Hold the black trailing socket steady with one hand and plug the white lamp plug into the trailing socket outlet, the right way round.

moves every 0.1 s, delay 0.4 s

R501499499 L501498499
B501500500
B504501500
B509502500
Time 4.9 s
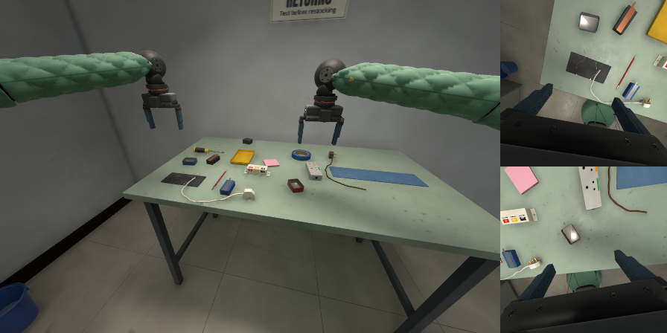C528 R562554393500600500599500488110e655519310 L417547418500600500599500489110e343510316 E506528

B514502500
B518503500
B521504500
B524505500
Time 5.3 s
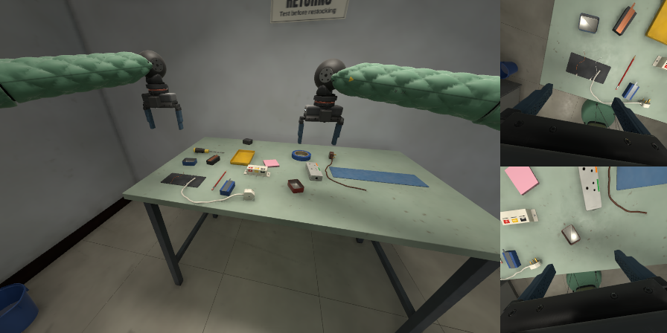C528 R562554394500600500599500488110e655519310 L417546418500600500599500488110e343511316 E506528

B527506500
B530506500
B531505500
B532506500
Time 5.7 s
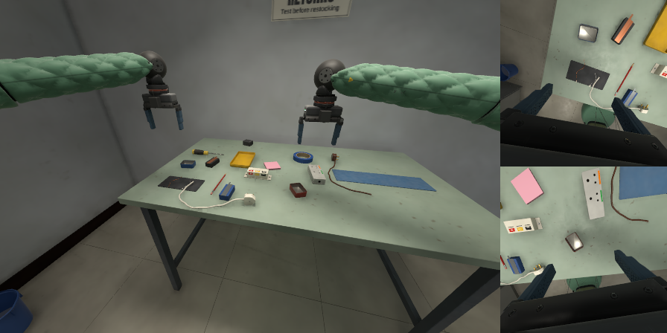C528 R562554394500600500599500488110e655519309 L417547418500600500599500488110e343510315 E506528

B532506500
B532506499
B532506500
B530506500
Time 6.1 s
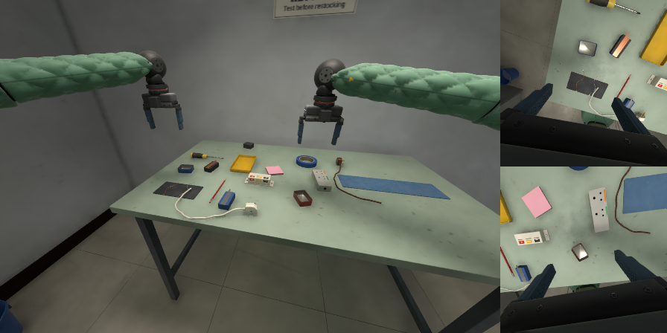C528 R562554394500600500599500488110e655519308 L417547418500600500599500488110e343510315 E506528

B528505500
B525504500
B522504500
R501498498 B518504500
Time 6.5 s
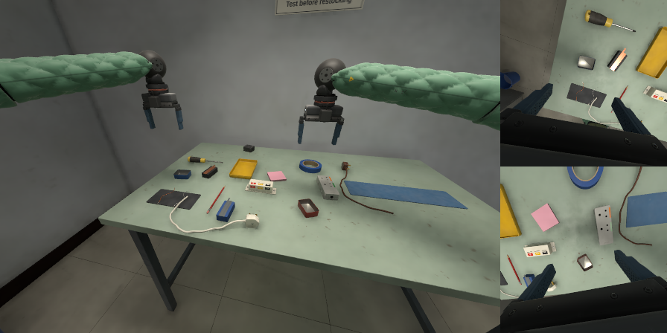C528 R562554393500600500599500488110e655518308 L417547418500600500599500488110e343510314 E506528

B515503500
B510502500
hold
hold
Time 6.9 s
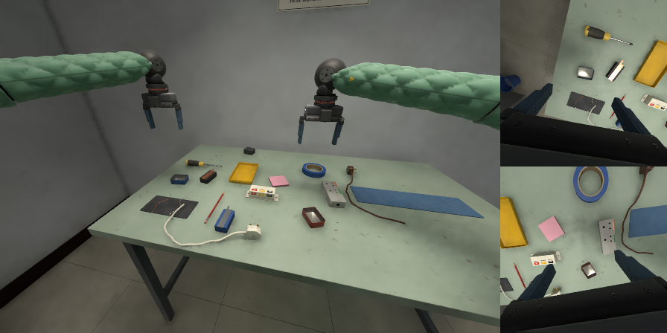C528 R562554393500600500599500488110e655518309 L417547417500600500599500488110e343510315 E506528

L501497497
hold
hold
hold
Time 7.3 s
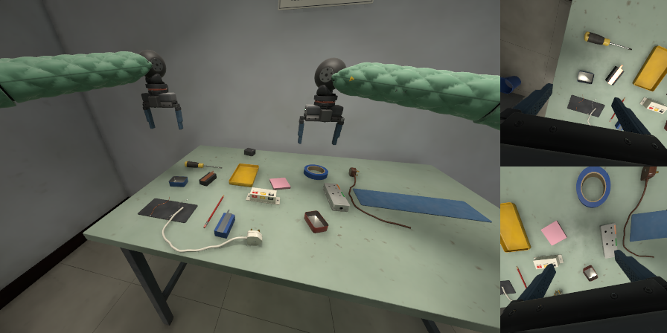C528 R562554393500600500599500488110e655518309 L417547417500600500599500488110e343510316 E506528

hold
hold
hold
R501496499e497500505 L501495499e505498507
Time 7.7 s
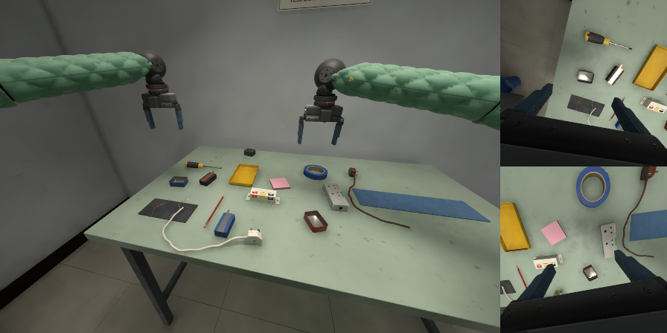C528 R562554393500600500599500488110e655519310 L417547418500600500599500488110e343510316 E506528

R501491499e496494505 L501490499e505492507
R501484499e497488505 L501484499e505486506
R501479498e496484505 L501478498e505482506
R501474498e496482505 L501473498e506480507
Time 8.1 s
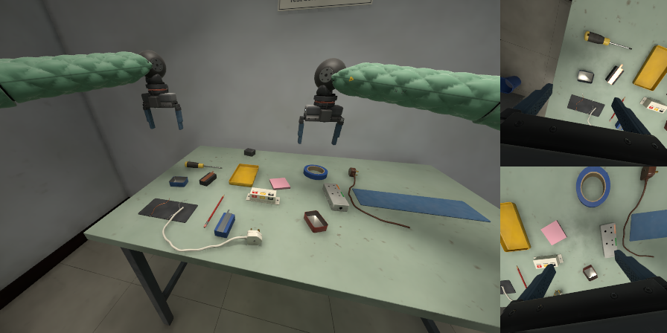C528 R562554393500600500599500488110e655519310 L417547418500600500599500488110e343511316 E506528

R501475499e496482505 L501475498e506481507
R501477499e496482505 L501478499e505481507
R501478499e496483505 L501478499e505480507
R501480499e496483505 L501478499e505480507
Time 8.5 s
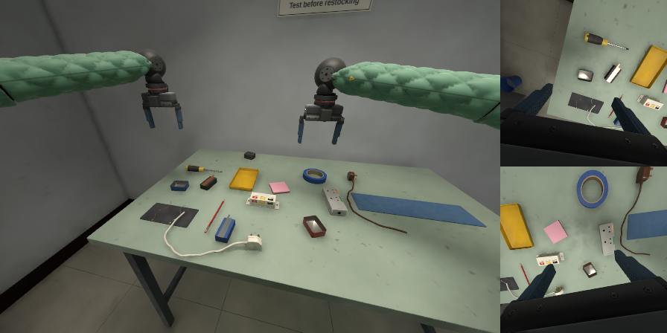C528 R562552393500600500599500488110e655519310 L417545417500600500599500488110e343511316 E506528

R501480499e496483505 L501479499e505481507
R501478499e496483505 L501478499e505481507
R500477498e496483505 L501477498e505480507
R500479498e496483505 L501478498e505481507
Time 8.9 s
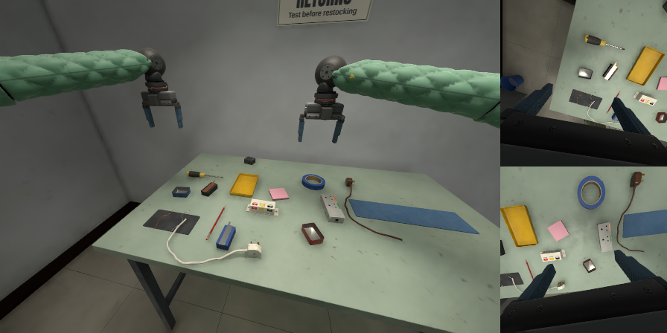C528 R562552393500600500599500488110e655518310 L417545417500600500599500488110e343510316 E506528

R501479499e496483505 L501478499e505481507
R501480499e497483505 L501479499e505481507
R501479498e497483505 L501478498e505480507
R501477499e496482505 L501477498e505479507
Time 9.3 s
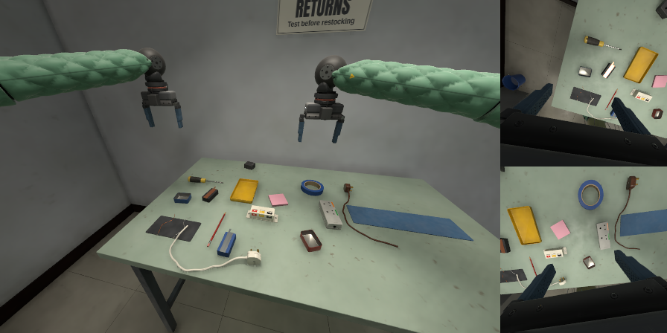C528 R562552393500600500599500488110e655518310 L417545417500600500599500488110e343510316 E506528

R501478499e496482505 L501478498e506480507
R501481498e496483505 L501480499e505481507
R501485498e497486505 L501485499e505483507
R501492499e497493506 L501491499e505490507
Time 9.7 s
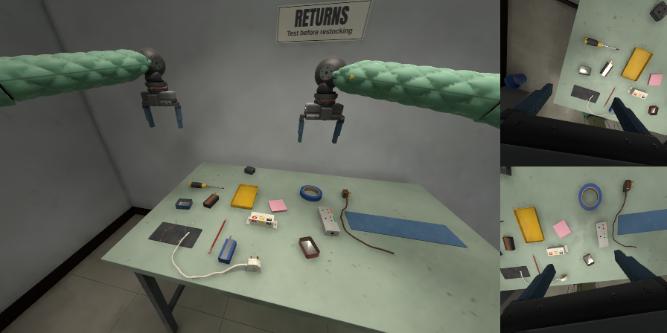C528 R562552393500600500599500488110e655519310 L417545417500600500599500488110e343511316 E506528

hold
L501498499
hold
L501497498
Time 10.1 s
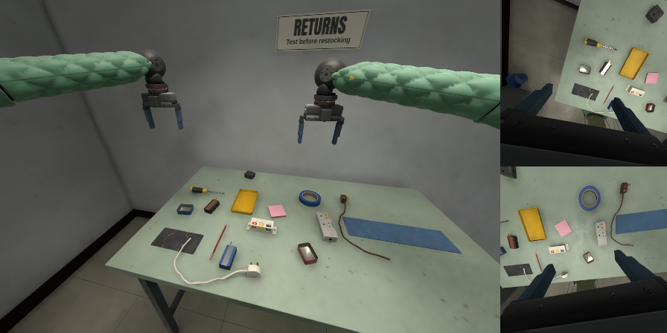C528 R562554393500600500599500488110e655519310 L417547417500600500599500488110e343511316 E506528

hold
E500507
E500524
E500539
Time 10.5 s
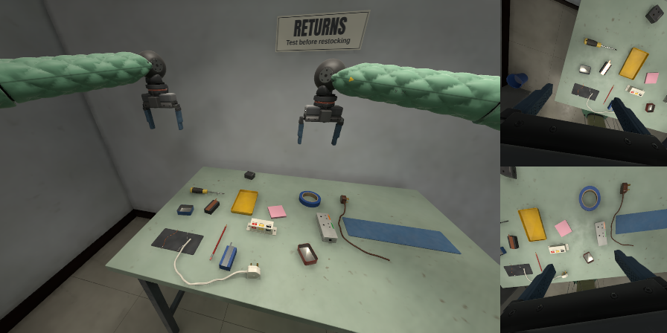C528 R562554393500600500599500488110e655518309 L417547417500600500599500488110e343510316 E506528

E500540
hold
hold
hold
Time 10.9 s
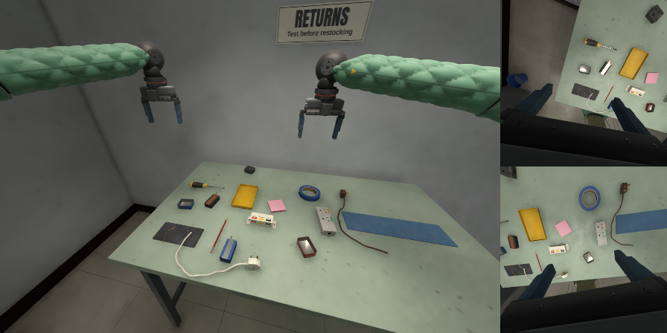C534 R562552394500600500599500489110e655516310 L417544418500600500599500489110e343508316 E506534

hold
hold
hold
hold
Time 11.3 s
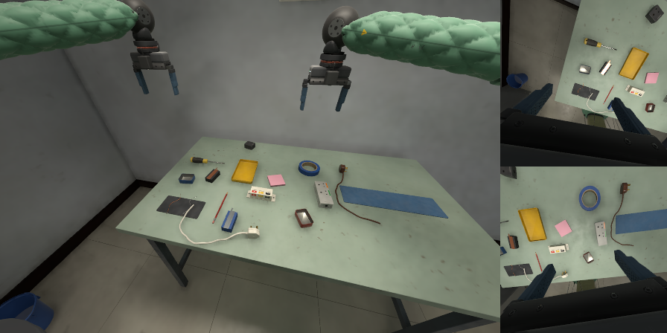C538 R562550394500600500599500489110e655515311 L417543418500600500599500489110e342507317 E506538

R497504494500500500460
R492510489500500500460
R487517484500499500460
R482524480500499500460
R478529476500499500476
R476532473e495512510
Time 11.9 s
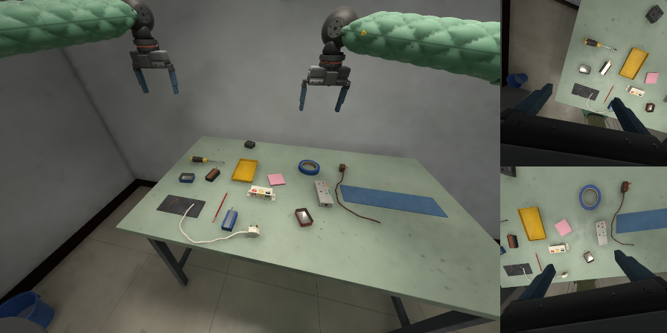C538 R560553392500600500599500489096e655515311 L417543418500600500599500489110e342507317 E506538

R476532473e494510510
R475533473500499501500e492512512
R475532473e492514513
R475532473e490513514
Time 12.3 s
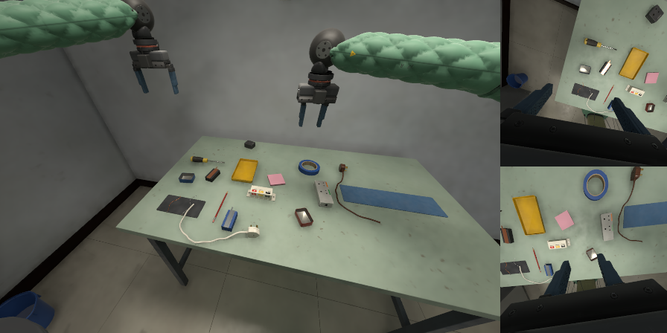C538 R550565383501600500600499490050e655519313 L417543418500600500599500489110e343507317 E506538

R475533473500499500500e489512515
R475533472
R475532473500499501500
R476532474500499501500
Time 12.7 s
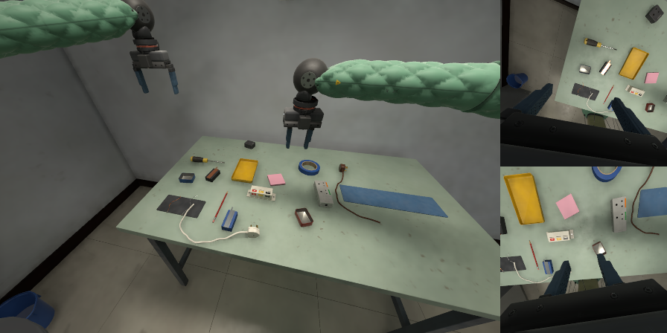C538 R539580372500600500600500491050e653523317 L417543418500600500599500489110e343507317 E506538

R475533473
R475534473500499500500e480516520
R476533474e480514519
R476534474500499501500
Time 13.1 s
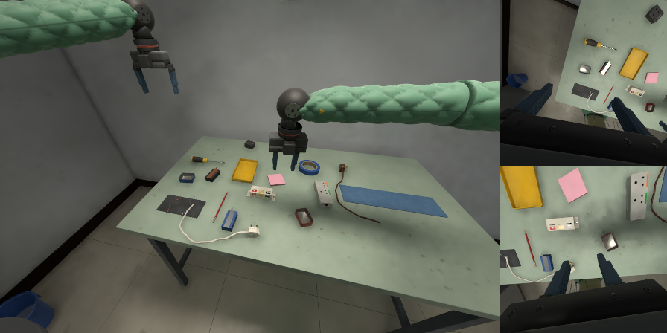C538 R526597359500600500600500493050e648529324 L417543418500600500599500489110e343507317 E506538

R476534474500498501500
R478534475
R481530478
R484524482
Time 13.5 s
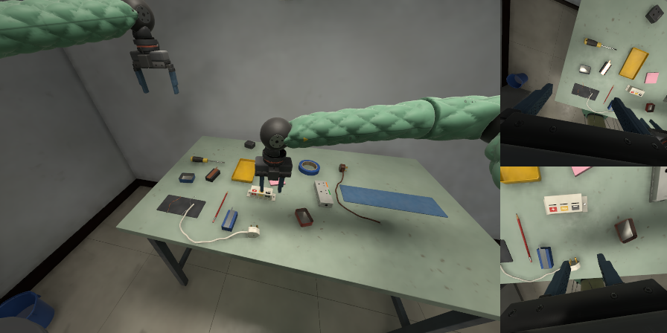C538 R516611349500600500600500494050e639535332 L417543418500600500599500489110e343507317 E506538

R490517487e487511509
R494510492
R497503495
hold
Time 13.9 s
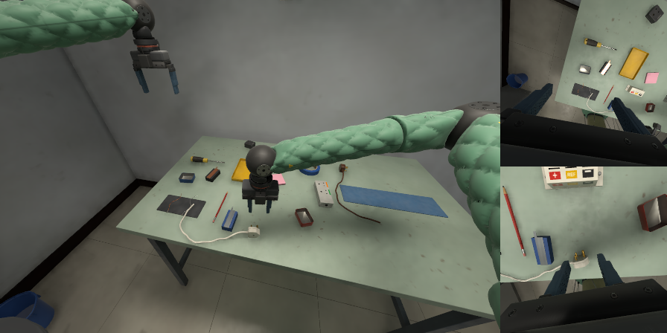C538 R506626339500600500600500495050e630543339 L417543418500600500599500489110e343506317 E506538

R501499499
hold
hold
hold
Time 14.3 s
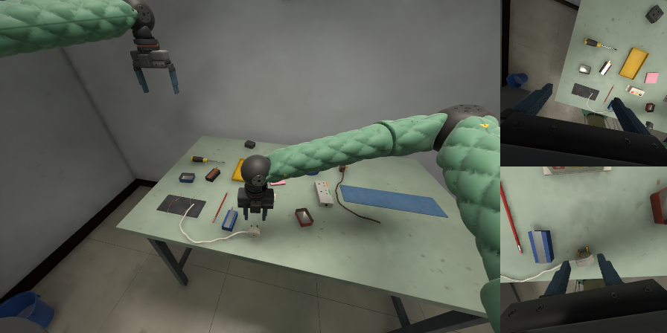C538 R505628338500600500600500495050e628544340 L417543418500600500599500489110e343506317 E506538

R501498499
hold
R501498498
R501498498
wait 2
R501503499500499500500
R500508499
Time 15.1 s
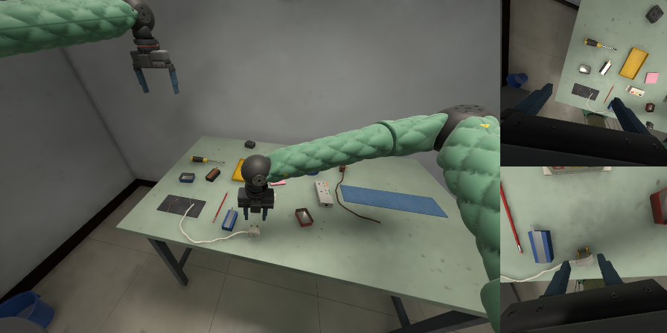C538 R505628338500600500600500495050e628544340 L417543418500600500599500489110e343506317 E506538

R500513499
R500518499
R501523499
R501524499
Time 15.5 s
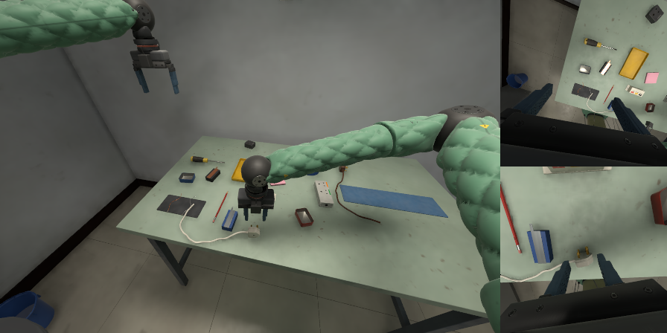C538 R505629338500600500600500496050e628545340 L417543418500600500599500489110e343506317 E506538

R500520499
R500516500
R501512499
R501507499
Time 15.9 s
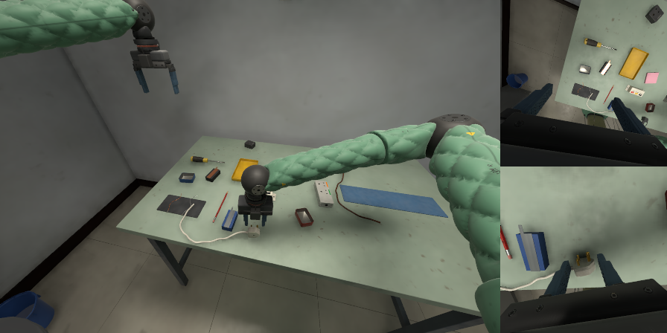C538 R505639338500600500600500496050e627552341 L417543418500600500599500489110e343506317 E506538

R501502499
hold
R501499499500499500460
R501499499500499500460
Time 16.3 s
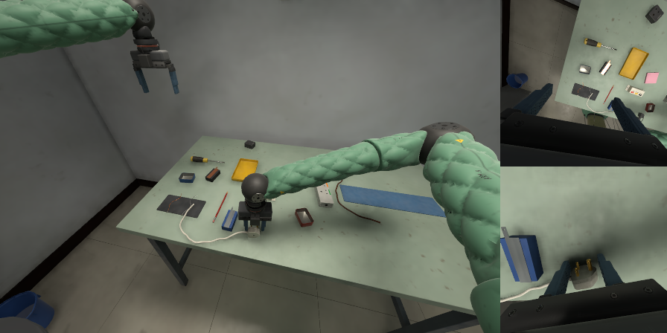C538 R505645338500600500600500496050e626556342 L417543418500600500599500489110e343506317 E506538

R500499499500500500460
R500499498500500500472
hold
R501499499
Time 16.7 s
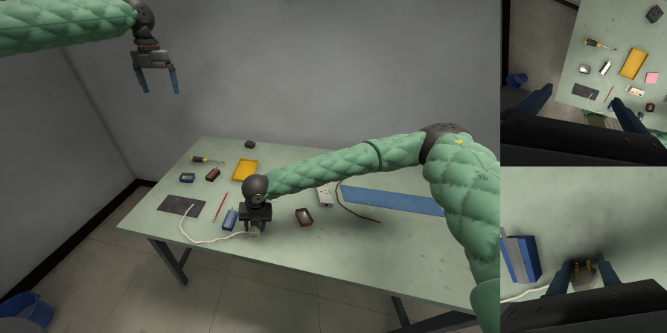C538 R505645338500600500600500497028e626556342 L417543418500600500599500489110e343506317 E506538

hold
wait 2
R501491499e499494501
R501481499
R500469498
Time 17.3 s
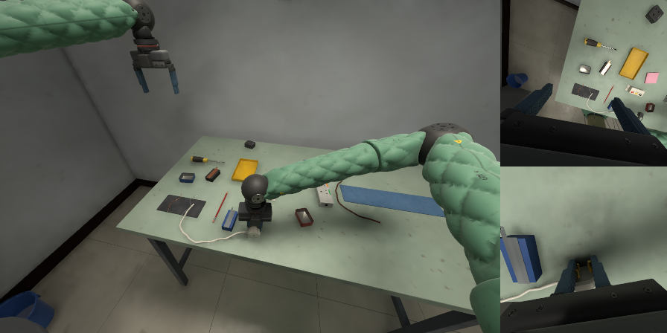C538 R505645338500600500600500497027e626556342 L417543418500600500599500489110e343506317 E506538

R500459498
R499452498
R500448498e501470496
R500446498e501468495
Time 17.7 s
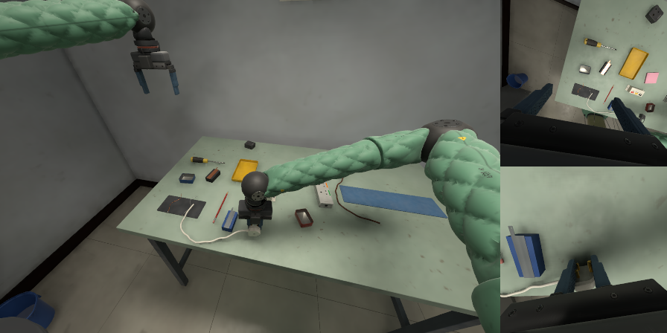C538 R505636338500600500600500497030e627552341 L417544418500600500599500489110e343507317 E506538

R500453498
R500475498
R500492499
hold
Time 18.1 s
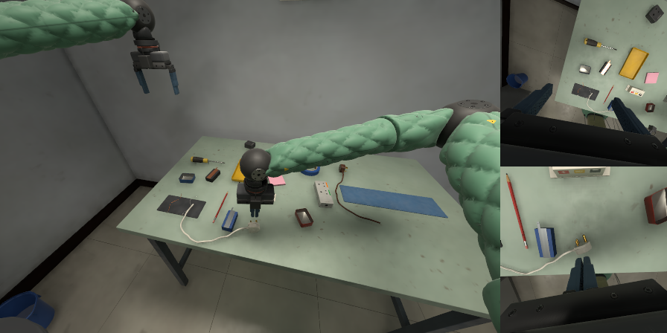C538 R505616338500600500600500497000e628537339 L417543418500600500599500489110e343507317 E506538

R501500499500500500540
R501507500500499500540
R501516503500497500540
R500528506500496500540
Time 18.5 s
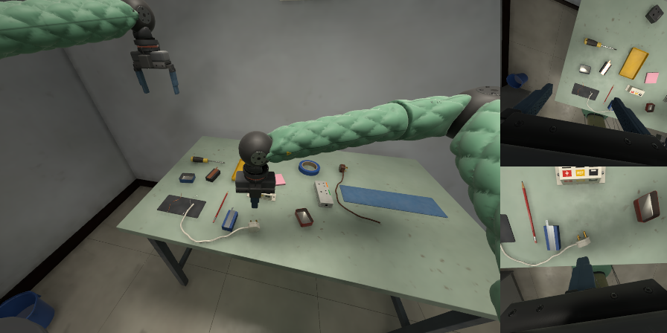C538 R505610337500600500600500497000e629534338 L417543419500600500599500489110e343507317 E506538

R500536509501495500521
R500538509501494500500e494524506
R500533508500495500500e495521505
R501523505500496500500e497517503
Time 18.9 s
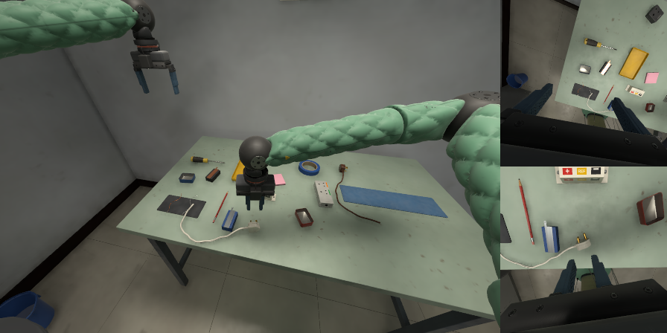C538 R505617339500600500600500500048e628539340 L417543418500600500599500489110e343507317 E506538

R501515502e498513502
R501506501
hold
hold
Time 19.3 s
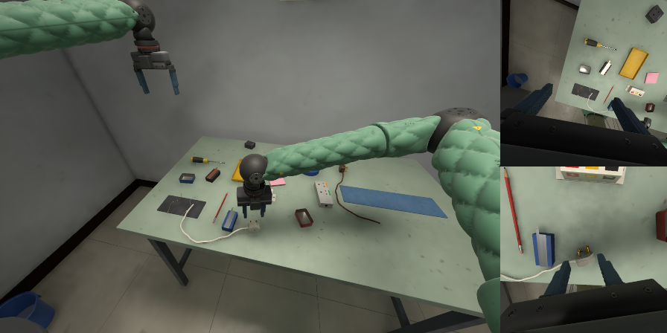C538 R504633343500600500600500509051e626547341 L417544418500600500599500489110e343507317 E506538

hold
R500502499
R501507499
R501513499500499501500
R501517500
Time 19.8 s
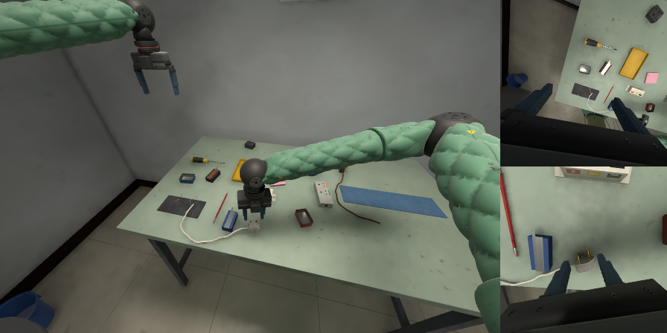C538 R504635343500600500600500509051e626549341 L417544418500600500599500489110e343507317 E506538

R501518499501500500500
R501516499
R500511499
R500506499
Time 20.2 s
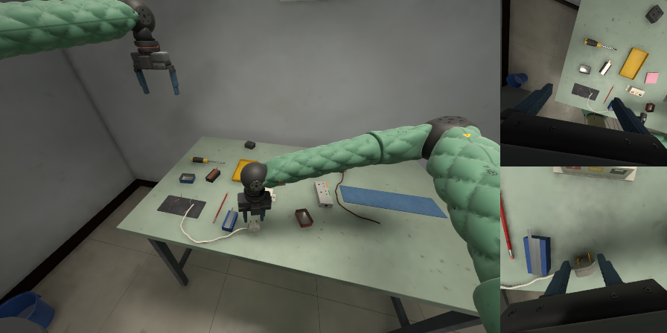C538 R504641344500600500600500509051e626553342 L417544418500600500599500489110e343507317 E506538

R501502499
hold
hold
R501499499500500501460
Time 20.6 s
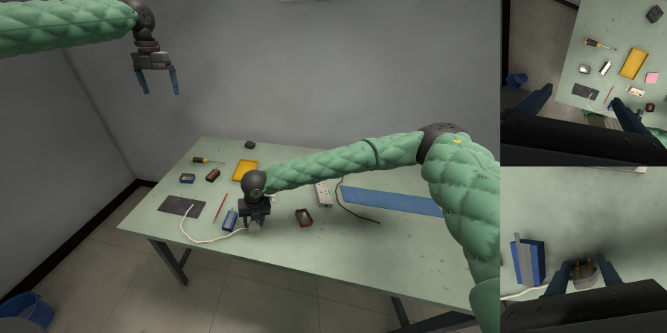C538 R504646344500600500600500509051e625556342 L417544418500600500599500489110e343507317 E506538

R501499499500500501460
R501499499500500500460
R500498499500500500460
hold
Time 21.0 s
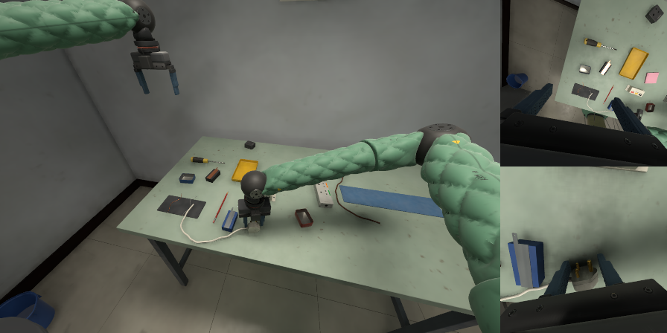C538 R505646344499600500600500509051e626557342 L417544418500600500599500489110e343507317 E506538

R501499499
R501499499
hold
hold
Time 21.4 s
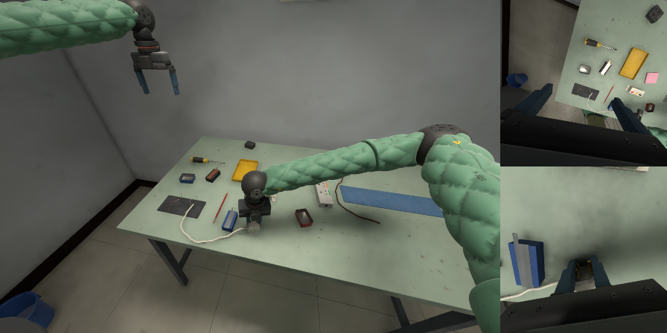C538 R505646344499600500600501509027e626557342 L417544418500600500599500489110e343507317 E506538

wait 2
R500491498
R500481497
R500469496e499480500
R500460495e500475499 Le505504507
R500453494
R500449493
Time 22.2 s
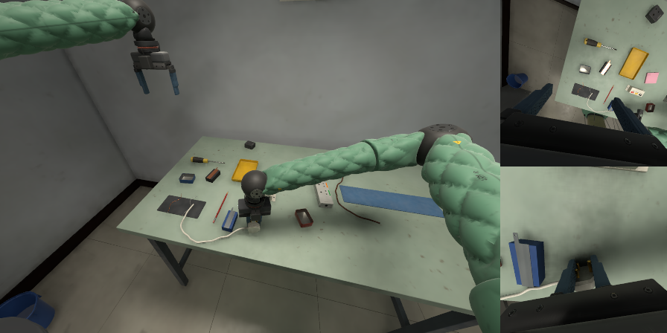C538 R504644343499600500600501509027e626555341 L417544418500600500599500489110e343507317 E506538

R499446493
R499447493e499472496
R499447493e499471495
R499448493e500473494
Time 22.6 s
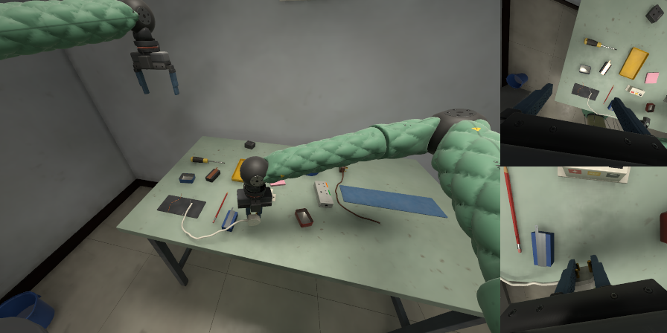C538 R504623341499600501600501509027e628542340 L417543418500600500599500489110e343507317 E506538

R499448493e500475494
R499449494499502501500e501477493
R499453495499507503500e506482492
R498458495498513506500e510489491
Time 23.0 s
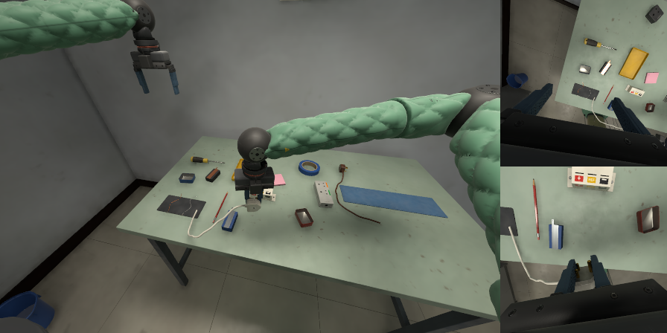C538 R503599339499600501600501509027e628528337 L417543418500600500599500489110e343507317 E506538

R497460498497515508500e511493491
R496459502496516509500e511494491
R495461508495516508500e508495493
R494463513495516508500e506497495 L500498498500500500460
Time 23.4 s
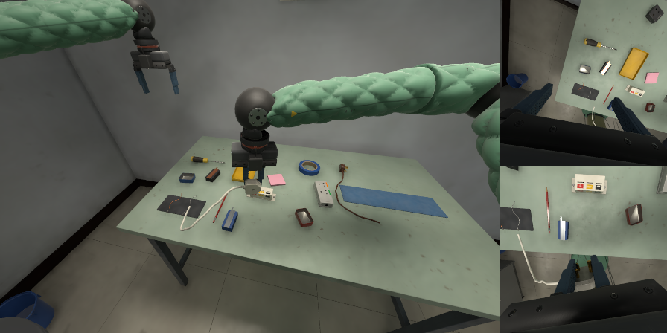C538 R502579337495600499600505499027e631518333 L418543418500600500599500489110e343507317 E506538

R493468520495515508500e503500498 L500498498500500500460
R492473526495515508500 L502498499500500500460
R491479531494515508500 L506498498501499498468
R491486533494515508500 L512496496503497496500
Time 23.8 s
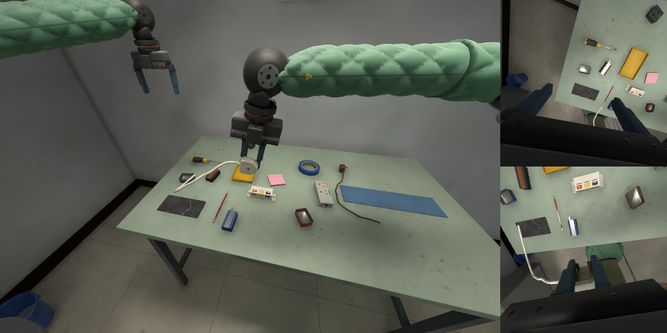C538 R500564340483599496596515477027e635513329 L417543419500600500599500489110e343507317 E506538

R491491536494515507500e495511508 L518494494505495494500
R491494536493515507500e493511509 L524493492506494491500
R492497535493514507500e493515510 L529492491506494489500
R492499536493514507500e492518511 L531491490507493488500
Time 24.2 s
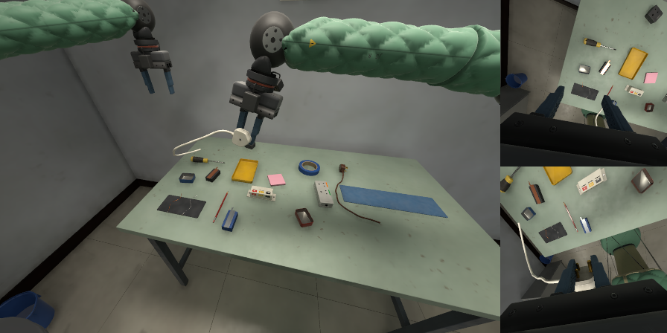C538 R496553354469595492584523451027e635515329 L420543418503600502600497491064e342507317 E506538

R492500537492515507500e491517511 L532491491507492487500
R491499537491514507500e489517512 L532490491506492487500
R491499536491513507500e488516512 L532490491506493487500
R492499536491513507500 L532491491506493486500
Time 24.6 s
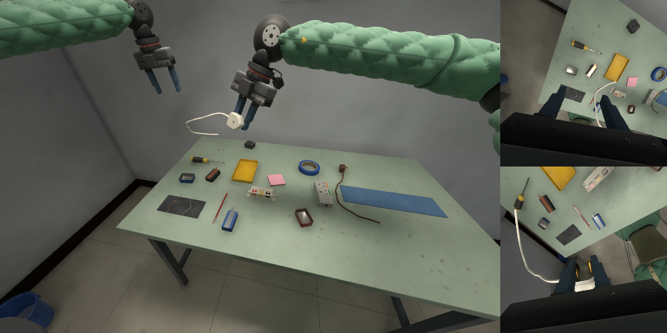C538 R492552371458590489569524431027e632519332 L431540415518598512598482499064e339509314 E506538

R492499537490514507500 L533491490506493485500e498505500
R491499536489513507500 L532491491505493486500
R491499537489513506500 L533492492505493486500
R492499536489512506500 L533495494504494486500
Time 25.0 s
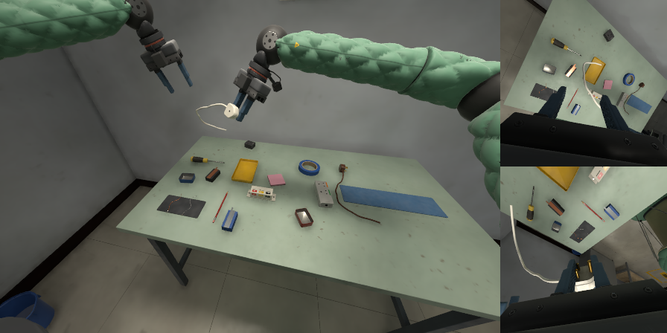C538 R488552385448584487552520417027e628524336 L443537412532592522594465507064e337511311 E506538

R493498531490510505500 L533498496504494485500e502506506
R495499526493508504500 L533501498504494485500
R496499518496505503500e484507509 L528504501503496489500
R498498512499502501500 L523508504502498493500
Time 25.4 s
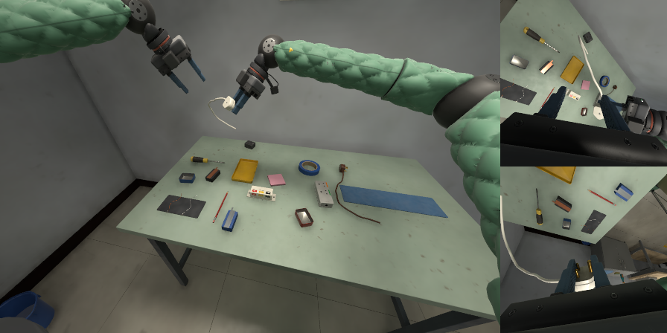C538 R484553402437576484533508406027e622531341 L457535409548582533583446514064e335513311 E506538

R500498506 L517508505
L510508503501500499500
L505503501
hold
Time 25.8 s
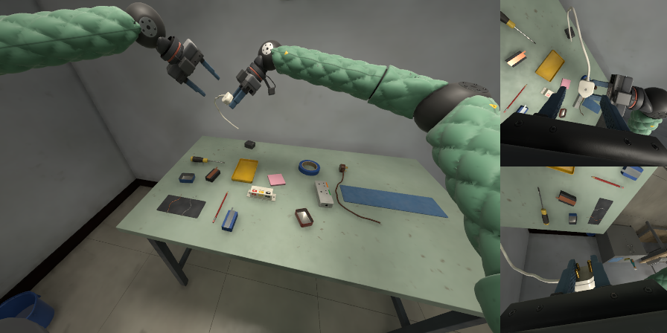C538 R482553413432571483524500403027e617532344 L470536409559570540571431517064e337514313 E506538

hold
hold
hold
hold
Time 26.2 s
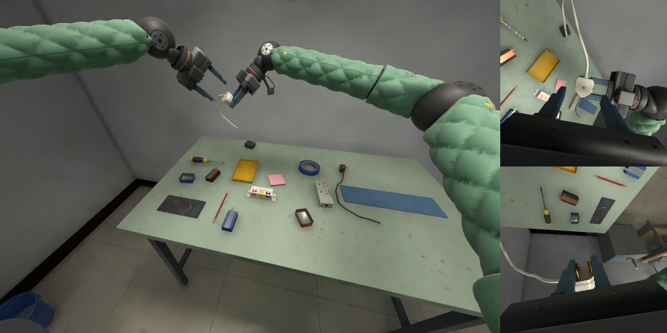C538 R481553414432572484524500403027e616532344 L473539411560569541569430516064e338515314 E506538

L502498498
L502497497
hold
hold
hold
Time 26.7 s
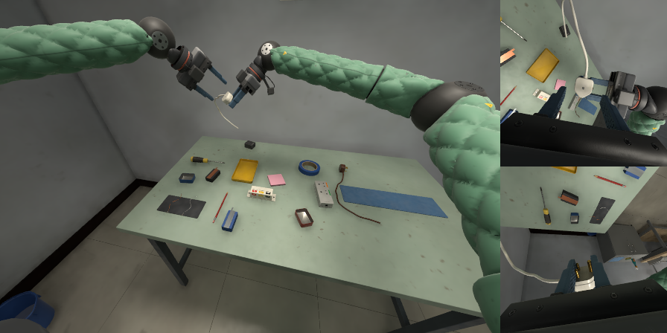C538 R481553414432572484524500403027e616532344 L473539411560568541569430516064e338515315 E506538

L504501500
L507505502500499499500
L510509505
L511512507499499500500
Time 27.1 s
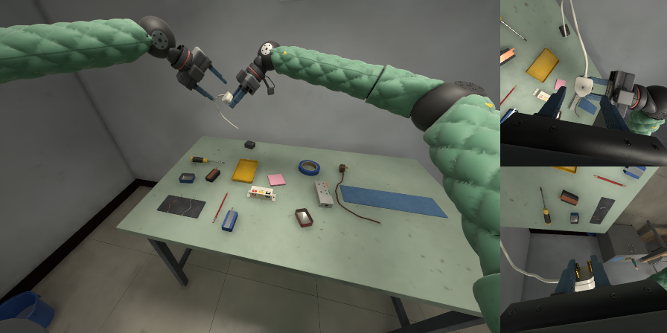C538 R481553414432572484524500403027e616532344 L473539410560568541569430516064e338515315 E506538

L512512507e512500515
L511510505e511500513
L508506503e508503511
L506503501e506503509
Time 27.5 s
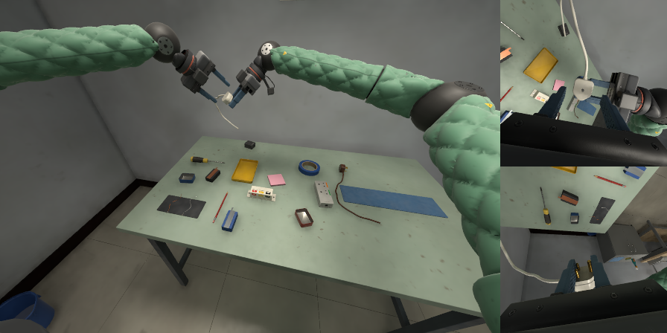C538 R481553414432572484524500403027e617532344 L477543413560568541568429518064e340515318 E506538

L503500500e505502507
hold
hold
L502498498500500500460
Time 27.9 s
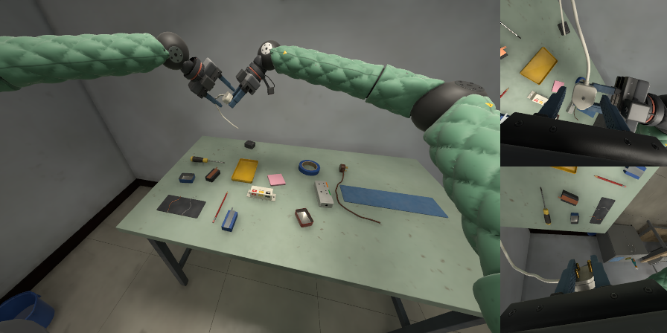C538 R481553414432572484524500403027e616532344 L480547415560568541568429518064e343514320 E506538

L502498498500500500460
L501499499500500500460
L501499499501500500460
L501498498501500500460
hold
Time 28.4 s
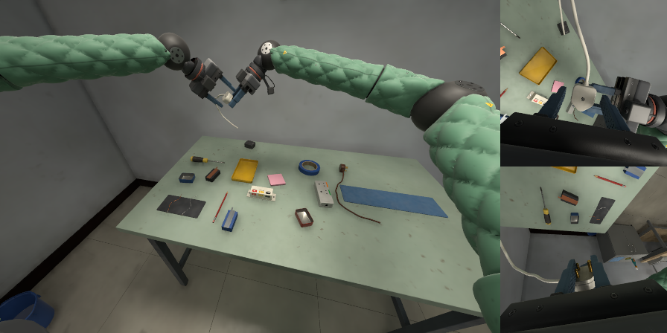C538 R481553414432572484524500403027e616532344 L480547415560568541568429518061e343514321 E506538

hold
hold
R501499499500500500519
hold
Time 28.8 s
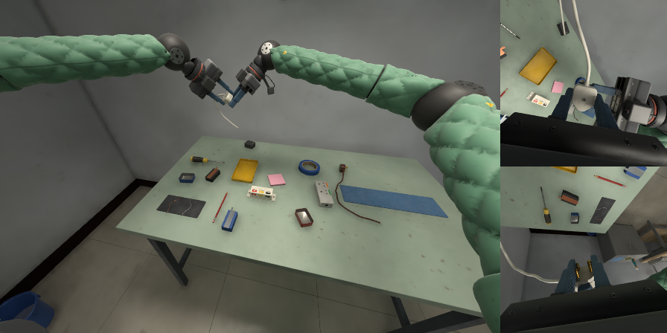C538 R481553414432572484524501403027e616532344 L480547415560568542568429518039e343514320 E506538

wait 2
R504497499 L497497499
R511494501 L490495500
R518497506 L489496510
R524503514 L492499527e511505515
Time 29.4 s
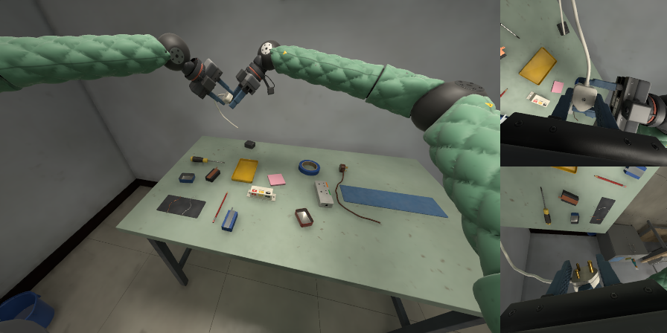C538 R481553414432572484524500403046e616532344 L480547415560568542568429518039e343514320 E506538

R525514522500503500500 L498504540501503505500e522502526
R523524528501508500500 L503507547503507511500e532499534
R518530530501510500500 L506509549504509514500e538498537
R513531530501511500500 L506509549505510515500e542499538
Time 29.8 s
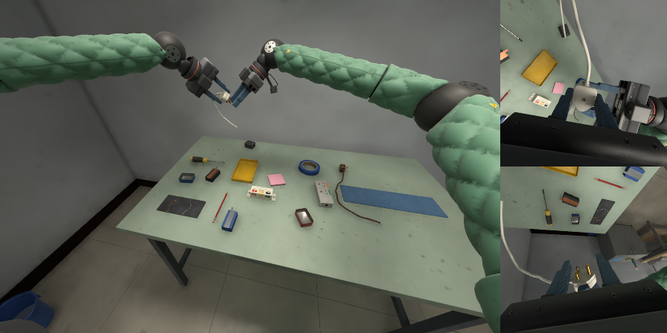C538 R488553418432572484524501403046e619534343 L476546421560568542568429518039e343516322 E506538

R509532528501511500520 L506508548505510515500e545500538
R508532527502511500500 L507507546504510515500e549501538
R508532528502511501500 L507508546503511515500e553503538
R508534528501511502500 L508510546503511514500e556507538
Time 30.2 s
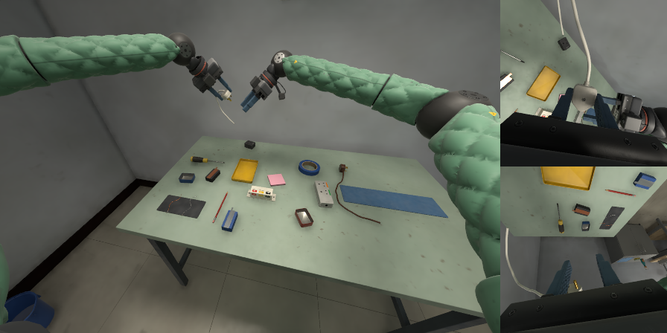C538 R495564429431572492513501401046e621539342 L477550440553576538580440507039e357514334 E506538

R508534529501512502500 L508512546503512514500e559510537
R507533528501511502500 L507517545502512514500e561515535
R507534528501511502500 L507522542502512515500e565519535
R507533529502511503500 L506530538502512515500e565524532
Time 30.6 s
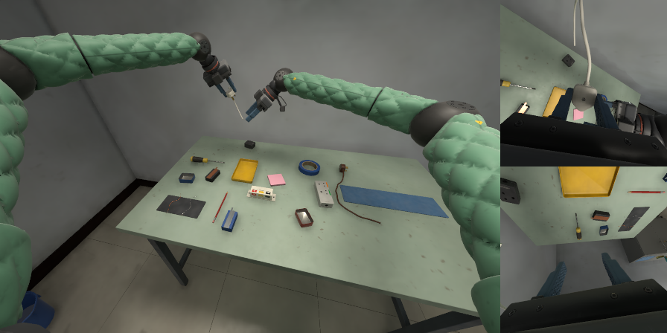C538 R499581444429571506494502400066e620546343 L480556464541585533591461487039e376513348 E506538

R508533529502511503500 L505536531501513514500e562528528
R508533528501511504500 L504541524500513513500e559531525
R507532528501511504500 L502545517500512513500e553533521
R507533529501511504500 L502549510500511511500e545535517
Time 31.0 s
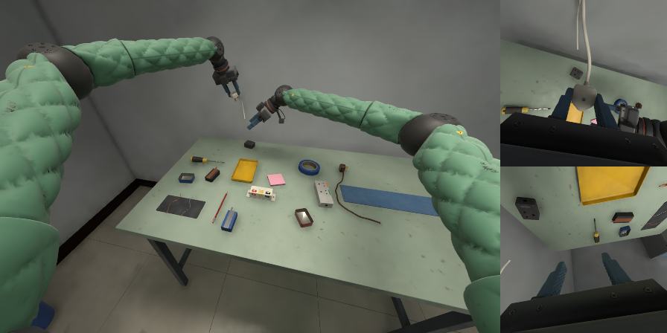C538 R502597457429568519478503403066e617554345 L483566483528592528593481469039e399518359 E506538

R507532528501510504500 L501550504500508508500e534536513
R507532528501510505500 L500550500e523537511
R507529527502509505500 L500547498e518536510
R506525522502508504500 L500539498e518532508
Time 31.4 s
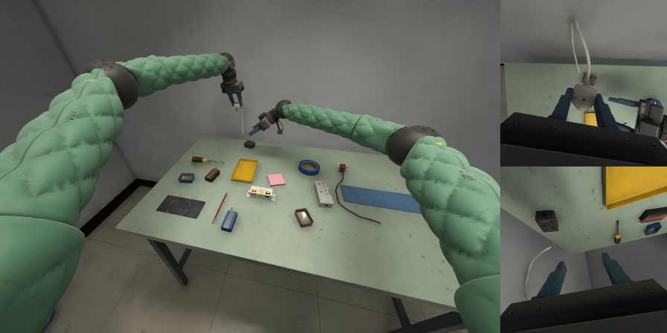C538 R505612470429563531462502408066e612564346 L484587492516596522588497452039e415528366 E506538

R504518516501505503500 L501529498e519528507
R504511510 L502519498
R502505504 L501509499
hold
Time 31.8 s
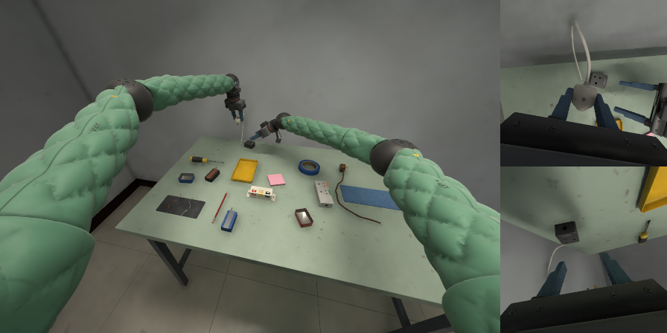C538 R508626482429558541450500413066e606575347 L485608492513597522586500449039e416538367 E506537

R501498499
hold
hold
R498500500 L502501498
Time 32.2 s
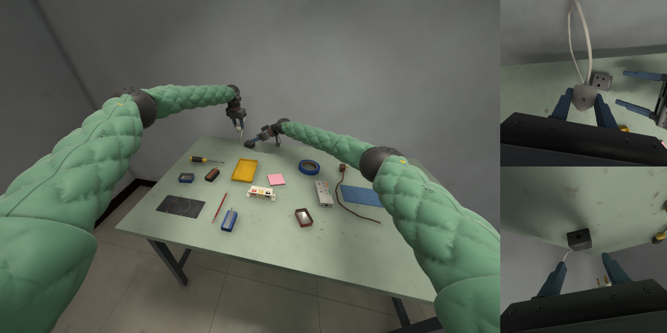C538 R509630485429557542449500414066e603578348 L485614492513597522586500449039e416541368 E506538

R497504501500501500500 L503505498
R495508502 L505509499
R494511503 L506512499500501501500
R492514503 L508514499
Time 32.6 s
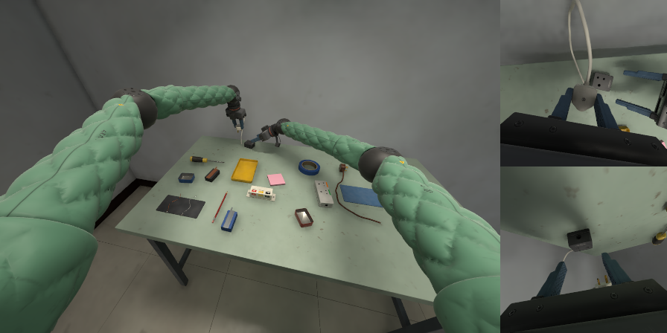C538 R509630486429557542449500414066e602579348 L485614492513597522586500449039e416541368 E506538

R493516504500501499500 L510514499
R494513503 L512514498500500500500
R494510501 L514513498
R497506501 L516510498500501500500e536519506
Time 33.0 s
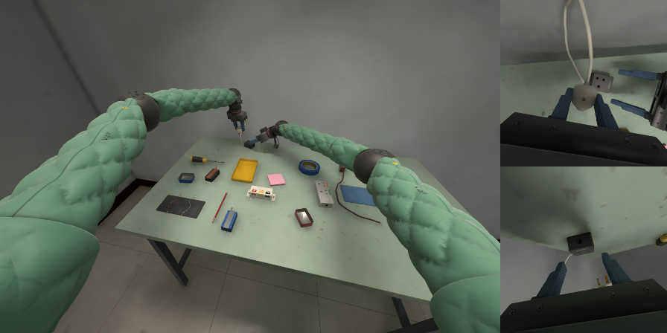C538 R506635488430557542448500414066e596582349 L487619492513597522586500448039e419545369 E506538

R498502500501500500460 L517508498
R499499499501500500460 L515505499
R501498498500500500460 L513504499500500501500
R501498498500500500460 L509502498
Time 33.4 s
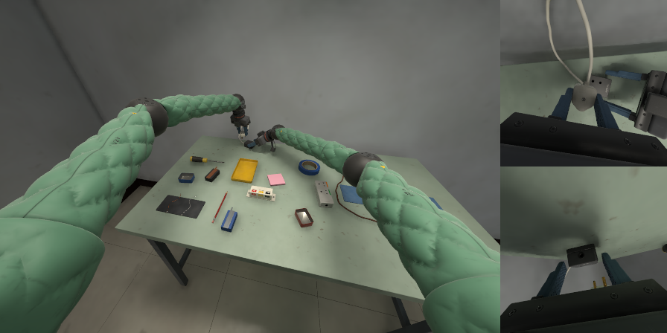C538 R503642489430558543448500415066e591585350 L493626492513597521586500448039e425548370 E506538

R501499499500501500490 L506500498
R500499499500501500490 L503499498
R500499498500500500490
L500498499
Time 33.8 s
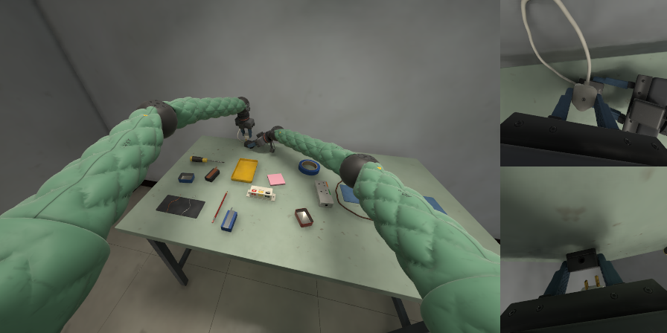C538 R503643490430558542448500415050e590586350 L498629492512597521585500448039e430550370 E506538

hold
hold
hold
L500498498
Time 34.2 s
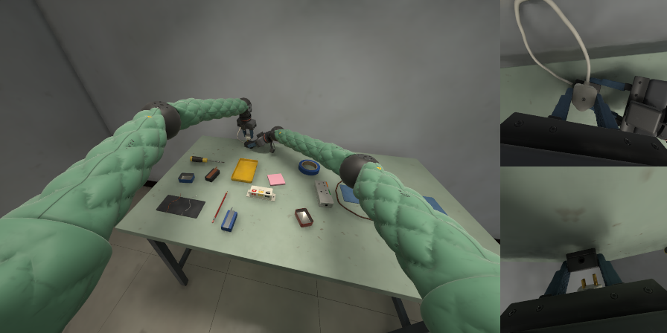C538 R503643490430557543448500415050e590586350 L500630492512597521585501448039e431551371 E506538

L501500498
L501502499500499499500
L501503499
L500503498501500500500
L500503498
L500502498
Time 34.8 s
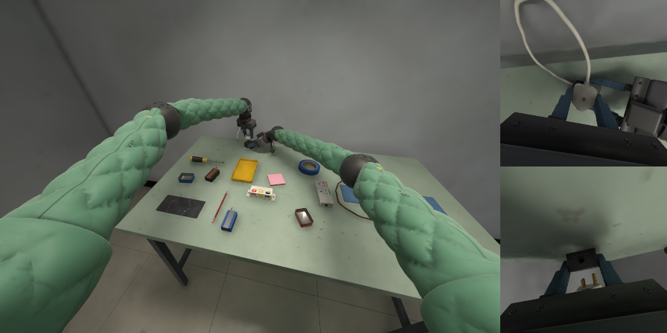C538 R503643490430557543448500415050e590586350 L500631493513597521585500448039e432552371 E506538

L500503498
L500503498
L500504499
L500504499
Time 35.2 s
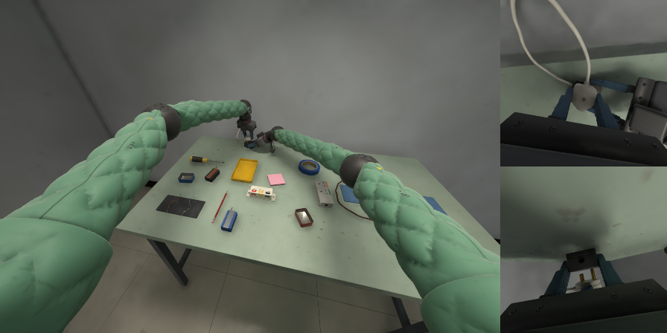C538 R503643490430557543448500415050e590586350 L500633493513597522586500448039e431553371 E506538

L500504498
L500505498
L500506499
L500507499
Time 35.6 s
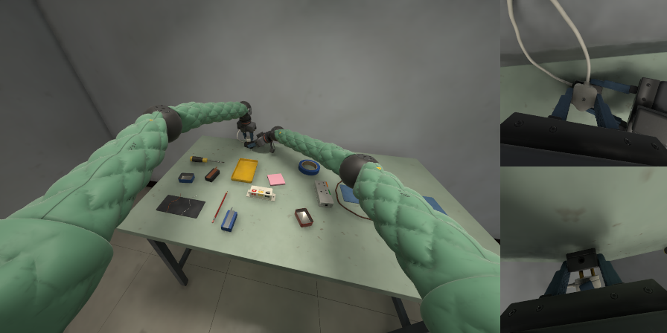C538 R503643490430557543447500415050e590586350 L500635493513597521586500448039e432554371 E506538

L500508499
L500508499
L500510499
L500512499
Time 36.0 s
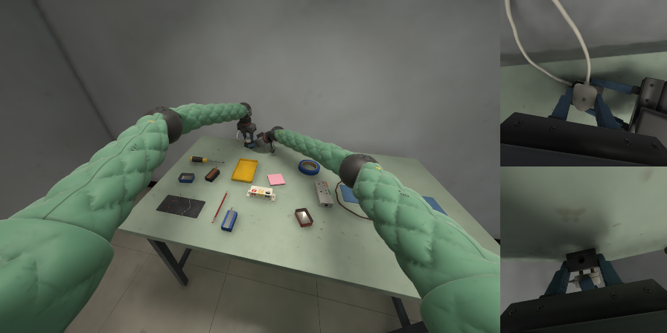C538 R503643490430557543447500415050e590586351 L500636493513597522586500448039e432555371 E506538

L500512499
L500511498
hold
L500510498
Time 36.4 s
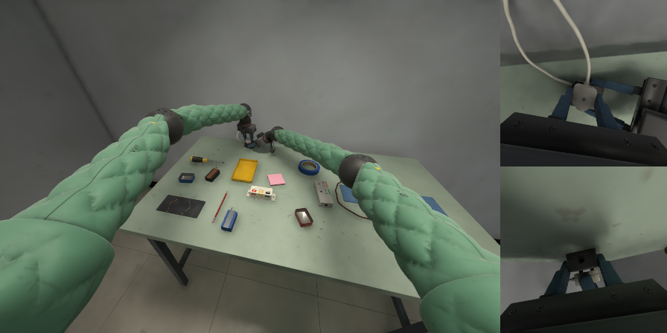C538 R503643491430557543447500415050e589587351 L500638493513597522586500448039e432557372 E506538

L500507498
L500505499
L500503499
L500501498e522509502
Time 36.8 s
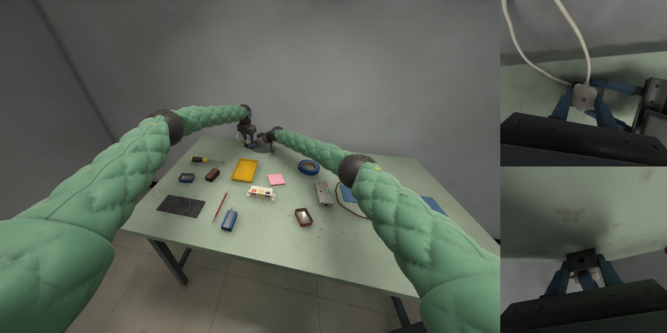C538 R503643491430557543447500415050e589587351 L500638493513597522585500448039e432557372 E506538

L500499498e521510502
L500497498e521511502
L500494498e520512502
hold
L500493498
hold
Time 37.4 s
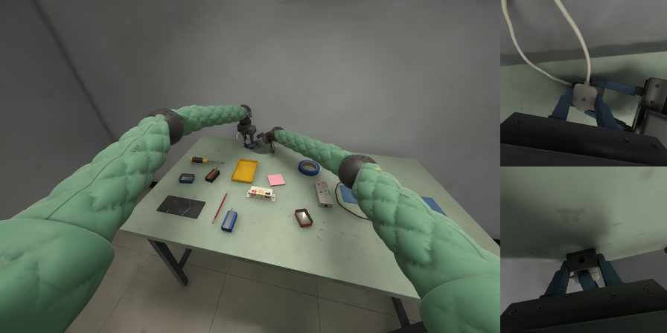C538 R503643490430557543448500415050e589587351 L500638493513597522586500448039e432555371 E506538

R500499498
hold
hold
hold
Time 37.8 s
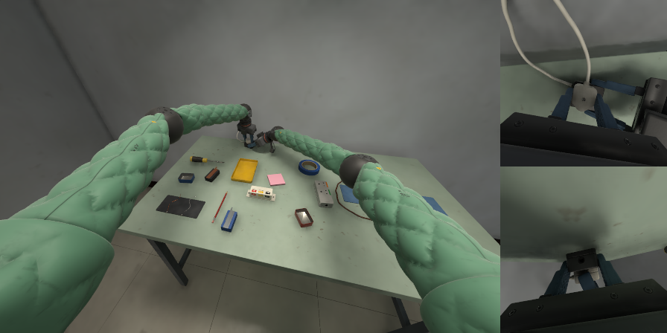C538 R503643490430557543448499415050e590586350 L500638492513597522585500448039e432555371 E506538

L500497498
L500498498500500500515
hold
hold
hold
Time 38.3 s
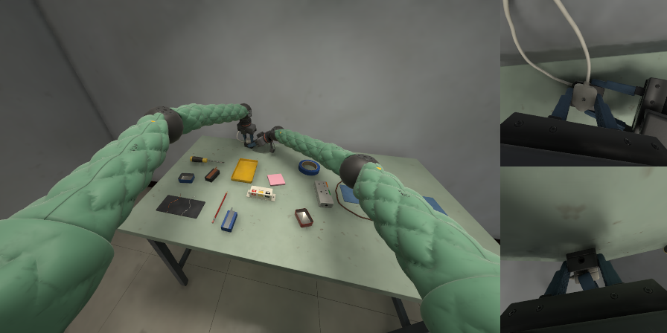C538 R503643490430557543448500415050e590586350 L500637492513597522586500448039e432555371 E506538

L500499498
L499493497
L498486496
L497477494
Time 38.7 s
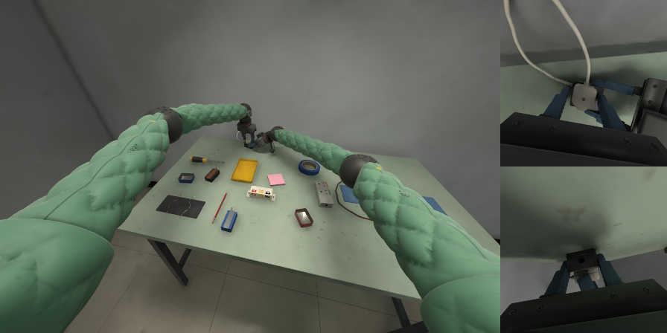C538 R503643490430557543448500415050e590586350 L500637493513597522586500448054e432555371 E506538

L496471493
L492465493
R500498497 L488464493e500489500
R499497495 L485464494
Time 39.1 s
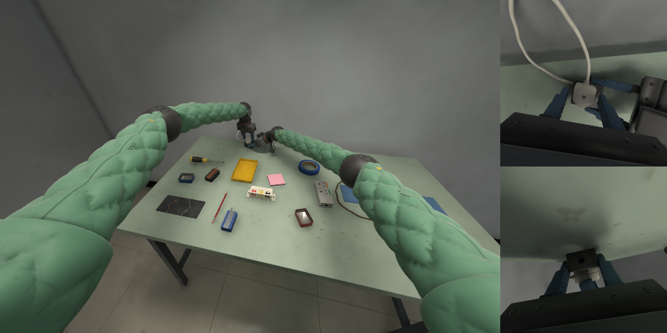C538 R503643490430557543448500415050e590586350 L499634492513597522586500448054e429551370 E506538

R498496491 L484464495
R497496487 L485470495
R496497484 L487475496
R497498486 L491481497
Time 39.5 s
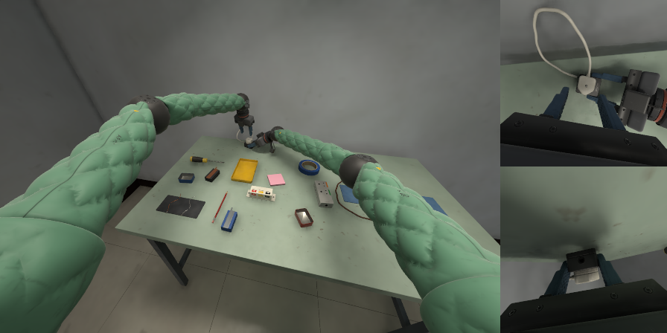C538 R502643489430557543448500415050e591586350 L494617489513597522586501448054e421541369 E506538

R498498489500500500517 L495488497
L498494498
R501498497 L499497499
hold
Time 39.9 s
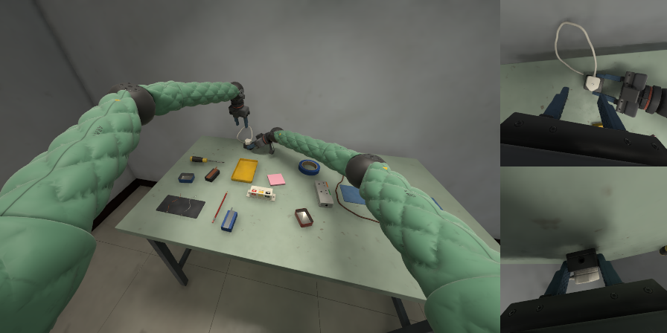C538 R501643484430557543447500415050e597585349 L488607488513597522585500448054e415536367 E506538

R501497498
R504494496
R509489494
R514482491
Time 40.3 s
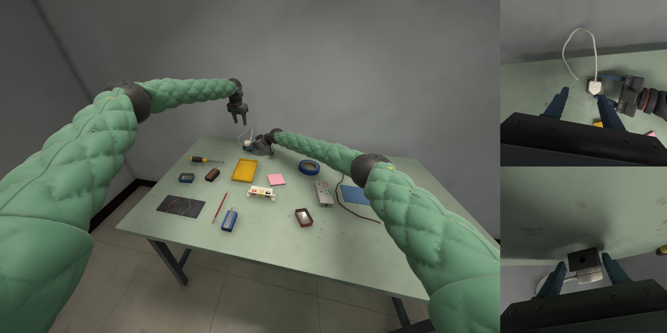C538 R500643483430557543448500415067e598585348 L488606488513597522585500448054e414536367 E506538

R517476488
R520472488
R520469487e516487496
R519467487
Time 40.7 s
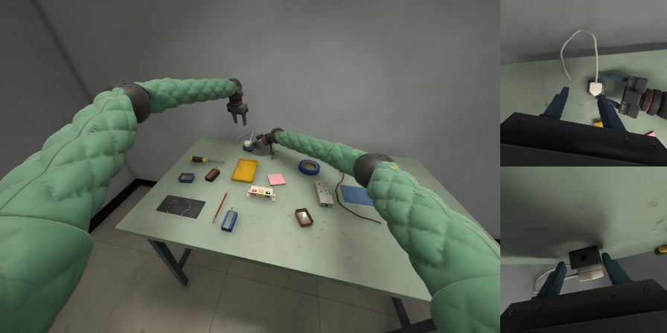C538 R503640481430558543448500415067e604582347 L488606488513597522586500448054e414536367 E506538

R517465489
R515470490
R512476492
R508483494
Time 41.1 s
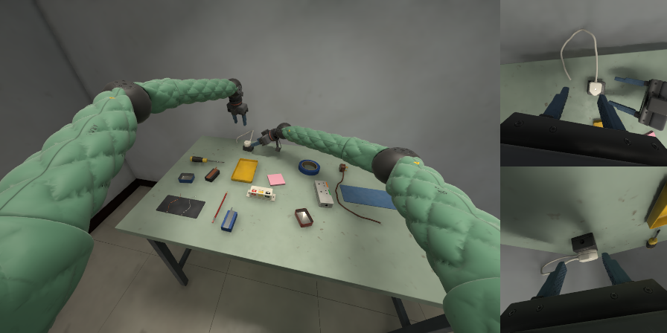C538 R511629476430557543447500415067e616573344 L487606488513597522586500448054e414536367 E506538

R505488496
hold
R500497498
hold
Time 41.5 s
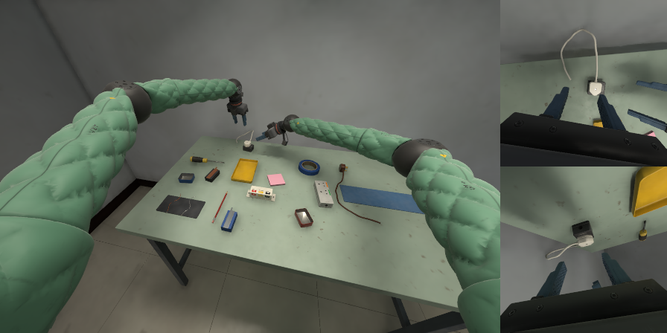C538 R517618473430557543447500415067e623567341 L487606488513597522585500448054e414536367 E506538

hold
hold
hold
R499497498 L499498498
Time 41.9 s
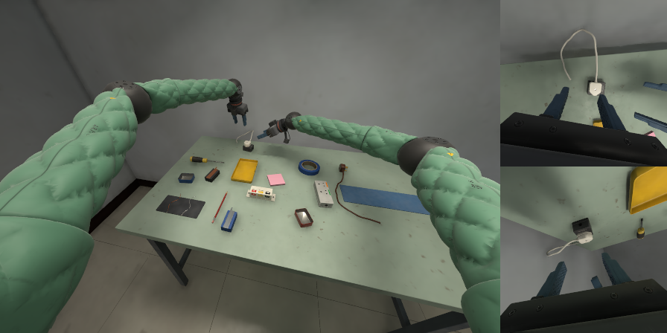C538 R518616472430557543448500415067e624566341 L487606488513597522586500448054e414536367 E506538

R498497498 L498497498
hold
hold
hold
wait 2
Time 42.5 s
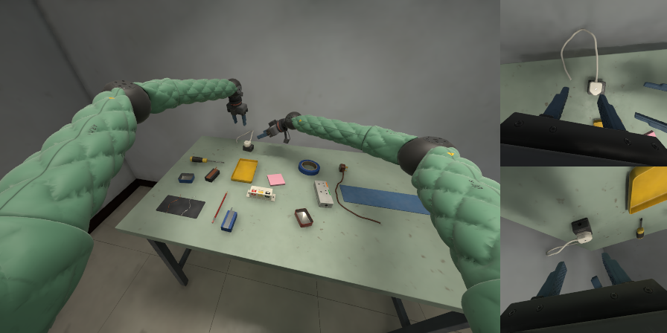C538 R517616472430557543448500415067e623566341 L487606488513597522586500448054e413536367 E506538

hold
hold
hold
hold
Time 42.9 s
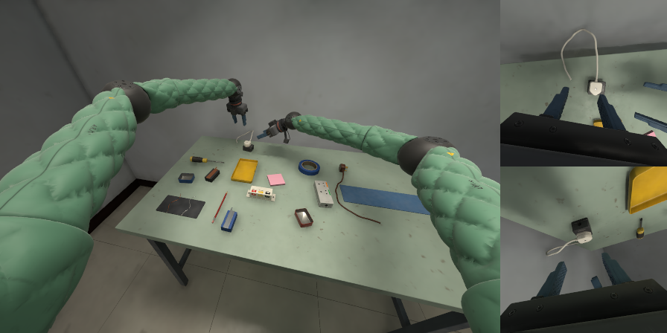C538 R517616472430557543448500415067e623566341 L487606488513597522586500448054e413536367 E506538

hold
hold
hold
hold
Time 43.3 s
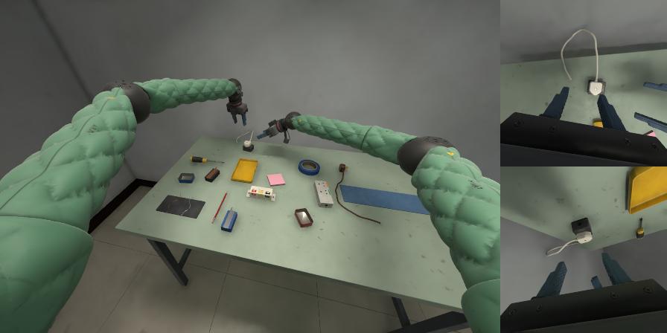C538 R517616472430557543448500415067e623566341 L487606488513597522586500448054e413536367 E506538

done
